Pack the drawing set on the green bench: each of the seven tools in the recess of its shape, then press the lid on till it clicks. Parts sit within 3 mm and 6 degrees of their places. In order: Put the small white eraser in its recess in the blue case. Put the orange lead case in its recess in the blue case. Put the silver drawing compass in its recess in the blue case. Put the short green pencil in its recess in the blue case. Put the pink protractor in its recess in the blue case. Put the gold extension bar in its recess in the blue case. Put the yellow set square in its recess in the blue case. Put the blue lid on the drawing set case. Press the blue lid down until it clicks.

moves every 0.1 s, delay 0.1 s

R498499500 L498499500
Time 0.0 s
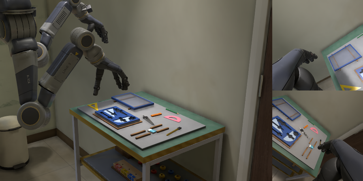C518 R472599558500600500577500564096t515488623i521606624m504606625r487607622l472604602e413607514 L451573661500600500423500436096t515512623i521394624m504394625r487393622l472396602e394577607

B501497505
B503491516
B505482532
B508473547
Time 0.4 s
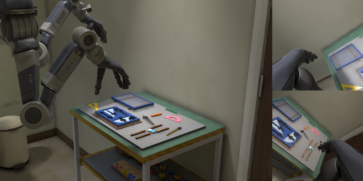C518 R474598561500600500575500566096t515488623i521606624m504606625r487607622l472604602e416607515 L449573664500600500425500434096t515512623i521394624m504394625r487393622l472396602e395577607

B511466558
L502500498 B512462565
B513460569
B513460569
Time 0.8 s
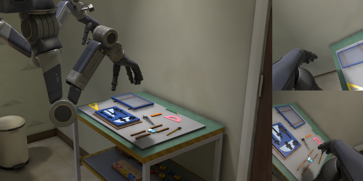C518 R488599575500600500562500579096t515488623i521606624m504606625r487607622l472604602e437607519 L445573672500600500438500421096t515512623i521394624m504394625r487393622l472396602e400577606

B512463564
B510469555
R497499500 B508476544
B505483530
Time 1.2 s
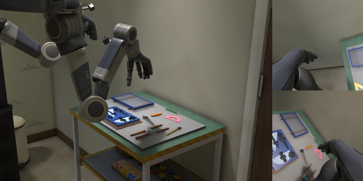C518 R499599593499600500546500589096t515488623i521606624m504606625r487607622l472604602e459607528 L439573679500600500454500411096t515512623i521394624m504394625r487393622l472396602e407577607

B502492514
hold
hold
hold
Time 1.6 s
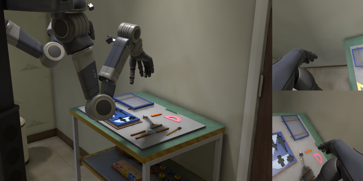C518 R500599597500600500543500590096t515488623i521606624m504606625r487607622l472604602e465607532 L437573681500600500457500410096t515512623i521394624m504394625r487393622l472396602e408577607

hold
hold
hold
Ri498500500m500487500r500495501
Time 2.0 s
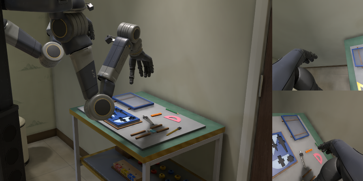C518 R500599597500600500543500590096t515488623i521606624m504606625r487607622l472604602e465607532 L437573681500600500457500410096t515512623i521394624m504394625r487393622l472396602e408577607

Ri496500500m500461491r500472499l501485506
Ri495500500m501443468r501440477l505454502
Rm502453454r502441452l507437478
Ri498500500m502477459r505466447l506452454
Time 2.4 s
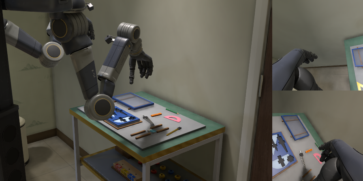C518 R500599596500600500543500590078t515488623i517605624m505556606r485559611l473572609e465607532 L437573681500600500457500410096t515512623i521394624m504394625r487393622l472396602e408577607

Rr503492467l504481457
Rr500499492
Rr500500498l501500495
R499502499500498500500t500506501i499494501r499500498l501500498 L495499500
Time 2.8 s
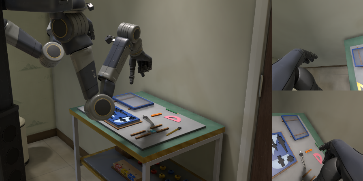C518 R500599596500600500543500590072t515488623i516605624m506544575r491540569l478539561e465607532 L437573681500600500457500410096t515512623i521394624m504394625r487393622l472396602e408577607

R501509497500493500500t500512501i499489501 L489499500500499500500
R504516495500488500500t500513501i500488501l500501498 L483498501
R506522494500484500500t500511498i500487494e480508509 L477497502500498500500
R507527493500481500500t500511492i500487487e480509515 L473497502
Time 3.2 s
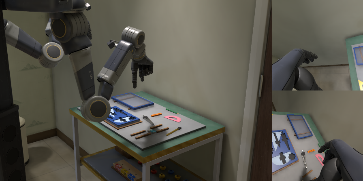C518 R502604595500600500531500595054t515500624i515593625m506544574r490540566l479539560e462608532 L432573681500600500458500409096t515512623i521394624m504394625r487393622l472396602e408577608

R507529493500480500500t500513484i501487483e486507514 L472498502500498500500
R508528493500480499500t500510485i501491488e494504509 L472497503
R508528493500479499500t500504491i501497494 L472496503500498500500
R508528492500479500500t500504496i500498499 L473496502500498500500
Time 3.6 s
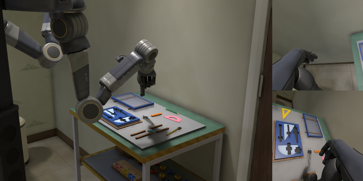C518 R505617592500600500501500600031t516515609i516577608m506544574r490540566l479539560e455611537 L420572683500600500461500408096t515512623i521394624m504394625r487393622l472396602e407578610

R508528492500480500500t500504499i500497499m500500499r500500499 L473497502500498500500
R508528492501480499500t500501499i500499500m500499500 L472497502500498500500e499497507
R507528493501480499500t500502499i500497499 L472497502e503493504
R507527493500480499500t501501499i500501500 L472497503500498500500e506489502
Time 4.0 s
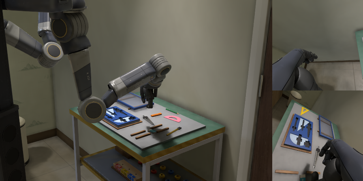C518 R509630589499600500470499595027t516517607i516575607m506544574r490540566l479539559e458610536 L409571684500600500464500407096t515512623i521394624m504394625r487393622l472396602e406578614

R508527493500480499500 L473497503e507487503
R508527493500480500500i500501501 L473497502500498500500e508486502
R507526493500481500500 L473497502e507485504
R506522494500484499500e518491494 L473497502500498501500e507484505
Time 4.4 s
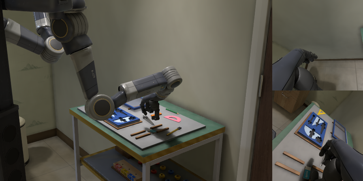C518 R513642586499600500443499582026t517519606i516575607m506543574r490540566l479539559e465607533 L397570686500600500466500406096t515512623i521394624m504394625r487393622l472396602e409573615

R504517495500488499500e515492494 L474497502e506483505
R502513496500492500500 L477497502500498500500e506484505
R500512498500496500500 L482498502e504487504
R499510499 L487499501e502490504
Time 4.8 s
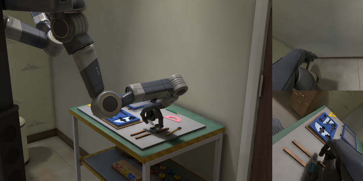C518 R515650584499600500430499572025t517519606i516575608m506543574r490540566l479539559e471604531 L388569687500600500469500405096t515512623i521394624m504394625r487393622l472396602e412566617

R499505500 L493499500
hold
hold
hold
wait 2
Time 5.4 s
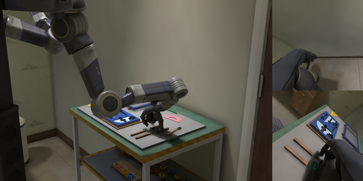C518 R515652585500600500430500572025t517519606i516575608m506543574r490540566l479539559e471604531 L385568687500600500469500405096t515512623i521394624m504394625r487393622l472396602e412563618

R498498499 L497500499
R497498499
hold
L498499499
hold
R499500500
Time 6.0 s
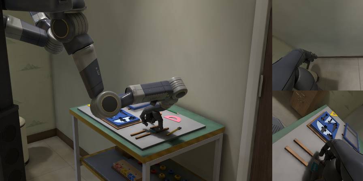C518 R515652584500600500430500572025t517519606i516575608m506543574r490540566l479539559e471604531 L385568687500600500469500405096t515512623i521394624m504394625r487393622l472396602e412563618

R500505501
R500512501
R500513501
R499510500
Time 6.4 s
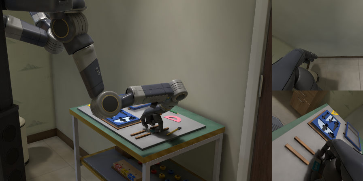C518 R515655585499600500430500572025t517519606i516575608m506543574r490540566l479539559e471604532 L385568687500600500469500405096t515512623i521394624m504394625r487393622l472396602e412563618

R499505499
hold
hold
hold
Rt500504500i500495500
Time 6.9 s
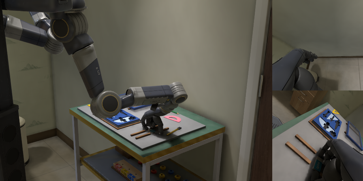C518 R515657585499600500430499572025t517519606i516575607m506543574r490540566l479539559e471604532 L385568687500600500469500405096t515512623i521394624m504394625r487393622l472396602e412563618

hold
hold
Rt500502500i500496500
Ri500496501
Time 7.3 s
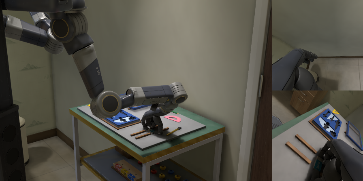C518 R515657585499600500430500572020t516522606i517571607m506543574r490540566l479539559e471604532 L385568687500600500469500405096t515512623i521394624m504394625r487393622l472396602e412563618

Ri500496501
Rt500499500i500499500
Rt500502499i500498499m500500498r500500499l500500499
Rt501505498i501496498m500500497r500500497l500500497
R499500499t501506499m500500497l501500497
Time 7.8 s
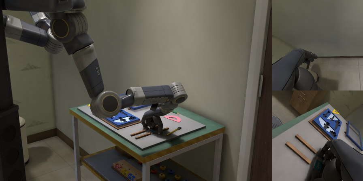C518 R515657585499600500430500572019t516523606i517569607m506543573r490540565l479539559e471604532 L385568687500600500469500405096t515512623i521394624m504394625r487393622l472396602e412563618

Rt501506499i501494499m500500497r500500497
Rm500500497r500500497l501501498
Rm500500497l501501498
R499498500m500500497r500500497l500500498
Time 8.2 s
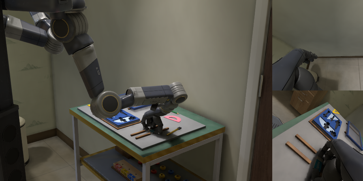C518 R515657585500600500430500572017t517524606i517569607m506543569r490540561l479540556e471604532 L385568687500600500469500405096t515512623i521394624m504394625r487393622l472396602e412563618

R499495500m500500497r500501497l500500498
R499491500
R498488499i501493498m500500497r500501498l500501498
R498486499
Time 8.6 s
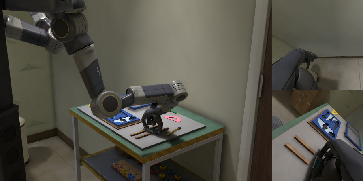C518 R515655585500600500430500572017t517524606i517569608m506543566r490541558l479540553e471604532 L385568687500600500469500405096t515512623i521394624m504394625r487393622l472396602e412563618

R499487499
Rt500506498m500501498r500501499l500501499
hold
R499499500
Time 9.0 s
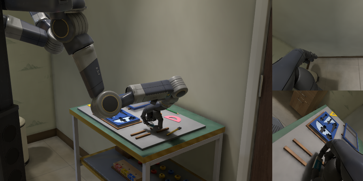C518 R515651585500600500430500572017t517524607i517569608m506544563r490541557l478541552e471604531 L385568687500600500469500405096t515512623i521394624m504394625r487393622l472396602e412563618

Rm500501500r500501499
R496498504
R488496514500501500500
R479496525500503500500
R472497534500505500500
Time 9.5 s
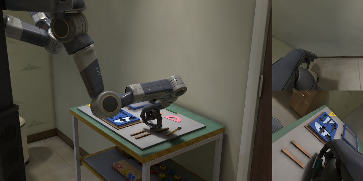C518 R513650588499600500431500572018t517524607i517569608m506545563r490542556l478542551e470605532 L385568687500600500469500405096t515512623i521394624m504394625r487393622l472396602e412563618

R468498540500506500500
R467500542500505500500
R470501538500505500500e492504509
R476504529500504500500
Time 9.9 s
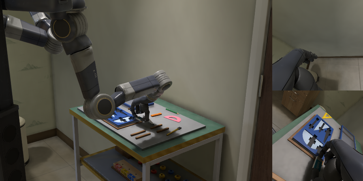C518 R501650604499600499436500577018t517524607i517569608m506545563r490542556l478542551e464609538 L385568687500600500469500405096t515512623i521394624m504394625r487393622l472396602e412563618

R485505518500503501500
R492503507
R498500501
hold
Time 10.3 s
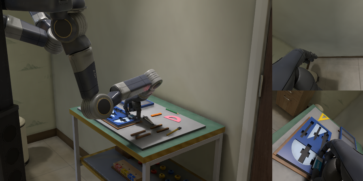C518 R494652614498600499440500580018t517524607i517569608m506545563r490542556l478542551e462609540 L385568687500600500469500405096t515512623i521394624m504394625r487393622l472396602e412563618

hold
hold
R499500500
R499501500
R499502500
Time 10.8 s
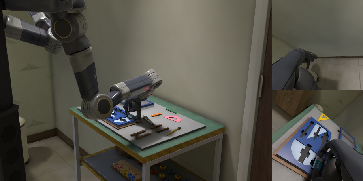C518 R494652614498600499440500580018t517524607i517569608m506545563r490542556l478542551e462609540 L385568687500600500469500405096t515512623i521394624m504394625r487393622l472396602e412563618

R499502499500500499500
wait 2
R499499500
hold
Rt500504499i501495498
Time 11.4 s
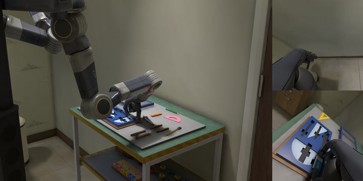C518 R494653614499600499440500580018t517524607i517569608m506545563r490542556l478542551e462609540 L385568687500600500469500405096t515512623i521394624m504394625r487393622l472396602e412563618

Rt500501499i500498499
Rt500499500i500501500
Rt500498500i500502500
Rt500496501i500503500
Rt500497500
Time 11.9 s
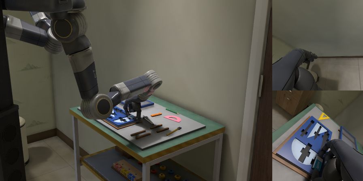C518 R494653614499600499440500580020t517523607i517570608m506545563r490542556l478542551e462609540 L385568687500600500469500405096t515512623i521394624m504394625r487393622l472396602e412563618

Ri500502500m500500501r500500501l500500501
Rm500499505r500500503l501498503
Rt499500500m500500506r500499503l500499503
R499495499i499500500m500500506r500498507l501498505
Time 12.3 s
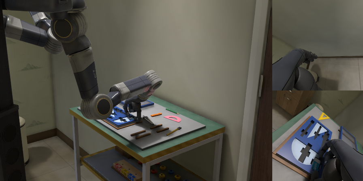C518 R494653614499600499440500580024t517520607i517573608m506545565r490542557l478541552e462609540 L385568687500600500469500405096t515512623i521394624m504394625r487393622l472396602e412563618

R500491501m500500506
R510491506500501500500m500499505l500500503
R521494512500502500500r500500502l500500502
R532498519501504500500r500500502l500500502
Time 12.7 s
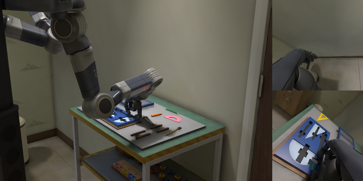C518 R496650615499600499440500580023t516520607i516573608m506544573r490540564l479539557e465608540 L385568687500600500469500405096t515512623i521394624m504394625r487393622l472396602e412563618

R539499524501505499500
R541499525501505499500
R540500524501505499500
R532503519501504499500
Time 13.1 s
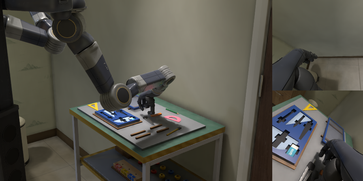C518 R512650624499600499446500584023t516520607i516573608m506544574r490540566l479539559e481601547 L385568687500600500469500405096t515512623i521394624m504394625r487393622l472396602e412563618

R521505513
R510503506500501499500
hold
hold
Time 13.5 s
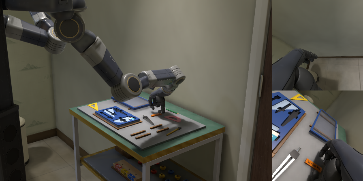C518 R523651631499600500449500586023t516520607i516573608m506544574r490540566l479539559e489596554 L385568687500600500469500405096t515512623i521394624m504394625r487393622l472396602e412563618

hold
hold
L499500500
R499500499
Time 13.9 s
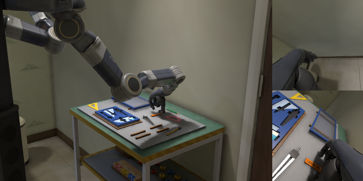C518 R523651631500600500449500586023t516520607i516573608m506544574r490540566l479539559e488596554 L385568687500600500469500405096t515512623i521394624m504394625r487393622l472396602e412563618

hold
R498500499
hold
hold
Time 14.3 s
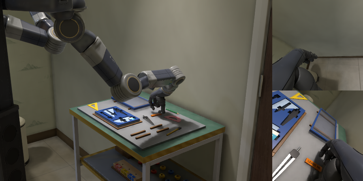C518 R523652631500600500449500586023t516520607i516573608m506544574r490540566l479539559e488596554 L385568687500600500469500405096t515512623i521394624m504394625r487393622l472396602e412563618

hold
R499503500t501506500i501495500
R500508501
R500508501i501495500
R499506500i500496500
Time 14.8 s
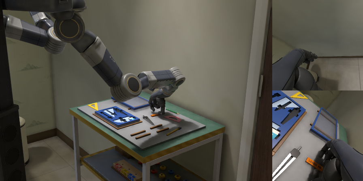C518 R523654631500600500449500586018t517524607i517569608m506544574r490540566l479539559e488596554 L385568687500600500469500405096t515512623i521394624m504394625r487393622l472396602e412563618

R499506499i500497500
R498507499t500501500
Rt500503500
Rt500502499i501496499r500500499
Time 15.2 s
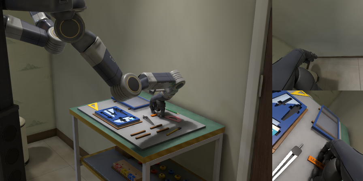C518 R523657631500600500449500586013t517526607i517565608m506544574r490540566l479539559e488596555 L385568687500600500469500405096t515512623i521394624m504394625r487393622l472396602e412563618

Rt500507497i501492497m500500497r500500497l500500498
Rt501510496i502490496l501500497
Rt501507497m500500497r500500497
Rt500502500i500497500m500500497r500500497l501501498
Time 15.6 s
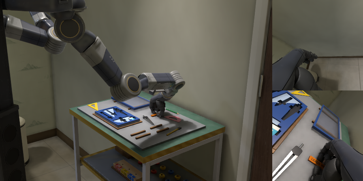C518 R523657631500600500449500586004t517533604i519558605m506544571r490540564l479539558e488596555 L385568687500600500469500405096t515512623i521394624m504394625r487393622l472396602e412563618

R499499499t500502500m500500497l501500498
Rt500503499i500496499m500500497r500500497l500500498
Rt501504499i501495499m500500497l500500498
R499498500i501494498m500500497r499500497l500500498
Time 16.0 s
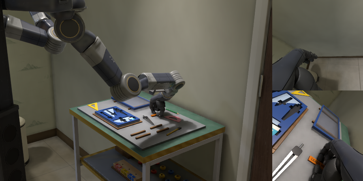C518 R523657631500600500449500586002t518534605i518558606m507544568r491540561l479540555e488596555 L385568687500600500469500405096t515512623i521394624m504394625r487393622l472396602e412563618

R499496500t500504498m500500497l500501498
R499492500m500500497r500501498l500501498
R499489499e503498496
R499486499e504497495
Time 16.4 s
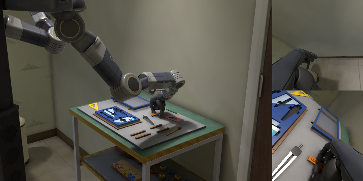C518 R523656631500600500449500586002t518534606i518558607m507544564r490540558l479541552e488596555 L385568687500600500469500405096t515512623i521394624m504394625r487393622l472396602e412563618

R499486499i501494497m500501499r499501499l500501499
R498491500
R498496500
Rr500502499
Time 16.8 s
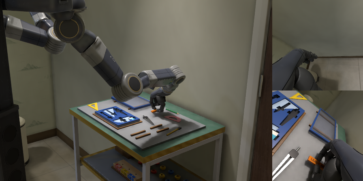C518 R523651631500600500449500586002t518534606i518558607m507544563r490541557l478542551e489595553 L385568687500600500469500405096t515512623i521394624m504394625r487393622l472396602e412563618

hold
R498499498501502500500
R491497495500508500500
R483496490500516500500
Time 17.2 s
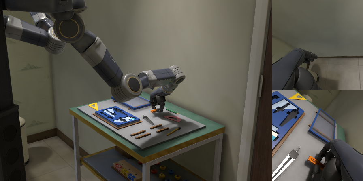C518 R523651631500600500452500587003t518534606i518558607m507545563r490543556l478542551e489596553 L385568687500600500469500405096t515512623i521394624m504394625r487393622l472396602e412563618

R476497486500524500500
R471498483500530501500
R469498483500532501500
R469499483500532501500
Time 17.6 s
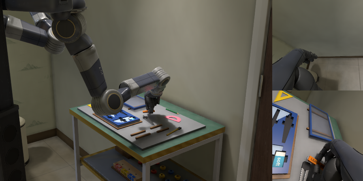C518 R512650624499600500488499599003t518534606i518558607m507545563r490543556l478542551e471607544 L385568687500600500469500405096t515512623i521394624m504394625r487393622l472396602e412563618

R469499484500532501500
R469499484500532501500
R469499483500532500500
R469500482499532500500
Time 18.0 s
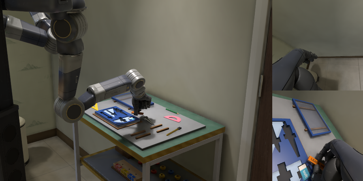C518 R499650618498600502536498593003t518534606i518558607m507545563r490543556l478542551e436613547 L385568687500600500469500405096t515512623i521394624m504394625r487393622l472396602e412563618

R470501482499530501500e425473527
R473502484499527501500e436468524
R478504487499521500500e453470518
R484506491500515500500
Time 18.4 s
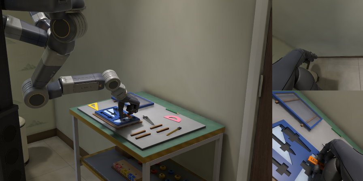C518 R487650611498600503573499569003t518534606i518558607m507545563r490543556l478542551e402603559 L385568687500600500469500405096t515512623i521394624m504394625r487393622l472396602e412563618

R491505495500508500500
hold
hold
hold
R499500499
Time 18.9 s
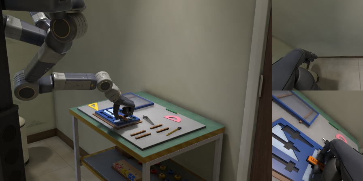C518 R484651609498600503579499561003t518534606i518558607m507545563r490543556l478542551e394596563 L385568687500600500469500405096t515512623i521394624m504394625r487393622l472396602e412563618

hold
R500501499
R501502499500501500500
R501503499
R499503500
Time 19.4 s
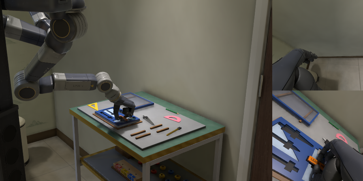C518 R485652609498600503580499560003t518534606i518558607m507545563r490543556l478542551e394596563 L385568687500600500469500405096t515512623i521394624m504394625r487393622l472396602e412563618

R499503500
R499503500
R499502499
Rt499503498i501493496
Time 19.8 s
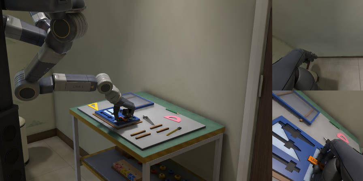C518 R484654609498600503580500560003t518534606i518558607m507545563r490543556l478542551e394596563 L385568687500600500469500405096t515512623i521394624m504394625r487393622l472396602e412563618

hold
hold
Rt500502499i501496498
Rt501500500i500499500
Rt500498500i500502500
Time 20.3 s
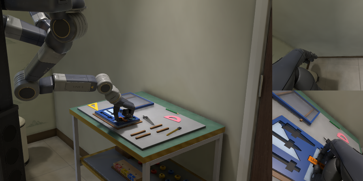C518 R484654609498600503580499560003t518534606i518558607m507545563r490543556l478542551e394596563 L385568687500600500469500405096t515512623i521394624m504394625r487393622l472396602e412563618

Rt500497501i500503500
hold
Rt500499500i500502500m500499502r500499502l500499501
R500497500m500499504r500498502l500498502
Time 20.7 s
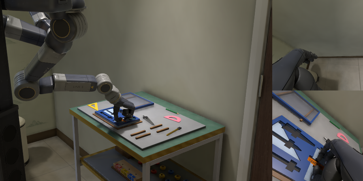C518 R484654609498600503580499560006t518531607i518561607m507545563r490543556l478542551e394596563 L385568687500600500469500405096t515512623i521394624m504394625r487393622l472396602e412563618

R500491499
R499490499m500500505r500499504l501498503
Ri500501500m500500506l501499505
R500498499m500500506
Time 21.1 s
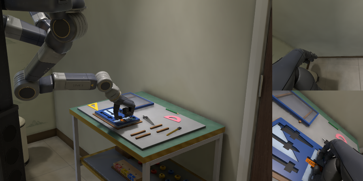C518 R484651609498600503580499560006t518531606i518562607m507544567r490541558l478540553e394596563 L385568687500600500469500405096t515512623i521394624m504394625r487393622l472396602e412563618

R500499499m500500504r500500502
Rm500500503r500500502l500500502
Rr500500502
R502498500499501501500t500496500i499505500r500500502l500500502
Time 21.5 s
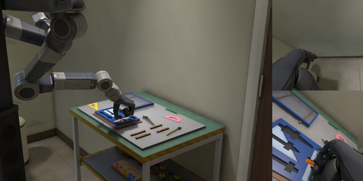C518 R484651609498600503580499560007t518531606i518562607m507543574r490541563l478539558e394596563 L385568687500600500469500405096t515512623i521394624m504394625r487393622l472396602e412563618

R513492502496508505500t499489501i498513500r500500502
R525486502493516509500t497484506i497520508r500500502e535519519
R522489500494514507500t497483514i497523518e534519509
R512495499496507504500t499481516i499516516r500499501e521512501
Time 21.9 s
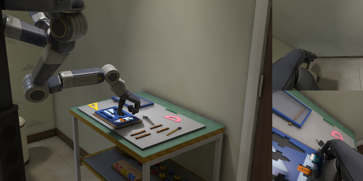C518 R491647610490599497587510548028t516519610i516579613m507543574r490541565l478539560e401600568 L385568687500600500469500405096t515512623i521394624m504394625r487393622l472396602e412563618

R505497499499504503500t502487512i500507508e513507500
R504497499499504502500t502493505r500500501e512506499
R504497501499504502500t500498501e514508497
R505498501499503502500t500499500e517509494
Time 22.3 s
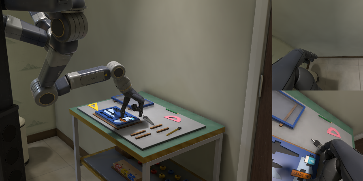C518 R494646610485599495590515541049t517503625i515590625m507543574r490540566l478539560e409604568 L385568687500600500469500405096t515512623i521394624m504394625r487393622l472396602e412563618

R506498500499503502500t498499500i500501500e518509492
R506498500499504502500e523511485
R505498502501503502500t499500500e542519462
R505498503502503502500e565519442
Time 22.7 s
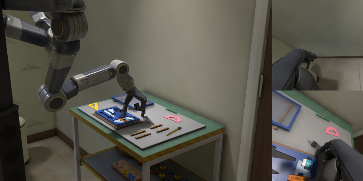C518 R496645611482598494592519536050t515502625i515591625m507543574r490540566l478539560e417608564 L385568687500600500469500405096t515512623i521394624m504394625r487393622l472396602e412563618

R504498500499503503500e581509439
R504498495497504503500e578497452
R502499495e547494474
R500499497499501500500e516497492
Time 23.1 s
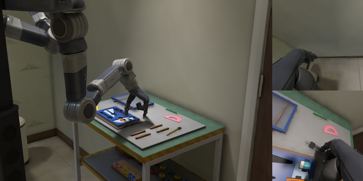C518 R499645610479597493592522531050t515502625i515591625m507543574r490540566l478539560e447612540 L385568687500600500469500405096t515512623i521394624m504394625r487393622l472396602e412563618

hold
hold
hold
R499500499
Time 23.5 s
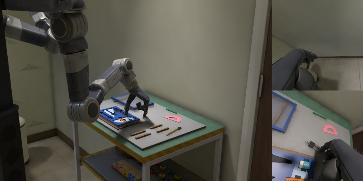C518 R498644610479597493593522531050t515502625i515591625m507543574r490540566l478539560e451612538 L385568687500600500469500405096t515512623i521394624m504394625r487393622l472396602e412563618

R500500498
hold
hold
R498506500
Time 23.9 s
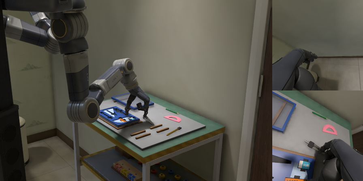C518 R499645610479597493593522531050t515502625i515591625m507543574r490540566l478539560e450612538 L385568687500600500469500405096t515512623i521394624m504394625r487393622l472396602e412563618

R498512500
R499511499
R500508500
R503504501
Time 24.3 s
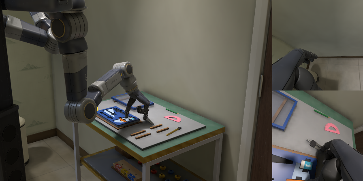C518 R499649610479597493593522531050t515502625i515591625m507543574r490540566l478539560e448612539 L385568687500600500469500405096t515512623i521394624m504394625r487393622l472396602e412563618

R506501503e508499503
R510500505e518497501
R512500506
R511500505
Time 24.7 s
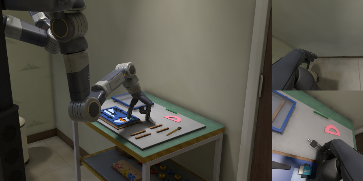C518 R502650612479597493593522531049t515502625i515590626m507543574r490540566l478539560e451612539 L385568687500600500469500405096t515512623i521394624m504394625r487393622l472396602e412563618

R508498504
R503489501
R498482499
R497486499
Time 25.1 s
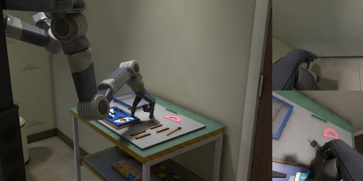C518 R505647613479597493593522531050t515502625i515591625m507543574r490540566l478539560e459610539 L385568687500600500469500405096t515512623i521394624m504394625r487393622l472396602e412563618

hold
hold
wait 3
R498499500
hold
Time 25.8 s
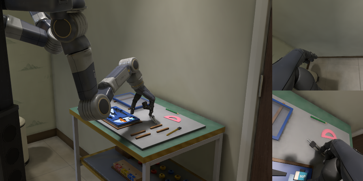C518 R505645613479597493593522531050t515502625i515591625m507543574r490540566l478539560e460610539 L385568687500600500469500405096t515512623i521394624m504394625r487393622l472396602e412563618

hold
hold
R504496500501501498500t500503498i500493492
R510495501502503495500t500508491i500488484
R515497502502505493500t501512483i501489483
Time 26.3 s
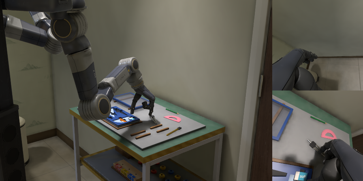C518 R506644614480598494593521530048t515503624i515589624m507543574r490540566l478539560e461610539 L385568687500600500469500405096t515512623i521394624m504394625r487393622l472396602e412563618

R517502503502505491500t501510484i502491489
R519506504503505490500t501510490i502490497
R518510504503506491500t501510496i501493499
R514509502502505493500i500495500
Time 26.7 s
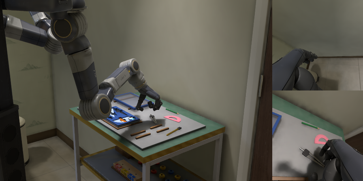C518 R514645615492600498597509524027t517517607i517574608m507543574r490540566l478539560e461610540 L385568687500600500469500405096t515512623i521394624m504394625r487393622l472396602e412563618

R509508501501503494500t500502500i500496500e502500500
R504510501
R500511500t499500500
R498507500t500503500
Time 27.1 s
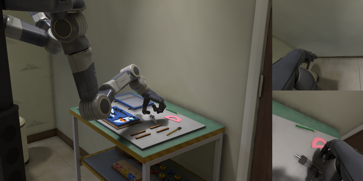C518 R519650616500600500598500519018t517523607i517567608m507543574r490540566l478539560e461610540 L385568687500600500469500405096t515512623i521394624m504394625r487393622l472396602e412563618

Rt500504500
R499499499t501502499i501497499r500500499
Rt501502500i500499500r500500499
Rt500502499i500497499m500500499l501500499
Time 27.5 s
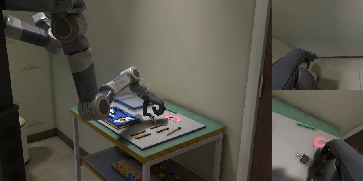C518 R519652616500600500598500519013t517526606i518566607m507543574r490540566l478539560e460610540 L385568687500600500469500405096t515512623i521394624m504394625r487393622l472396602e412563618

Rt500501500i500501500m499500500r500500501l501500500
R499503499r500500501
R499511500500501500500m500500501
R499514500
R500511499
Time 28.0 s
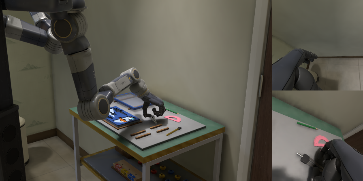C518 R519654617500600500598500518012t517528606i518566607m506543574r490540566l479539560e459610540 L385568687500600500469500405096t515512623i521394624m504394625r487393622l472396602e412563618

R499506499
hold
Ri499501501
hold
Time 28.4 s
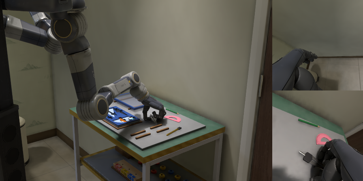C518 R519657616500600500598500518013t517527606i518566607m506543575r490540566l479539560e458611540 L385568687500600500469500405096t515512623i521394624m504394625r487393622l472396602e412563618

hold
Rt500505500i500496501
hold
R499501499i500495500
Ri500495500
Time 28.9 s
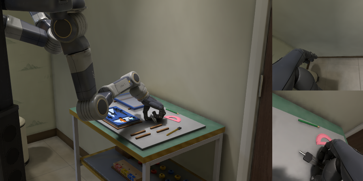C518 R519657616500600500598500518008t517531606i518564608m506543574r490540566l479539560e458611540 L385568687500600500469500405096t515512623i521394624m504394625r487393622l472396602e412563618

R498501499500500500500t500501500i500495500
Rt500497500i500499500
Rt500500499i500498499m500500499r500500499l500500499
Rt501503498i501496498m500500497r500500497l500500497
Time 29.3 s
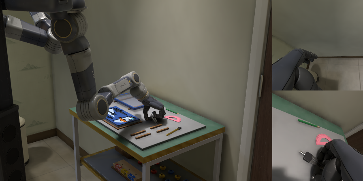C518 R520657616500600500598500518007t517531606i518562608m506543574r490540566l479539560e458611540 L385568687500600500469500405096t515512623i521394624m504394625r487393622l472396602e412563618

Rt501505498i501495498
Rt501505498i501494498m500500497r500500497
R498499500m500500497r500500497l501501497
R498497500m500500497r500500497
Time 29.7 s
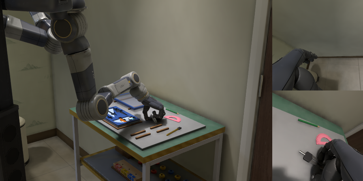C518 R519657616500600500598500518005t518532605i518561607m506543571r490540563l479539557e458611540 L385568687500600500469500405096t515512623i521394624m504394625r487393622l472396602e412563618

R499494500t500505498i501494498m500500497r500500497
R499491499m500500497r500500497l500500498
R499488499t500505498m500500497l500500498
R499485499m500500497r500501497l500500498
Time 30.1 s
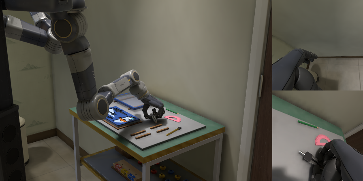C518 R519655616500600500598500518005t518533606i518561607m506544567r491540559l479540554e458611540 L385568687500600500469500405096t515512623i521394624m504394625r487393622l472396602e412563618

R499487499e508498499
Ri501494497m500501498l500501499
hold
Rm500501498r499501499l500501499
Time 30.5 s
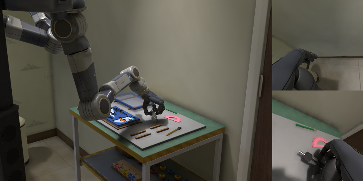C518 R519651616500600500598500518005t518533606i518561607m506544564r491541557l479541552e460610540 L385568687500600500469500405096t515512623i521394624m504394625r487393622l472396602e412563618

R499499500
hold
Rr500502499l500501500
R493497501500498500500
R482493506500494500500
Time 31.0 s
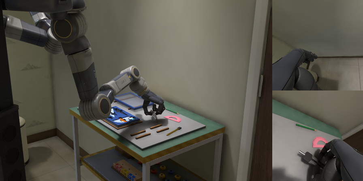C518 R519651617500600500598500518005t518533606i518561607m507545563r490542556l478541551e461610540 L385568687500600500469500405096t515512623i521394624m504394625r487393622l472396602e412563618

R469492511499491499500
R460495515498488499500e485503502
R455498517498486499500e484503502
R454499518499485499500e484503502
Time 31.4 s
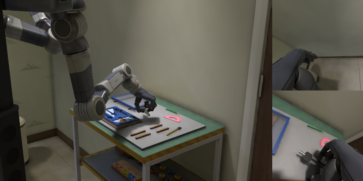C518 R508649621501600499595500530005t518533606i518561607m507545563r490543556l478542551e455611541 L385568687500600500469500405096t515512623i521394624m504394625r487393622l472396602e412563618

R453500518499485500500e487502502
R454500517498485500500e494501502
R460502514498487499500e498501502
R469505510499490499500e500500501
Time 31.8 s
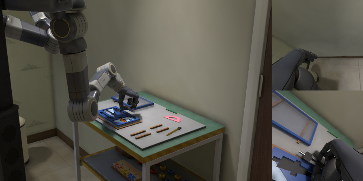C518 R488649630502600496586500551005t518533606i518561607m507545563r490543556l478542551e450612541 L385568687500600500469500405096t515512623i521394624m504394625r487393622l472396602e412563618

R481505506500494500500
hold
R498500499
hold
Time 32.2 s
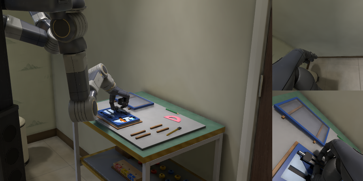C518 R479650633503600496580500559005t518533606i518561607m507545563r490543556l478542551e450612542 L385568687500600500469500405096t515512623i521394624m504394625r487393622l472396602e412563618

hold
R500501500501500501500
R500503500
R500504499501499500500
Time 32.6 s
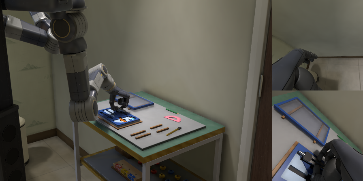C518 R479651633503600496580500559005t518533606i518561607m507545563r490543556l478542551e450612541 L385568687500600500469500405096t515512623i521394624m504394625r487393622l472396602e412563618

R499503499
R499502499
R498502500
hold
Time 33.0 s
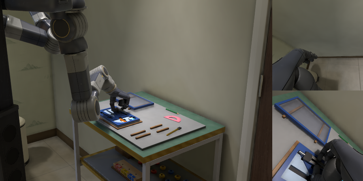C518 R479652633502600497580500560005t518533606i518561607m507545563r490543556l478542551e452612540 L385568687500600500469500405096t515512623i521394624m504394625r487393622l472396602e412563618

hold
hold
Rt500502499i501496499
Rt500499500i500499500
Rt500498500i500502500
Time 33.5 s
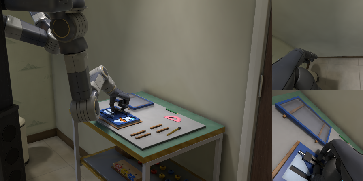C518 R479653634502600497580500560005t518533606i518561608m507545563r490543556l478542551e452612541 L385568687500600500469500405096t515512623i521394624m504394625r487393622l472396602e412563618

Rt500497501i499503500
Rt500498500
Rm500499505r500499502l500500502
R500497498i500501500l500500503
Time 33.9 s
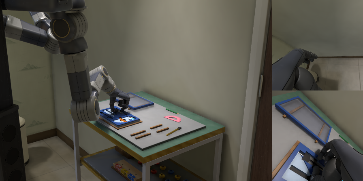C518 R479653634502600497580500560009t518530607i518563608m507545563r490543556l478542551e452612541 L385568687500600500469500405096t515512623i521394624m504394625r487393622l472396602e412563618

R500493498
R507491500m500500504r500500502l501497503
R520493502m500500505r500497504l500498502
R535497503500499501500m500500505r500497504l500499502e512499508
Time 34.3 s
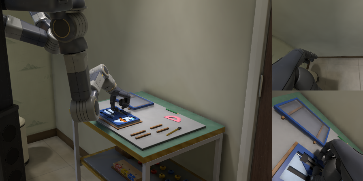C518 R481650634503600497580500560009t518530606i518564608m506544568r490542558l478541554e451612541 L385568687500600500469500405096t515512623i521394624m504394625r487393622l472396602e412563618

R548499505501499501500m500500504r500499503l500500502e542493505
R557498507502499500500r500500502e552487504
R559499507501499500500r500500502l501500502
R558499506501498501500r500500502
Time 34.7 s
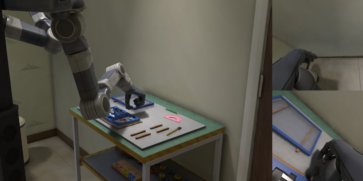C518 R500650636501600498579500561009t518530606i518564608m507543574r490540562l478540557e463610544 L385568687500600500469500405096t515512623i521394624m504394625r487393622l472396602e412563618

R556498506r500500502l500500502
R556498506502499500500r500500502
R556499506502499500500l500499501e535478512
R550502505501499500500e530479512
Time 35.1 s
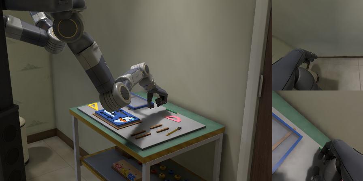C518 R526650639500600499578501563009t518530606i518564608m507543574r490540565l478540559e480602548 L385568687500600500469500405096t515512623i521394624m504394625r487393622l472396602e412563618

R537505503e520484512
R521505502501499499500
R507502500
hold
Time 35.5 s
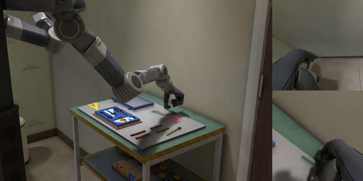C518 R543652641500600500577500564009t518530606i518564608m507543574r490540566l478539559e490595552 L385568687500600500469500405096t515512623i521394624m504394625r487393622l472396602e412563618

hold
R499499499
R500503499t500502500i500498500
R500511500t500506498i501494498m500500498r500501499l501500499
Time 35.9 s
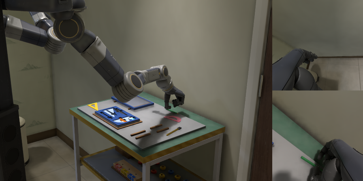C518 R543652641500600500577500564009t518530606i518564608m507543574r490540566l478539559e490595552 L385568687500600500469500405096t515512623i521394624m504394625r487393622l472396602e412563618

R499514500500501500500t500502499i500498499m499500500r500501500l501500500
R499511499t500506497i501494497m500500498r500501498l501500498
R498506499500500500500t500498501i500502501m500500502r500500501l500500501
hold
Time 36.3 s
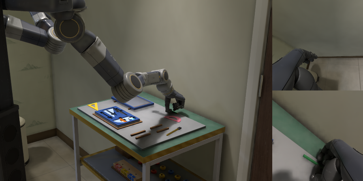C518 R544657641500600500577500564003t518534605i518560606m506543573r490541565l479539559e489595553 L385568687500600500469500405096t515512623i521394624m504394625r487393622l472396602e412563618

Ri499503502m500500502
Ri499503502
hold
Rt499504501i500497502
Ri500497501
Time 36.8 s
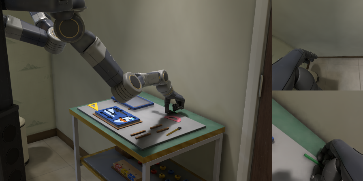C518 R543657641500600500577500564005t518532606i518561607m506543574r490540566l479539560e489595553 L385568687500600500469500405096t515512623i521394624m504394625r487393622l472396602e412563618

Ri501496501
R499501499t500503500i500495500
hold
Ri500495500
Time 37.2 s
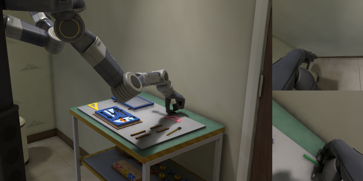C518 R544657641500600501577499564000t517536607i519557608m506543574r490540566l479539560e489595554 L385568687500600500469500405096t515512623i521394624m504394625r487393622l472396602e412563618

Rt500502500i500495500
Rt500498500i500499500
Rt501500498i501498498m500500499r500500499l500500499
Rt501502497i501497497m500500497r500500497l501500497
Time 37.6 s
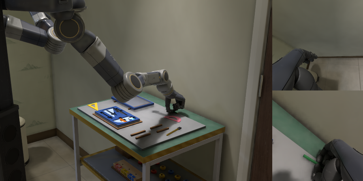C518 R544657641500600501577499564000t517536607i519555608m506543574r490540566l479539560e489595554 L385568687500600500469500405096t515512623i521394624m504394625r487393622l472396602e412563618

hold
Rt500503499i500497499m500500497r500500497
R498499499m500500497r500500497l500500497
R498497499m500500497
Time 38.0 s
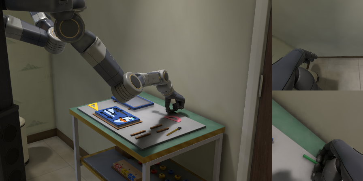C518 R544657641500600500577500564000t518537605i519554607m507543571r490540563l479539557e489595554 L385568687500600500469500405096t515512623i521394624m504394625r487393622l472396602e412563618

R499493499m500500497r500500497
R499488500m500500497r500500497l500501498
R499483500
R499480500m500500497r499501498
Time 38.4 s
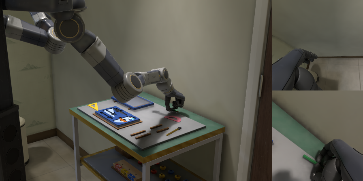C518 R544654641500600500577500564000t518537605i519554607m507543567r491540559l479540554e489595553 L385568687500600500469500405096t515512623i521394624m504394625r487393622l472396602e412563618

R499484499
R499492499m500501498r499501499l500501499
hold
hold
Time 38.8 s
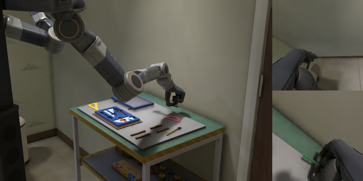C518 R544649641500600500577500564000t518537606i519554607m507544564r490541558l478541552e490594552 L385568687500600500469500405096t515512623i521394624m504394625r487393622l472396602e412563618

hold
R484499497
R468499495500501500500e486512489
R454499492501501501500e478517485
R446499491501501501500e470520485
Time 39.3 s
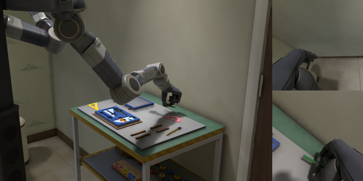C518 R537649640500600500577500564000t518537606i519554607m507544564r490541557l478541552e487597550 L385568687500600500469500405096t515512623i521394624m504394625r487393622l472396602e412563618

R442500491501502501500e464521487
R442500491501502501500e461520489
R442500490
R445500490500501501500
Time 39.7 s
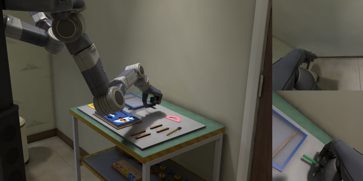C518 R513649637499600503579499562000t518537606i519554607m507544564r490541557l478541552e471607543 L385568687500600500469500405096t515512623i521394624m504394625r487393622l472396602e412563618

R458499493500501501500
R471500495500501501500
R477500496
R479499498501500500500
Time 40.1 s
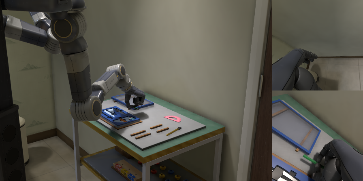C518 R495649634498600504580500560000t518537605i519554607m507544564r490541557l478541552e451612542 L385568687500600500469500405096t515512623i521394624m504394625r487393622l472396602e412563618

R478499497501500500500e436500518
R470500494
R458502491500501501500i501496498r500501500
R459503491
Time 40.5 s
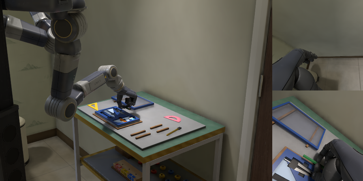C518 R484649633497600505580500560000t518537605i519554607m507544564r490541557l478541552e424612549 L385568687500600500469500405096t515512623i521394624m504394625r487393622l472396602e412563618

R466506493
R479506496
hold
R499501499
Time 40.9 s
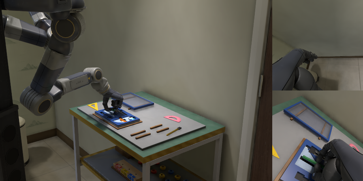C518 R470651630497600505581500559000t518537606i519554607m507544564r490542558l478541552e406605548 L385568687500600500469500405096t515512623i521394624m504394625r487393622l472396602e412563618

hold
hold
R500501499504500504500
R501504499511499508500
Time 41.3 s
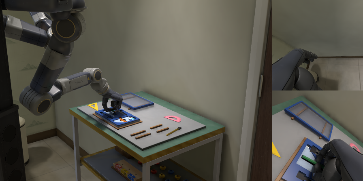C518 R470651630496600505581500559000t518537606i519554607m507544564r490542558l478541552e406605548 L385568687500600500469500405096t515512623i521394624m504394625r487393622l472396602e412563618

R501504499512499508500
R501503499
hold
hold
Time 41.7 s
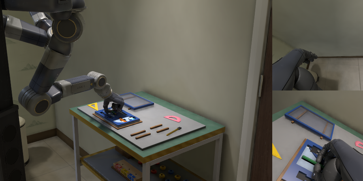C518 R470653631487598517580500560000t518537606i519554607m507544564r490542558l478541552e406605546 L385568687500600500469500405096t515512623i521394624m504394625r487393622l472396602e412563618

R499500500
hold
Rt500502500
Rt500501500i500498499
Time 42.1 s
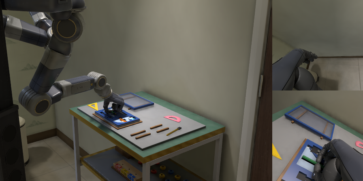C518 R470653631487598517580500560000t518537606i519554607m507544564r490542558l478541552e406605546 L385568687500600500469500405096t515512623i521394624m504394625r487393622l472396602e412563618

Rt500499500i500501500
Rt500498500i500502500
Rt500497501i500503500
Rt500496500i499505500
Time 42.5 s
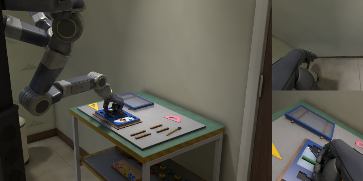C518 R470653631487598517580500560000t518536606i519554607m507544564r490542558l478541552e406605546 L385568687500600500469500405096t515512623i521394624m504394625r487393622l472396602e412563618

Rt500492500i499512500m500499503r500500502l500500502
Rt500494500i498514501m500500506r500498503l501498503
Ri498512500m500499507r501497504l501497503
Ri498507500m500500506r500497504l501498503
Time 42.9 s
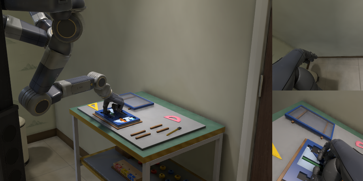C518 R470653631487598517580500560010t517529606i518565607m507544567r490541559l478541554e406605546 L385568687500600500469500405096t515512623i521394624m504394625r487393622l472396602e412563618

Rm500500504r500499503l500499503
R500497499i499501501
R500493499m500500502r500500502
R508491499500498499500i500497501r500500502l501500501
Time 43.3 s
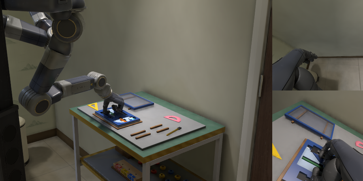C518 R470653631487598517580500560015t518528606i517571607m507544573r490539563l478538557e406605546 L385568687500600500469500405096t515512623i521394624m504394625r487393622l472396602e412563618

R523492498499497499500i501496500l501501501
R539495497497495498500i501496500r500501501
R550498496497493497500r500501501l500501501
R556499495497493497500
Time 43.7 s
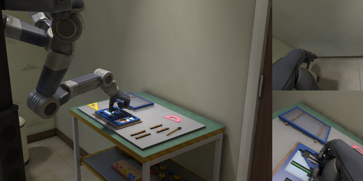C518 R480650630488598514577500563013t518528606i517568608m507543574r490539565l479539559e416610546 L385568687500600500469500405096t515512623i521394624m504394625r487393622l472396602e412563618

R558499495497493497500
R558499495497492497500
R556499496497492496500
R556499496497493496500e559492497
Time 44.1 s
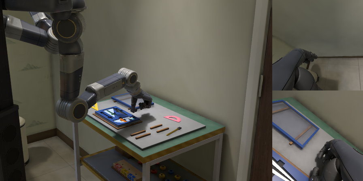C518 R505650628491599508569500572012t517528606i518567608m507543574r490540566l479539559e442613546 L385568687500600500469500405096t515512623i521394624m504394625r487393622l472396602e412563618

R556499496497493496500e558487497
R555499495497493496500e552484499
R550499496498493496500e545483502
R542501497499495496500
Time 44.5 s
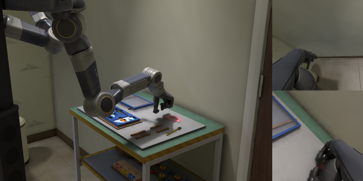C518 R530650626496600502561501579012t517528606i518567608m507543574r490540566l479539559e466608545 L385568687500600500469500405096t515512623i521394624m504394625r487393622l472396602e412563618

R532504498499496497500
R518503499
R506500499500499499500
hold
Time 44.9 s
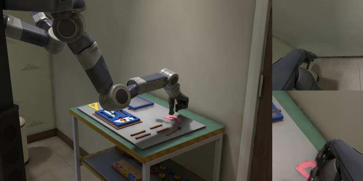C518 R545652625499600500556501583012t517528606i518567608m507543574r490540566l479539559e478603547 L385568687500600500469500405096t515512623i521394624m504394625r487393622l472396602e412563618

R499499499
hold
hold
R499504500
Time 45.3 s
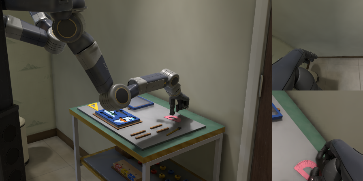C518 R545652625499600500555500583012t517528606i518567608m507543574r490540566l479539559e478603547 L385568687500600500469500405096t515512623i521394624m504394625r487393622l472396602e412563618

R499511500500500499500
R499514500
R499511499
R499506499
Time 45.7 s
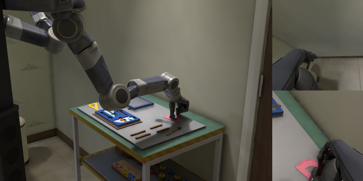C518 R546656625500600500555500583012t517528606i518567608m507543574r490540566l479539559e478603547 L385568687500600500469500405096t515512623i521394624m504394625r487393622l472396602e412563618

hold
Ri499500500
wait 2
R498501499t500504500i500496501
Rt500505500
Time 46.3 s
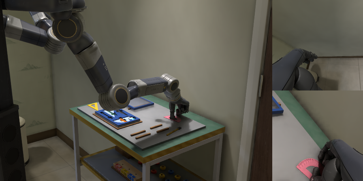C518 R546657625500600500556500583012t517528606i517566607m507543574r490540566l479539559e478603547 L385568687500600500469500405096t515512623i521394624m504394625r487393622l472396602e412563618

Ri500496500
Ri500495500
hold
Rt500497500i500495500
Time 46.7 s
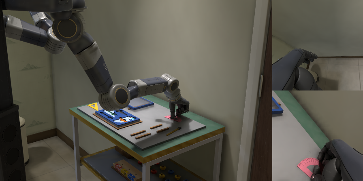C518 R546657625500600500556499583006t517533606i518563607m507543574r490540566l479539559e478603547 L385568687500600500469500405096t515512623i521394624m504394625r487393622l472396602e412563618

Rt500499499i500499499
Rt501502498i501498498m500500497r500501498l500500498
Rt501506498i501496498r500500497
Rm500500497l501500497
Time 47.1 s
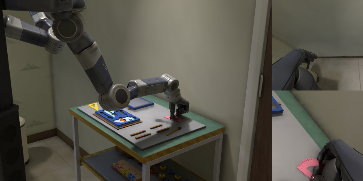C518 R546657625500600500556499583006t517531606i518561607m507544574r490540566l479539559e477603547 L385568687500600500469500405096t515512623i521394624m504394625r487393622l472396602e412563618

Rm500500497r500500497
Rm500500497r500500497l501501498
R498500500i500494498m500500497r500500497l501500498
R498498500m500500497r500500497l500500498
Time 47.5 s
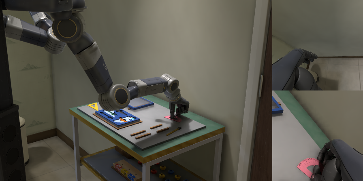C518 R546657625500600500556499583005t518532606i518561607m507544570r490540562l479540556e477603547 L385568687500600500469500405096t515512623i521394624m504394625r487393622l472396602e412563618

R498494499
R498490499i501494498m500500497r500501497l500500498
R499487500
R499486500m500500497l500501498
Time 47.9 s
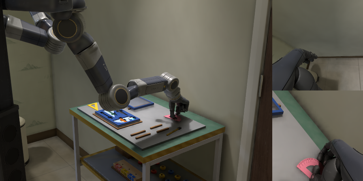C518 R545655625500600500555500583005t518532606i518561608m507544566r490540559l479540554e477603547 L385568687500600500469500405096t515512623i521394624m504394625r487393622l472396602e412563618

R499488499
R499494499m500501498r499501499
hold
Ri501494497l500501499
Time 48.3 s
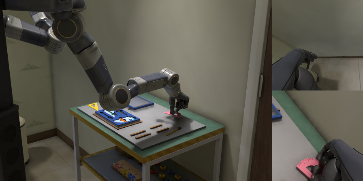C518 R545651625500600500556500583005t518532607i518561608m507544563r490541557l478541552e478603547 L385568687500600500469500405096t515512623i521394624m504394625r487393622l472396602e412563618

Rr500501499
R493497497500505500500
R483494494501513500500
R473494490501522499500
R465496488501529499500
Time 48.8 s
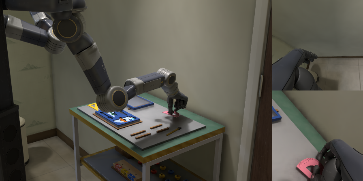C518 R542650624500600501563499578006t518532607i518561608m507545563r490542556l478541551e473605546 L385568687500600500469500405096t515512623i521394624m504394625r487393622l472396602e412563618

R461498486501533499500
R461500486500534499500
R461500486500533498500
R461500486500533498500
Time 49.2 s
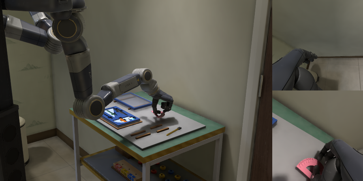C518 R527649619502600502591497541006t518532607i518561608m507545563r490542556l478541551e452612547 L385568687500600500469500405096t515512623i521394624m504394625r487393622l472396602e412563618

R460500486500534499500
R461499486500534498500
R461499487499533498500
R460500487499533499500
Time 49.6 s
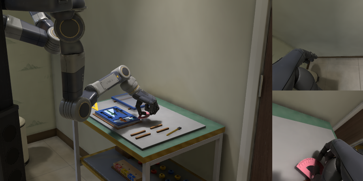C518 R510649613506600501599494492006t518532607i518561608m507545563r490542556l478541551e441613547 L385568687500600500469500405096t515512623i521394624m504394625r487393622l472396602e412563618

R462500487499532499500
R464501488499530499500e523499509
R470502490498526499500
R478505491498520500500e511499510
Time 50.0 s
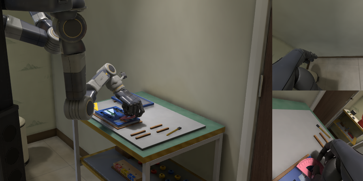C518 R494649608508600498584492447006t518532607i518561608m507545563r490542556l478541551e446613548 L385568687500600500469500405096t515512623i521394624m504394625r487393622l472396602e412563618

R485505495499512501500e501499508
Re501500504
R498500499
Rt499505498r500501500
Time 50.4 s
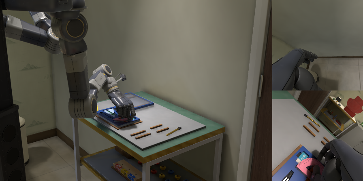C518 R488651605508600495572491431006t518532607i518561608m507545563r490542556l478541551e448613551 L385568687500600500469500405096t515512623i521394624m504394625r487393622l472396602e412563618

R500500499500500500500
hold
R499502499
R499503499
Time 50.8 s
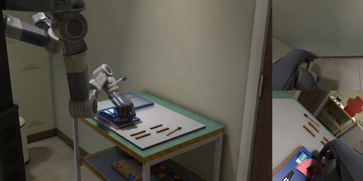C518 R488651605507600495572491431006t517532607i518560608m507545563r490543556l478541551e448613551 L385568687500600500469500405096t515512623i521394624m504394625r487393622l472396602e412563618

R499503499
R499502500
R498502501
R499501501501500500500
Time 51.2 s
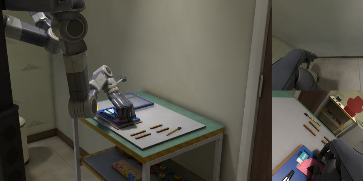C518 R488652605507600495572491431006t517532607i518561608m507545563r490543556l478541551e448613551 L385568687500600500469500405096t515512623i521394624m504394625r487393622l472396602e412563618

R499501500502500501500
hold
hold
R499498499
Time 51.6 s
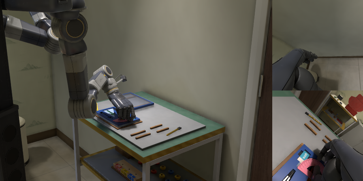C518 R487653606506600497572493431006t517532606i518561608m507545563r490543556l478541551e448613551 L385568687500600500469500405096t515512623i521394624m504394625r487393622l472396602e412563618

R499496499
R500496499499502498500e500500505
R501498499497504497500e498500509
R501499500497504497500e494500511
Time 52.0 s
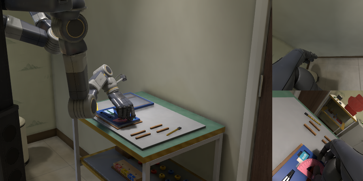C518 R488652606507600496571492430006t517532607i518560608m507545563r490543556l478541551e448613551 L385568687500600500469500405096t515512623i521394624m504394625r487393622l472396602e412563618

R500499500497504497500e490500511
R499501499497503498500
R498503498e495500504
R499503499
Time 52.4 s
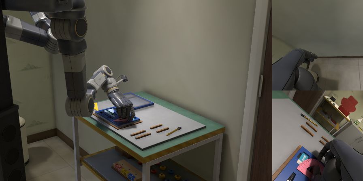C518 R488652605510599490567486427006t517532607i518560608m507545563r490543556l478541551e445613555 L385568687500600500469500405096t515512623i521394624m504394625r487393622l472396602e412563618

R498501500
hold
R499500500
hold
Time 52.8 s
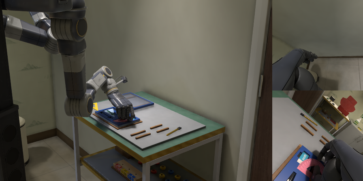C518 R488653605510599490567486427006t517532607i518561608m507545563r490543556l478541551e444613555 L385568687500600500469500405096t515512623i521394624m504394625r487393622l472396602e412563618

hold
Rt501504498i501494496
Rt501502499i501497498
Rt500499500i500501500
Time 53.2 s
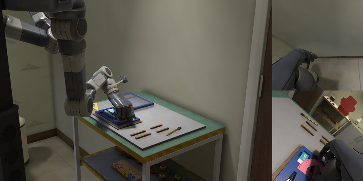C518 R488653606510599490567486427006t517532607i518561608m507545563r490543556l478541551e444613556 L385568687500600500469500405096t515512623i521394624m504394625r487393622l472396602e412563618

Rt500498500i500502500
Rt499497500i499503500
Rt500497500i499504500m500499503r500499502l500499501
Rm500499505r500498503l500500503
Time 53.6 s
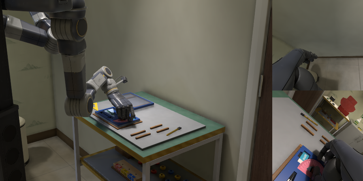C518 R488653606510599490567486427009t516530606i518563608m507545563r490543556l478541551e444613555 L385568687500600500469500405096t515512623i521394624m504394625r487393622l472396602e412563618

hold
Rm500500502l500500502
R499495500r500500501
R499489500e491500505
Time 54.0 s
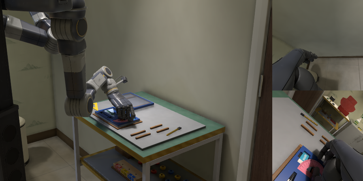C518 R488653606510599490567486427011t517529606i517565608m507544567r490541559l478541554e444613556 L385568687500600500469500405096t515512623i521394624m504394625r487393622l472396602e412563618

R499489500m500500502r500500502l501499502e487500505
R499494499m500500504r500500503l501498503
R500498499500500500500t501500500m500500505r500500503l501499503
Rm500500504r500500503l501499503
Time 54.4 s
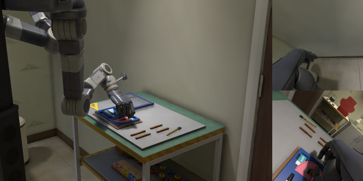C518 R488649606510599490567486427011t517528606i517565608m507543570r490541562l478539556e441613557 L385568687500600500469500405096t515512623i521394624m504394625r487393622l472396602e412563618

Rl500500502
R505500497t500502499i500498499m499500502r500499503l500500502
R517500493501499500500t500507498i501493497m499500500r500500501l500501500
R530500489501498501500t500503500i500498499m500500501r500500502l500500501
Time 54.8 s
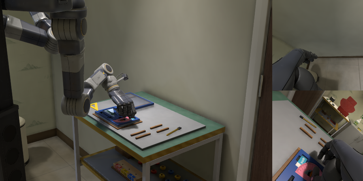C518 R490649605510599491567486427010t518529606i518564608m506543574r490540565l478539559e441613557 L385568687500600500469500405096t515512623i521394624m504394625r487393622l472396602e412563618

R540500487501498502500t501507497i501493497m500500499r500500499l500500499
R546500485502497502500t500498501i500500501m500500501r500500501l500499501
R549500484502497501500t500501500i500497500m500501500r500499500l501500500
R549499484501497501500t500506497i501493497m500500498r500500498l501500498
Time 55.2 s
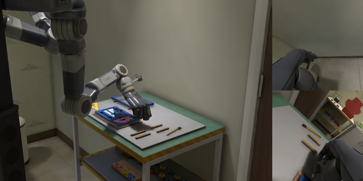C518 R508650599507599493570490429003t518534605i518560606m506543573r490540565l478539559e441613557 L385568687500600500469500405096t515512623i521394624m504394625r487393622l472396602e412563618

R549499484501497501500t500499501i500501501m500500501r500500501l500500501
R549499484502497501500r500500501l500500501
R548500485502497501500
R543501487
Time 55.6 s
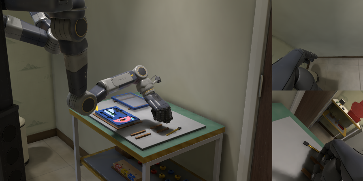C518 R529650592505600495573493432003t518534606i518560607m506543574r490540566l479539559e446612562 L385568687500600500469500405096t515512623i521394624m504394625r487393622l472396602e412563618

R533504490501498500500
R520505493
R507502497
hold
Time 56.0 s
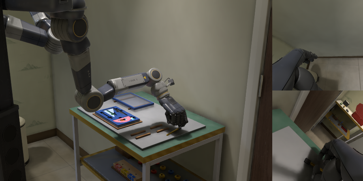C518 R542652588504600496575495434005t518532606i518561608m506543574r490540566l479539560e452611567 L385568687500600500469500405096t515512623i521394624m504394625r487393622l472396602e412563618

hold
hold
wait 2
R499499500
hold
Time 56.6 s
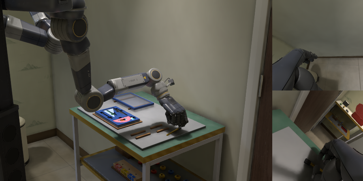C518 R542652589504600496575494434005t518532606i518561608m506543574r490540566l479539560e452611567 L385568687500600500469500405096t515512623i521394624m504394625r487393622l472396602e412563618

hold
R499507499
R499514499
R499514499
R499509499501500500500
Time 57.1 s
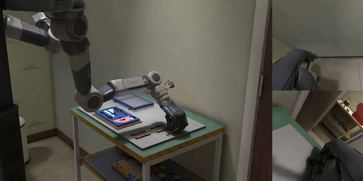C518 R542656589504600496575494434005t518532606i518561608m506543574r490540566l479539560e452611567 L385568687500600500469500405096t515512623i521394624m504394625r487393622l472396602e412563618

R499504499
hold
Rt500500501
hold
Rt500504501i500496500
Ri500495500
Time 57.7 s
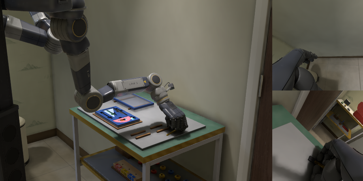C518 R542657589504600497575495434004t518533606i518561608m506543574r490540566l479539560e451611567 L385568687500600500469500405096t515512623i521394624m504394625r487393622l472396602e412563618

hold
Rt500503500i501495500
Ri501495500
Ri501495500
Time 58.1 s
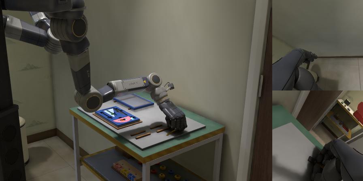C518 R542657589504600497575495434000t518536606i519556608m506543574r490540566l479539560e451611567 L385568687500600500469500405096t515512623i521394624m504394625r487393622l472396602e412563618

Rt500499499i500499499
Rt500502498i500498498m500500498r500500498l500500498
Rm500500497r500500497
Rt500503499i500497499m500500497l501500497
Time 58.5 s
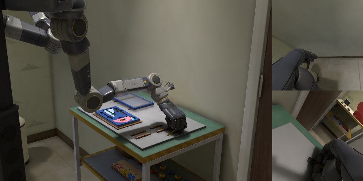C518 R542657588504600497575495434000t518536605i519554607m506543574r490540566l479539559e451611567 L385568687500600500469500405096t515512623i521394624m504394625r487393622l472396602e412563618

Rm500500497r500500497
R499499499m500500497r500500497l501501498
R499496499t501503499m500500497r500500497l500500498
R499493499
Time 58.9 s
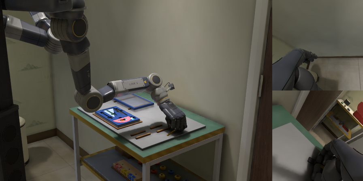C518 R542657588504600497575495434000t517536605i519553607m506543570r490540562l479539556e452611567 L385568687500600500469500405096t515512623i521394624m504394625r487393622l472396602e412563618

R498489500t501504499m500500497r500501497l500500498
R498486500
R499485500
Ri501496498m500501498r499501499l500501499
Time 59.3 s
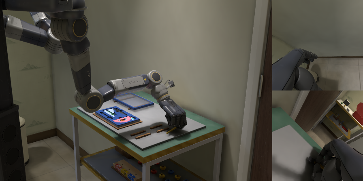C518 R542653588504600497575495434000t518536606i519553608m506544567r491541559l479540554e452611567 L385568687500600500469500405096t515512623i521394624m504394625r487393622l472396602e412563618

R499496500
R499499499
hold
hold
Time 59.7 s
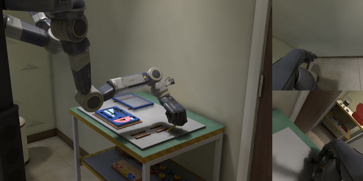C518 R542651589504600497575495434000t518536606i519553608m506544565r490541558l478541553e452611567 L385568687500600500469500405096t515512623i521394624m504394625r487393622l472396602e412563618

hold
R499499499
hold
R499499499
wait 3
R497498500500499500500
R485495505499494501500
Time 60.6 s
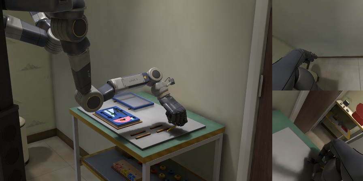C518 R542651588504600497575495434000t518536606i519553608m506545565r490541558l478541553e452611567 L385568687500600500469500405096t515512623i521394624m504394625r487393622l472396602e412563618

R471492512499487501500
R458494518499481501500
R449497521499477502500
R446499523499476502500
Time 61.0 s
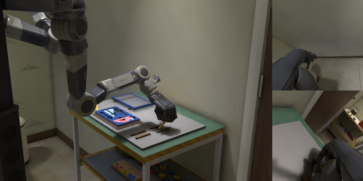C518 R528649594503600496588495452000t518536606i519553608m506545565r490541558l478541553e445613560 L385568687500600500469500405096t515512623i521394624m504394625r487393622l472396602e412563618

R446499524499476502500
R446500524498475502500
R446500524498475502500
R446499524499475501500
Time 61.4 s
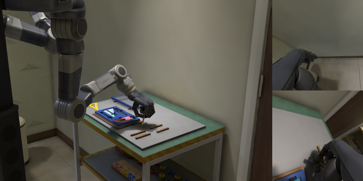C518 R505649605503600494599497488000t518536606i519553608m506545565r490541558l478541553e437613546 L385568687500600500469500405096t515512623i521394624m504394625r487393622l472396602e412563618

R446499524499476501500
R445500523498476501500
R446500523498476501500
R450500522498477501500
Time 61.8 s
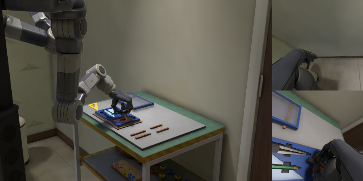C518 R481649616504600493597498524000t518536606i519553608m506545565r490541558l478541553e436612537 L385568687500600500469500405096t515512623i521394624m504394625r487393622l472396602e412563618

R454500520498479501500
R463503516499483501500
R473506512499488500500
R485504506500493500500
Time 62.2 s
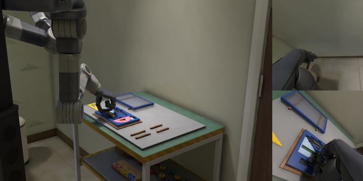C518 R464650624506599492586500551000t518536606i519553608m506544565r490541558l478541553e439612536 L385568687500600500469500405096t515512623i521394624m504394625r487393622l472396602e412563618

hold
hold
hold
hold
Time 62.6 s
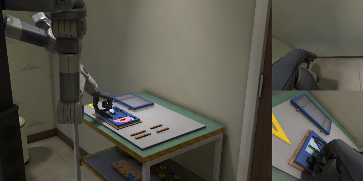C518 R461651625506599492584500555000t518536606i519553608m506544565r490541558l478541553e439612537 L385568687500600500469500405096t515512623i521394624m504394625r487393622l472396602e412563618

hold
R501500500
hold
hold
hold
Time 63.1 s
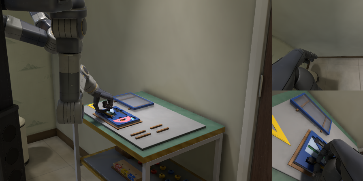C518 R462651625506599492584500554000t518536606i519553608m506544565r490541558l478541553e439612537 L385568687500600500469500405096t515512623i521394624m504394625r487393622l472396602e412563618

R500501500499501499500
R501503500498501499500
R500504500
R500503499499500499500
R499501499
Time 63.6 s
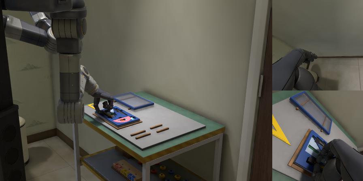C518 R462652626506599490584500554000t518536606i519553608m506544565r490541558l478541553e439613538 L385568687500600500469500405096t515512623i521394624m504394625r487393622l472396602e412563618

R499500499500499500500
hold
hold
hold
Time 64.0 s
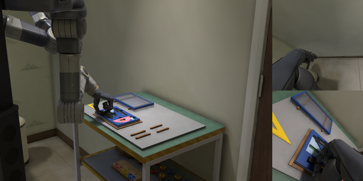C518 R462652626507599490584500554000t518536606i519553608m506544565r490541558l478541553e439612538 L385568687500600500469500405096t515512623i521394624m504394625r487393622l472396602e412563618

R499498499
R499496499499500499500
R499496500496501497500
R498498500493502495500
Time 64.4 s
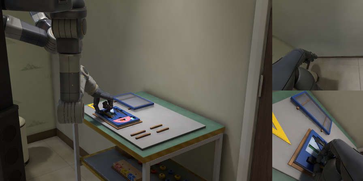C518 R462652625508599488584500554000t518536606i519553608m506544565r490541558l478541553e439613538 L385568687500600500469500405096t515512623i521394624m504394625r487393622l472396602e412563618

R499501500494501496500
R499502500
R499502499
hold
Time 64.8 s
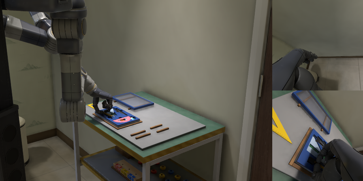C518 R462652625512598481585500553000t518536606i519553608m506544565r490541558l478541553e440613542 L385568687500600500469500405096t515512623i521394624m504394625r487393622l472396602e412563618

R500501499500499500500
hold
hold
Rt500503499i500497499r500501499
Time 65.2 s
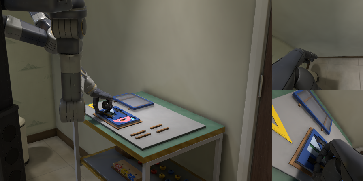C518 R462652625512598482584500554000t518536606i519553608m506544565r490541558l478541553e440613542 L385568687500600500469500405096t515512623i521394624m504394625r487393622l472396602e412563618

Rt500501500i500499500r500501500
Rt500499500i500501500r500499500
Rt500498500i500503500r500499500
Rt500496500i500504500
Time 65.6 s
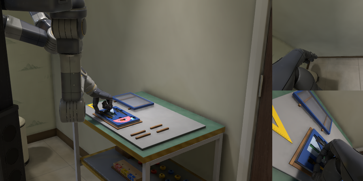C518 R462652625512598482584500554000t518536606i519553607m506544565r490541558l478541553e440613542 L385568687500600500469500405096t515512623i521394624m504394625r487393622l472396602e412563618

R499500499t500495501i499506501
Rt500494501i499511501m500499504r500500502l500500502
Rt500495501i498511501m500500506r500499506
Rt499495501i498509500m500499507l501499505
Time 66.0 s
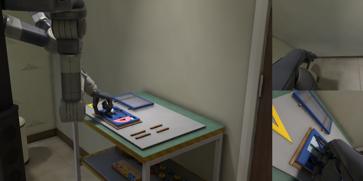C518 R462652625512598482584500554007t518530607i519561607m506544567r490541559l478541554e440613542 L385568687500600500469500405096t515512623i521394624m504394625r487393622l472396602e412563618

Rt499497500i498506501m500500505l501499504
R500499499t499500499i499503500m500500504r500500504l501499504
R500496499t501505498i501495499m500500501r500500502
R498492501t501512495i502488495m500500498r500501499l500500499
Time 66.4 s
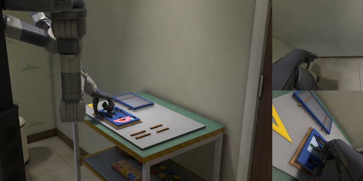C518 R462652625512598481584500554013t517528606i517568608m506544574r490540565l479539559e440613542 L385568687500600500469500405096t515512623i521394624m504394625r487393622l472396602e412563618

R492491512502499501500t502517493i503483492m500500497r500500497l500500497
R484493525504498503500t500499501i500500501m500500501r500500501l500500501
R477497537506497504500t500500501i500499501m499500500r500500499l501500500
R473499545507496505500t499490504i498509505m500500502r500500502l500500502
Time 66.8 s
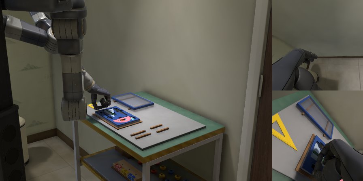C518 R457649633510599486583500556000t518538603i519557604m507543572r490540564l479539558e441613547 L385568687500600500469500405096t515512623i521394624m504394625r487393622l472396602e412563618

R471500548508495506500t499494502m500500502l500500501
R472500546508495506500r500500502
R477503536506496505500
R484505525505498504500
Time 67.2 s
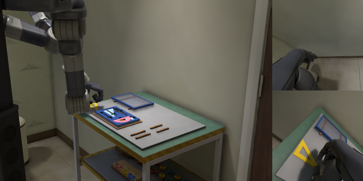C518 R445650654502600497579500561008t517531606i518564607m506543574r490540566l479539559e442613562 L385568687500600500469500405096t515512623i521394624m504394625r487393622l472396602e412563618

R492504512503499502500
hold
hold
hold
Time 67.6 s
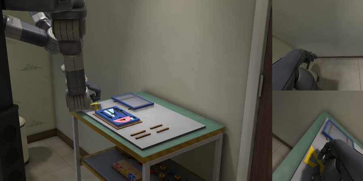C518 R442651659500600500578500562008t517531606i518564608m506543574r490540566l479539559e441612566 L385568687500600500469500405096t515512623i521394624m504394625r487393622l472396602e412563618

hold
R500507499
R501515500
R501514500
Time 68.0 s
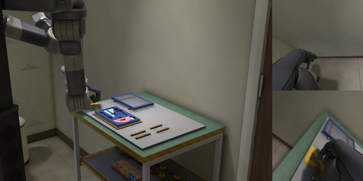C518 R443654659500600500578500562008t517531606i518564608m506543574r490540566l479539559e441612566 L385568687500600500469500405096t515512623i521394624m504394625r487393622l472396602e412563618

R500509499
R499504499
Ri500500501
hold
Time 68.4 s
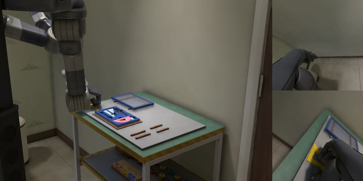C518 R443657659500600500578500562008t517531606i518563607m506543574r490540566l479539559e441612566 L385568687500600500469500405096t515512623i521394624m504394625r487393622l472396602e412563618

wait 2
Rt500504500i500496501
hold
Ri500496501
Ri500496500
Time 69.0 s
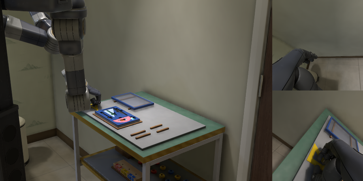C518 R443657659500600500578500562003t517533606i518559608m506543574r490540566l479539559e441612566 L385568687500600500469500405096t515512623i521394624m504394625r487393622l472396602e412563618

Rt500498500i500495500
hold
Rt500500499i500499499
Rt501504498i501498498m500500498r500500498l500500499
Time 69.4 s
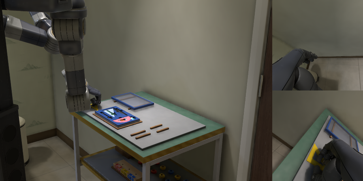C518 R443657659500600500578500562003t517532606i519556608m506543574r490540566l479539559e441612566 L385568687500600500469500405096t515512623i521394624m504394625r487393622l472396602e412563618

R499501498t501506498i501496498m500500497r500500497l501500497
Ri501496498m500500497
Rm500500497r500500497
R500499499i500495498m500500497r500500497l500500498
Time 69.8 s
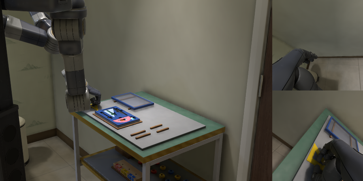C518 R443657659500600500578500562002t518534606i519557608m506544572r490540563l479539557e441612566 L385568687500600500469500405096t515512623i521394624m504394625r487393622l472396602e412563618

R500497499m500500497l500500498
R500493499i501494497m500500497r500500497l500500498
R499489499m500500497l500501498
R499486499m500500497r500501497l500501498
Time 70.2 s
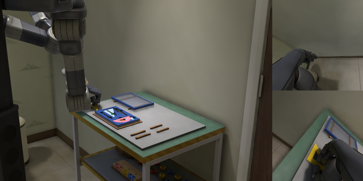C518 R443655659500600500578500562002t518534607i518557608m507544568r490540560l479539554e441612566 L385568687500600500469500405096t515512623i521394624m504394625r487393622l472396602e412563618

R499486499
R500491500m500500497r500501498l500501498
hold
hold
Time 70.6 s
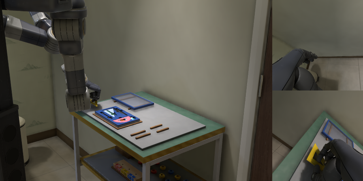C518 R443651659500600500578500562002t518534607i519557608m507544564r490541557l478541552e441612566 L385568687500600500469500405096t515512623i521394624m504394625r487393622l472396602e412563618

Rm500501499r499501499l500501499
R501499496
R509497487
R518495476499500501500r500502499
R526496466499500502500
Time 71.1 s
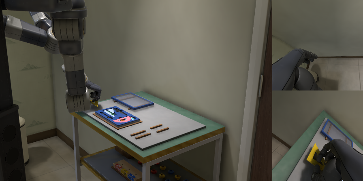C518 R444650657500600500578500562002t518534607i519557608m507545563r490542556l478542551e442612564 L385568687500600500469500405096t515512623i521394624m504394625r487393622l472396602e412563618

R530498460499501502500
R532499458498501502500
R531500460
R524503468499500501500
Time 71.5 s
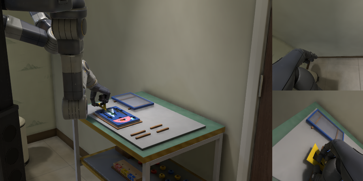C518 R457649641497600498579504562002t518534607i519557608m507545563r490543556l478542551e440613548 L385568687500600500469500405096t515512623i521394624m504394625r487393622l472396602e412563618

R515505479499500501500
R507503490
R502501497
hold
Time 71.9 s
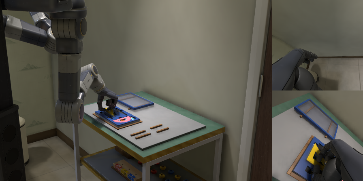C518 R464651631495600496578506562002t518534607i519557608m507545563r490543556l478542551e438613539 L385568687500600500469500405096t515512623i521394624m504394625r487393622l472396602e412563618

hold
hold
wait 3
R499501500
R499503500
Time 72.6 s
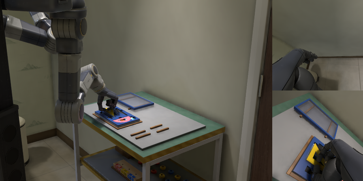C518 R464651631495600496579506562002t518534607i519557608m507545563r490543556l478542551e438613539 L385568687500600500469500405096t515512623i521394624m504394625r487393622l472396602e412563618

R499503500
R500503499
R501502500
R501501502
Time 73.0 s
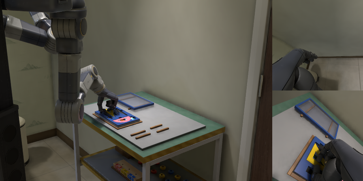C518 R464652631495600496578506562002t518534607i519557608m507545563r490543556l478542551e438613539 L385568687500600500469500405096t515512623i521394624m504394625r487393622l472396602e412563618

R500500502
R499500501501500498500
R499500500
R499500499
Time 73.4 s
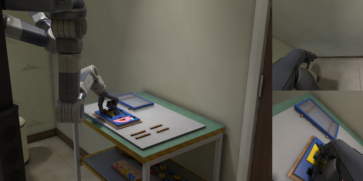C518 R465653632496600497579505562002t518534607i519557608m507545563r490543556l478542551e438613539 L385568687500600500469500405096t515512623i521394624m504394625r487393622l472396602e412563618

hold
hold
Rt500503499i501497499
Rt501500500i500499500
Rt500498500i500502500
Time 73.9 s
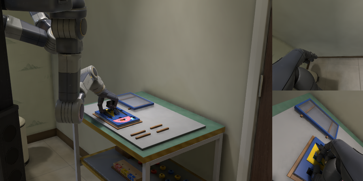C518 R465653632497600497579504562002t518534607i519557608m507545563r490543556l478542551e438613539 L385568687500600500469500405096t515512623i521394624m504394625r487393622l472396602e412563618

Rt500496501i499503500
Rt500496500i500504499
Ri500503500
Rt500498500
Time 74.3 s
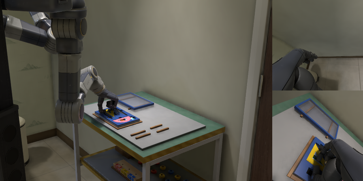C518 R465653632497600497579504562006t518531607i518559608m507545563r490543556l478542551e438613539 L385568687500600500469500405096t515512623i521394624m504394625r487393622l472396602e412563618

hold
R499496499
R499491499
R500486500t500502500i500501500m500499504r500498504l500499503
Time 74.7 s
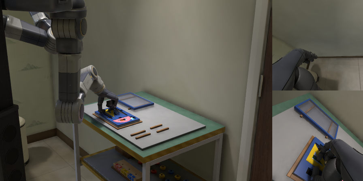C518 R465652632497600497579504562009t518529607i519561608m507545563r490543556l478542551e438613539 L385568687500600500469500405096t515512623i521394624m504394625r487393622l472396602e412563618

R500482500i499501500m500498507r500499503
R500484499m500499509r500498507l501498506
R499492499r500500504l500499503
Rm500501504r500500504l500500503
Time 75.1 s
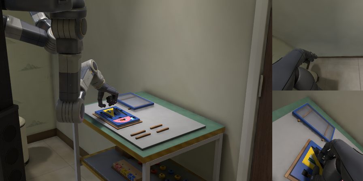C518 R465646632497600497579504562007t518531607i518562608m507543571r490541561l478540555e438613540 L385568687500600500469500405096t515512623i521394624m504394625r487393622l472396602e412563618

Rr500500502l500500502
Rm500500502r500500502
Rt499499502i500503502
Rt499487511i499515505m499504513r499501504l501500501
Rt499463515i497537509m497527535r499506527l501499517
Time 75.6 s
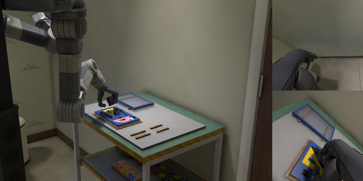C518 R465646632497600497579504562008t518530608i518564609m507543574r490542564l478540558e438613540 L385568687500600500469500405096t515512623i521394624m504394625r487393622l472396602e412563618

Rt497445504i502558499m497565538r496541549l497518541
Rt497448491i504545496m498579521r495579538l492560541
Rt497466485i505528490m500558501r495576516l489581512
Rt500485489i503512494m501526494r502546495l493563489
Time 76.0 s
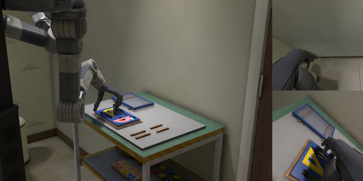C518 R465646632497600497579504562096t515472614i519621612m503612615r484596616l473575606e438613540 L385568687500600500469500405096t515512623i521394624m504394625r487393622l472396602e412563618

Rm501511495r504516494l498530482
Rt501499498r503510494l501510491
R503500506t500504504i500496504m500498503r502502501l502501499
R511501517r500499502
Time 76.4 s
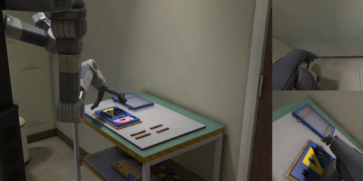C518 R465646632497600497579504562096t515464606i521629607m504630609r487627607l469623586e438613540 L385568687500600500469500405096t515512623i521394624m504394625r487393622l472396602e412563618

R520501530501501499500i500495504
R526501541t500502501i500498501m500499500
R529501547501501499500t500508505i500495503m500498501
R530501547502501499500t500502501i500500501m500499500
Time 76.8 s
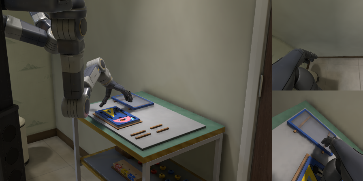C518 R475647647498600498579503561096t515468611i521624612m504625613r487625610l471618592e441613553 L385568687500600500469500405096t515512623i521394624m504394625r487393622l472396602e412563618

R530501547502501499500t500505503i500497502m500498502
R530501546502502498500t500497498i500502499m500501500
R526500541t500498499m500501500
R519500530
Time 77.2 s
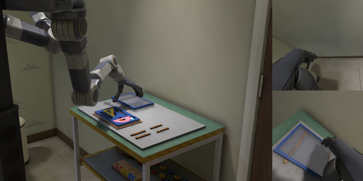C518 R488648667499600499581501559096t515472613i521622613m504624614r487625610l471618592e447609574 L385568687500600500469500405096t515512623i521394624m504394625r487393622l472396602e412563618

R512500518
hold
hold
hold
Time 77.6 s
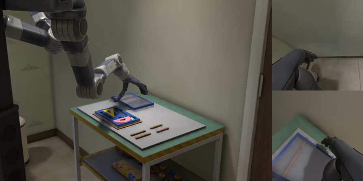C518 R493648674499600500581501559096t515470612i521624612m504624613r487625610l471618592e451605583 L385568687500600500469500405096t515512623i521394624m504394625r487393622l472396602e412563618

hold
R500505500
R500511501
R500511500
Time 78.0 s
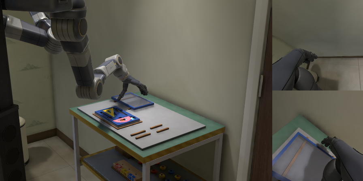C518 R493650674500600500581500559096t515470612i521624612m504624613r487625610l471618592e451605582 L385568687500600500469500405096t515512623i521394624m504394625r487393622l472396602e412563618

R500508499501500499500
hold
R499501499
hold
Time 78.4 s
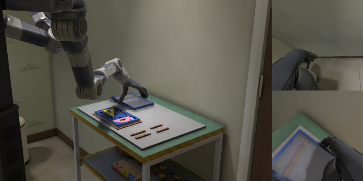C518 R493653674500600500581499559096t515470612i521624612m504624613r487625610l471618591e451606582 L385568687500600500469500405096t515512623i521394624m504394625r487393622l472396602e412563618

hold
Rt500503502i500495503m500496503r500496503l501495504
Rt500509506i500488509m500488509r500488509l501488510
Rt500511507m500488509r500488508
Ri500488508m500488508r500488508
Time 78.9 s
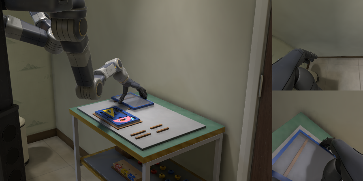C518 R493653674500600500581499559096t515474615i521618618m504618619r487618615l472609599e451606582 L385568687500600500469500405096t515512623i521394624m504394625r487393622l472396602e412563618

Rt500501501i500498500m500502498r500499500l500502498
Rt500503501i500497500m500502497r500499500
Rt500505501i500496499
Rt500510504i500489504m500493503l499498501
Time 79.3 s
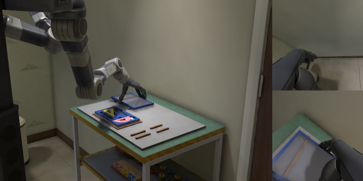C518 R493652675501600501581499559096t515475617i521617619m504616620r487614617l473607601e451606582 L385568687500600500469500405096t515512623i521394624m504394625r487393622l472396602e412563618

R499500499t499511504i500487505m500492504l499497502
R500497499t498511504
R500496499t498513504i500488505
R500494499
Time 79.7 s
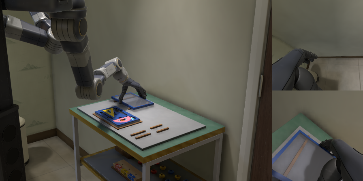C518 R493652674501600501581499559096t515477617i521615620m504614622r487615617l472602604e451606582 L385568687500600500469500405096t515512623i521394624m504394625r487393622l472396602e412563618

R499491500t499514505r501497501
R499488500
R499487499
R499492499
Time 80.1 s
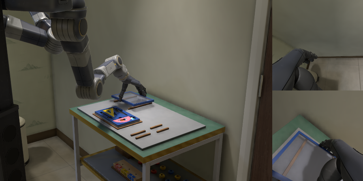C518 R493648675501600501581499559096t515478618i521615620m504615622r488615617l472602604e451606582 L385568687500600500469500405096t515512623i521394624m504394625r487393622l472396602e412563618

R499497499
hold
Rt498513504r500497501
R499499497
R495499485
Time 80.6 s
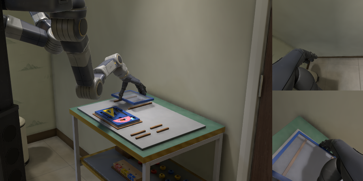C518 R493647674500600500581499559096t515478618i521615620m504615622r488615617l472602603e451605582 L385568687500600500469500405096t515512623i521394624m504394625r487393622l472396602e412563618

R489499469
R484499454501500501500
R481499445
R481500441501500500500
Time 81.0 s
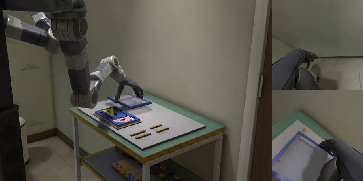C518 R488647660500600502581499559096t515478618i521615620m504615622r488615617l472602603e447610571 L385568687500600500469500405096t515512623i521394624m504394625r487393622l472396602e412563618

R481500442501500500500
R480500442501500501500
R481500444501500501500
R485503455t498512504r500496502
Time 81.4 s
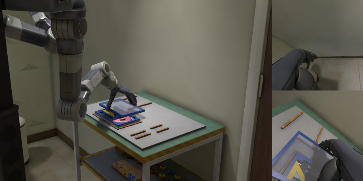C518 R479647634499600504581498559096t515478618i521615620m504615622r488615617l472602603e439613545 L385568687500600500469500405096t515512623i521394624m504394625r487393622l472396602e412563618

R489506469500500500500
R494505484
Rm501494501r500495502
hold
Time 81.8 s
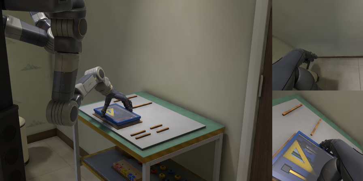C518 R475649623499600504581498559096t515477618i521615620m504614622r487614618l472602603e433610530 L385568687500600500469500405096t515512623i521394624m504394625r487393622l472396602e412563618

hold
R499500501
R499502502
R499504502
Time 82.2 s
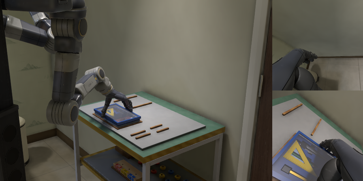C518 R475649624499600504581498559096t515477618i521615620m504614622r487614618l472602603e433611530 L385568687500600500469500405096t515512623i521394624m504394625r487393622l472396602e412563618

R499505500
R499505499
R499504499
hold
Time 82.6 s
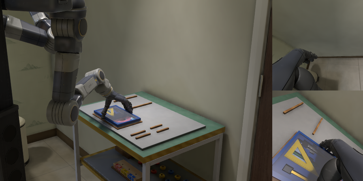C518 R475652624499600504581498559096t515477618i521615620m504614622r487614618l472602603e434611530 L385568687500600500469500405096t515512623i521394624m504394625r487393622l472396602e412563618

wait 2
Rt499506502i500494502m500497501r500497501l500501500
Rt500501500i500499500m500500501r500500501
Rt500498499i500501499m500502499r500502499
Rt498497498i500503499m500502498r500503498l500502499
Rt500496497i500503498m500503497l500503498
Rt500494495i500508494m500506495r500506495l500510493
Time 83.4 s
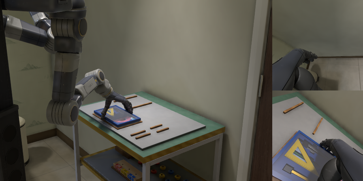C518 R475652624499600504581498559096t515475617i521618618m504617621r487616617l472603603e434611530 L385568687500600500469500405096t515512623i521394624m504394625r487393622l472396602e412563618

Rt499497497i500505495m500505496l500513490
Rt500500499i500502497m500503497
R500496500t500502501i500498500m500500499r500501499
R499491500t501502501i500498501
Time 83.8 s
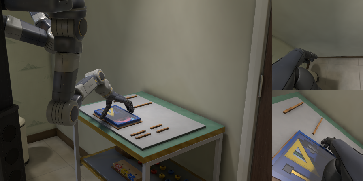C518 R475652624499600504581498559096t514471613i521623613m504622616r487622612l472616594e434611530 L385568687500600500469500405096t515512623i521394624m504394625r487393622l472396602e412563618

R499490499500495500500l500501499
R499495499500488500500
R499499498499481499500
R499500497499474499500
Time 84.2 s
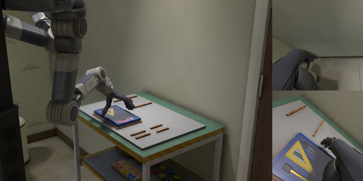C518 R475649624499600504575498566096t514473614i521621614m504621616r487622612l472618592e433610530 L385568687500600500469500405096t515512623i521394624m504394625r487393622l472396602e412563618

R499500497499470500500
R498500498499469499500
R498500499500469499500
R498500498499469499500
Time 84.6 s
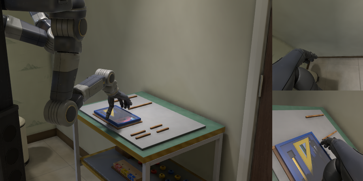C518 R475649623499600501541499591096t514473614i521621614m504621616r487622612l472618592e432610529 L385568687500600500469500405096t515512623i521394624m504394625r487393622l472396602e412563618

R498499498499472499500
R498499498500479499500
R498502498500487499500
R499507499
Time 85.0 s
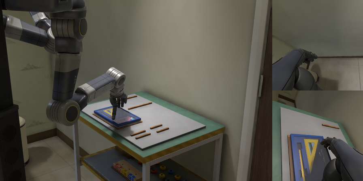C518 R474649623500600500503500600096t514473614i521621614m504621616r487622612l472618592e433611534 L385568687500600500469500405096t515512623i521394624m504394625r487393622l472396602e412563618

R499510499
R499513498
R499516498
R499518498m499500502
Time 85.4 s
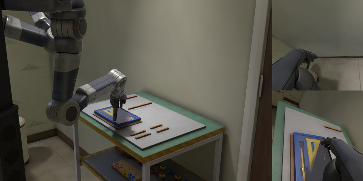C518 R474651623501600502498498600096t514472614i521621614m504621615r487622612l472618592e433611534 L385568687500600500469500405096t515512623i521394624m504394625r487393622l472396602e412563618

R500519498
Rt502503502i500498501m499502500
Rt501508504i500496502m500501500
Rt501512506i500494503m500500501
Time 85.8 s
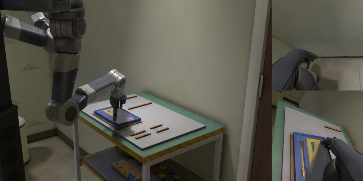C518 R474651623501600502498498600096t514472613i521621614m504621614r487622612l472618592e433612535 L384568686500600500469500405096t515512623i521394624m504394625r487393622l472396602e412563618

R499518497t501514507i499494503m499499502
R499510497t501512506i499496502m499500502r500501499l500501499
R499497497t501503502i500502498m499504499r500504497l499504496
R499484497t501494495i500508494m500508496r500507494l498506493
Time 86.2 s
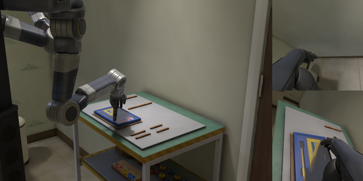C518 R474651623501600501498499600096t514473614i521619615m504621613r487622612l472618592e433612535 L384568687500600500469500405096t515512623i521394624m504394625r487393622l472396602e412563618

R498474497t501489491i500511492m500508495r500508493l498506493
R494470494m500506496r500505495
R490469492l499503496
R489474492
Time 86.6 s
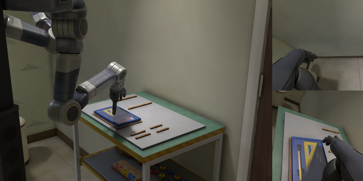C518 R473642622500600500498500600096t515465608i521629608m504630609r487630605l470623586e433612536 L385568688500600500469500405096t515512623i521394624m504394625r487393622l472396602e412563618

R490483492
R493490494
hold
hold
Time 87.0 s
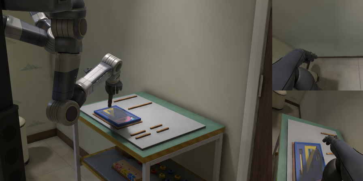C518 R469633619500600500498500600096t515464606i521630607m504631608r487631604l470623586e433611534 L385568687500600500469500405096t515512623i521394624m504394625r487393622l472396602e412563618

R499500500
hold
hold
hold
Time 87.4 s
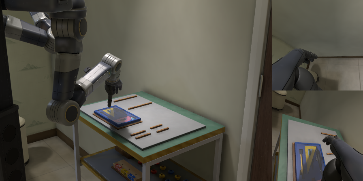C518 R469633619500600500498500600096t515464606i521630607m504631608r487631604l470623586e433611534 L385568687500600500469500405096t515512623i521394624m504394625r487393622l472396602e412563618

hold
hold
hold
hold
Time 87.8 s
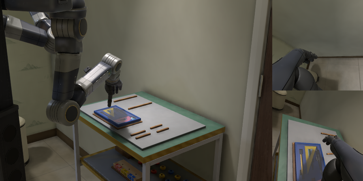C518 R469633619500600500498500600096t515464606i521630607m504631608r487631604l470623586e433611534 L385568687500600500469500405096t515512623i521394624m504394625r487393622l472396602e412563618

done
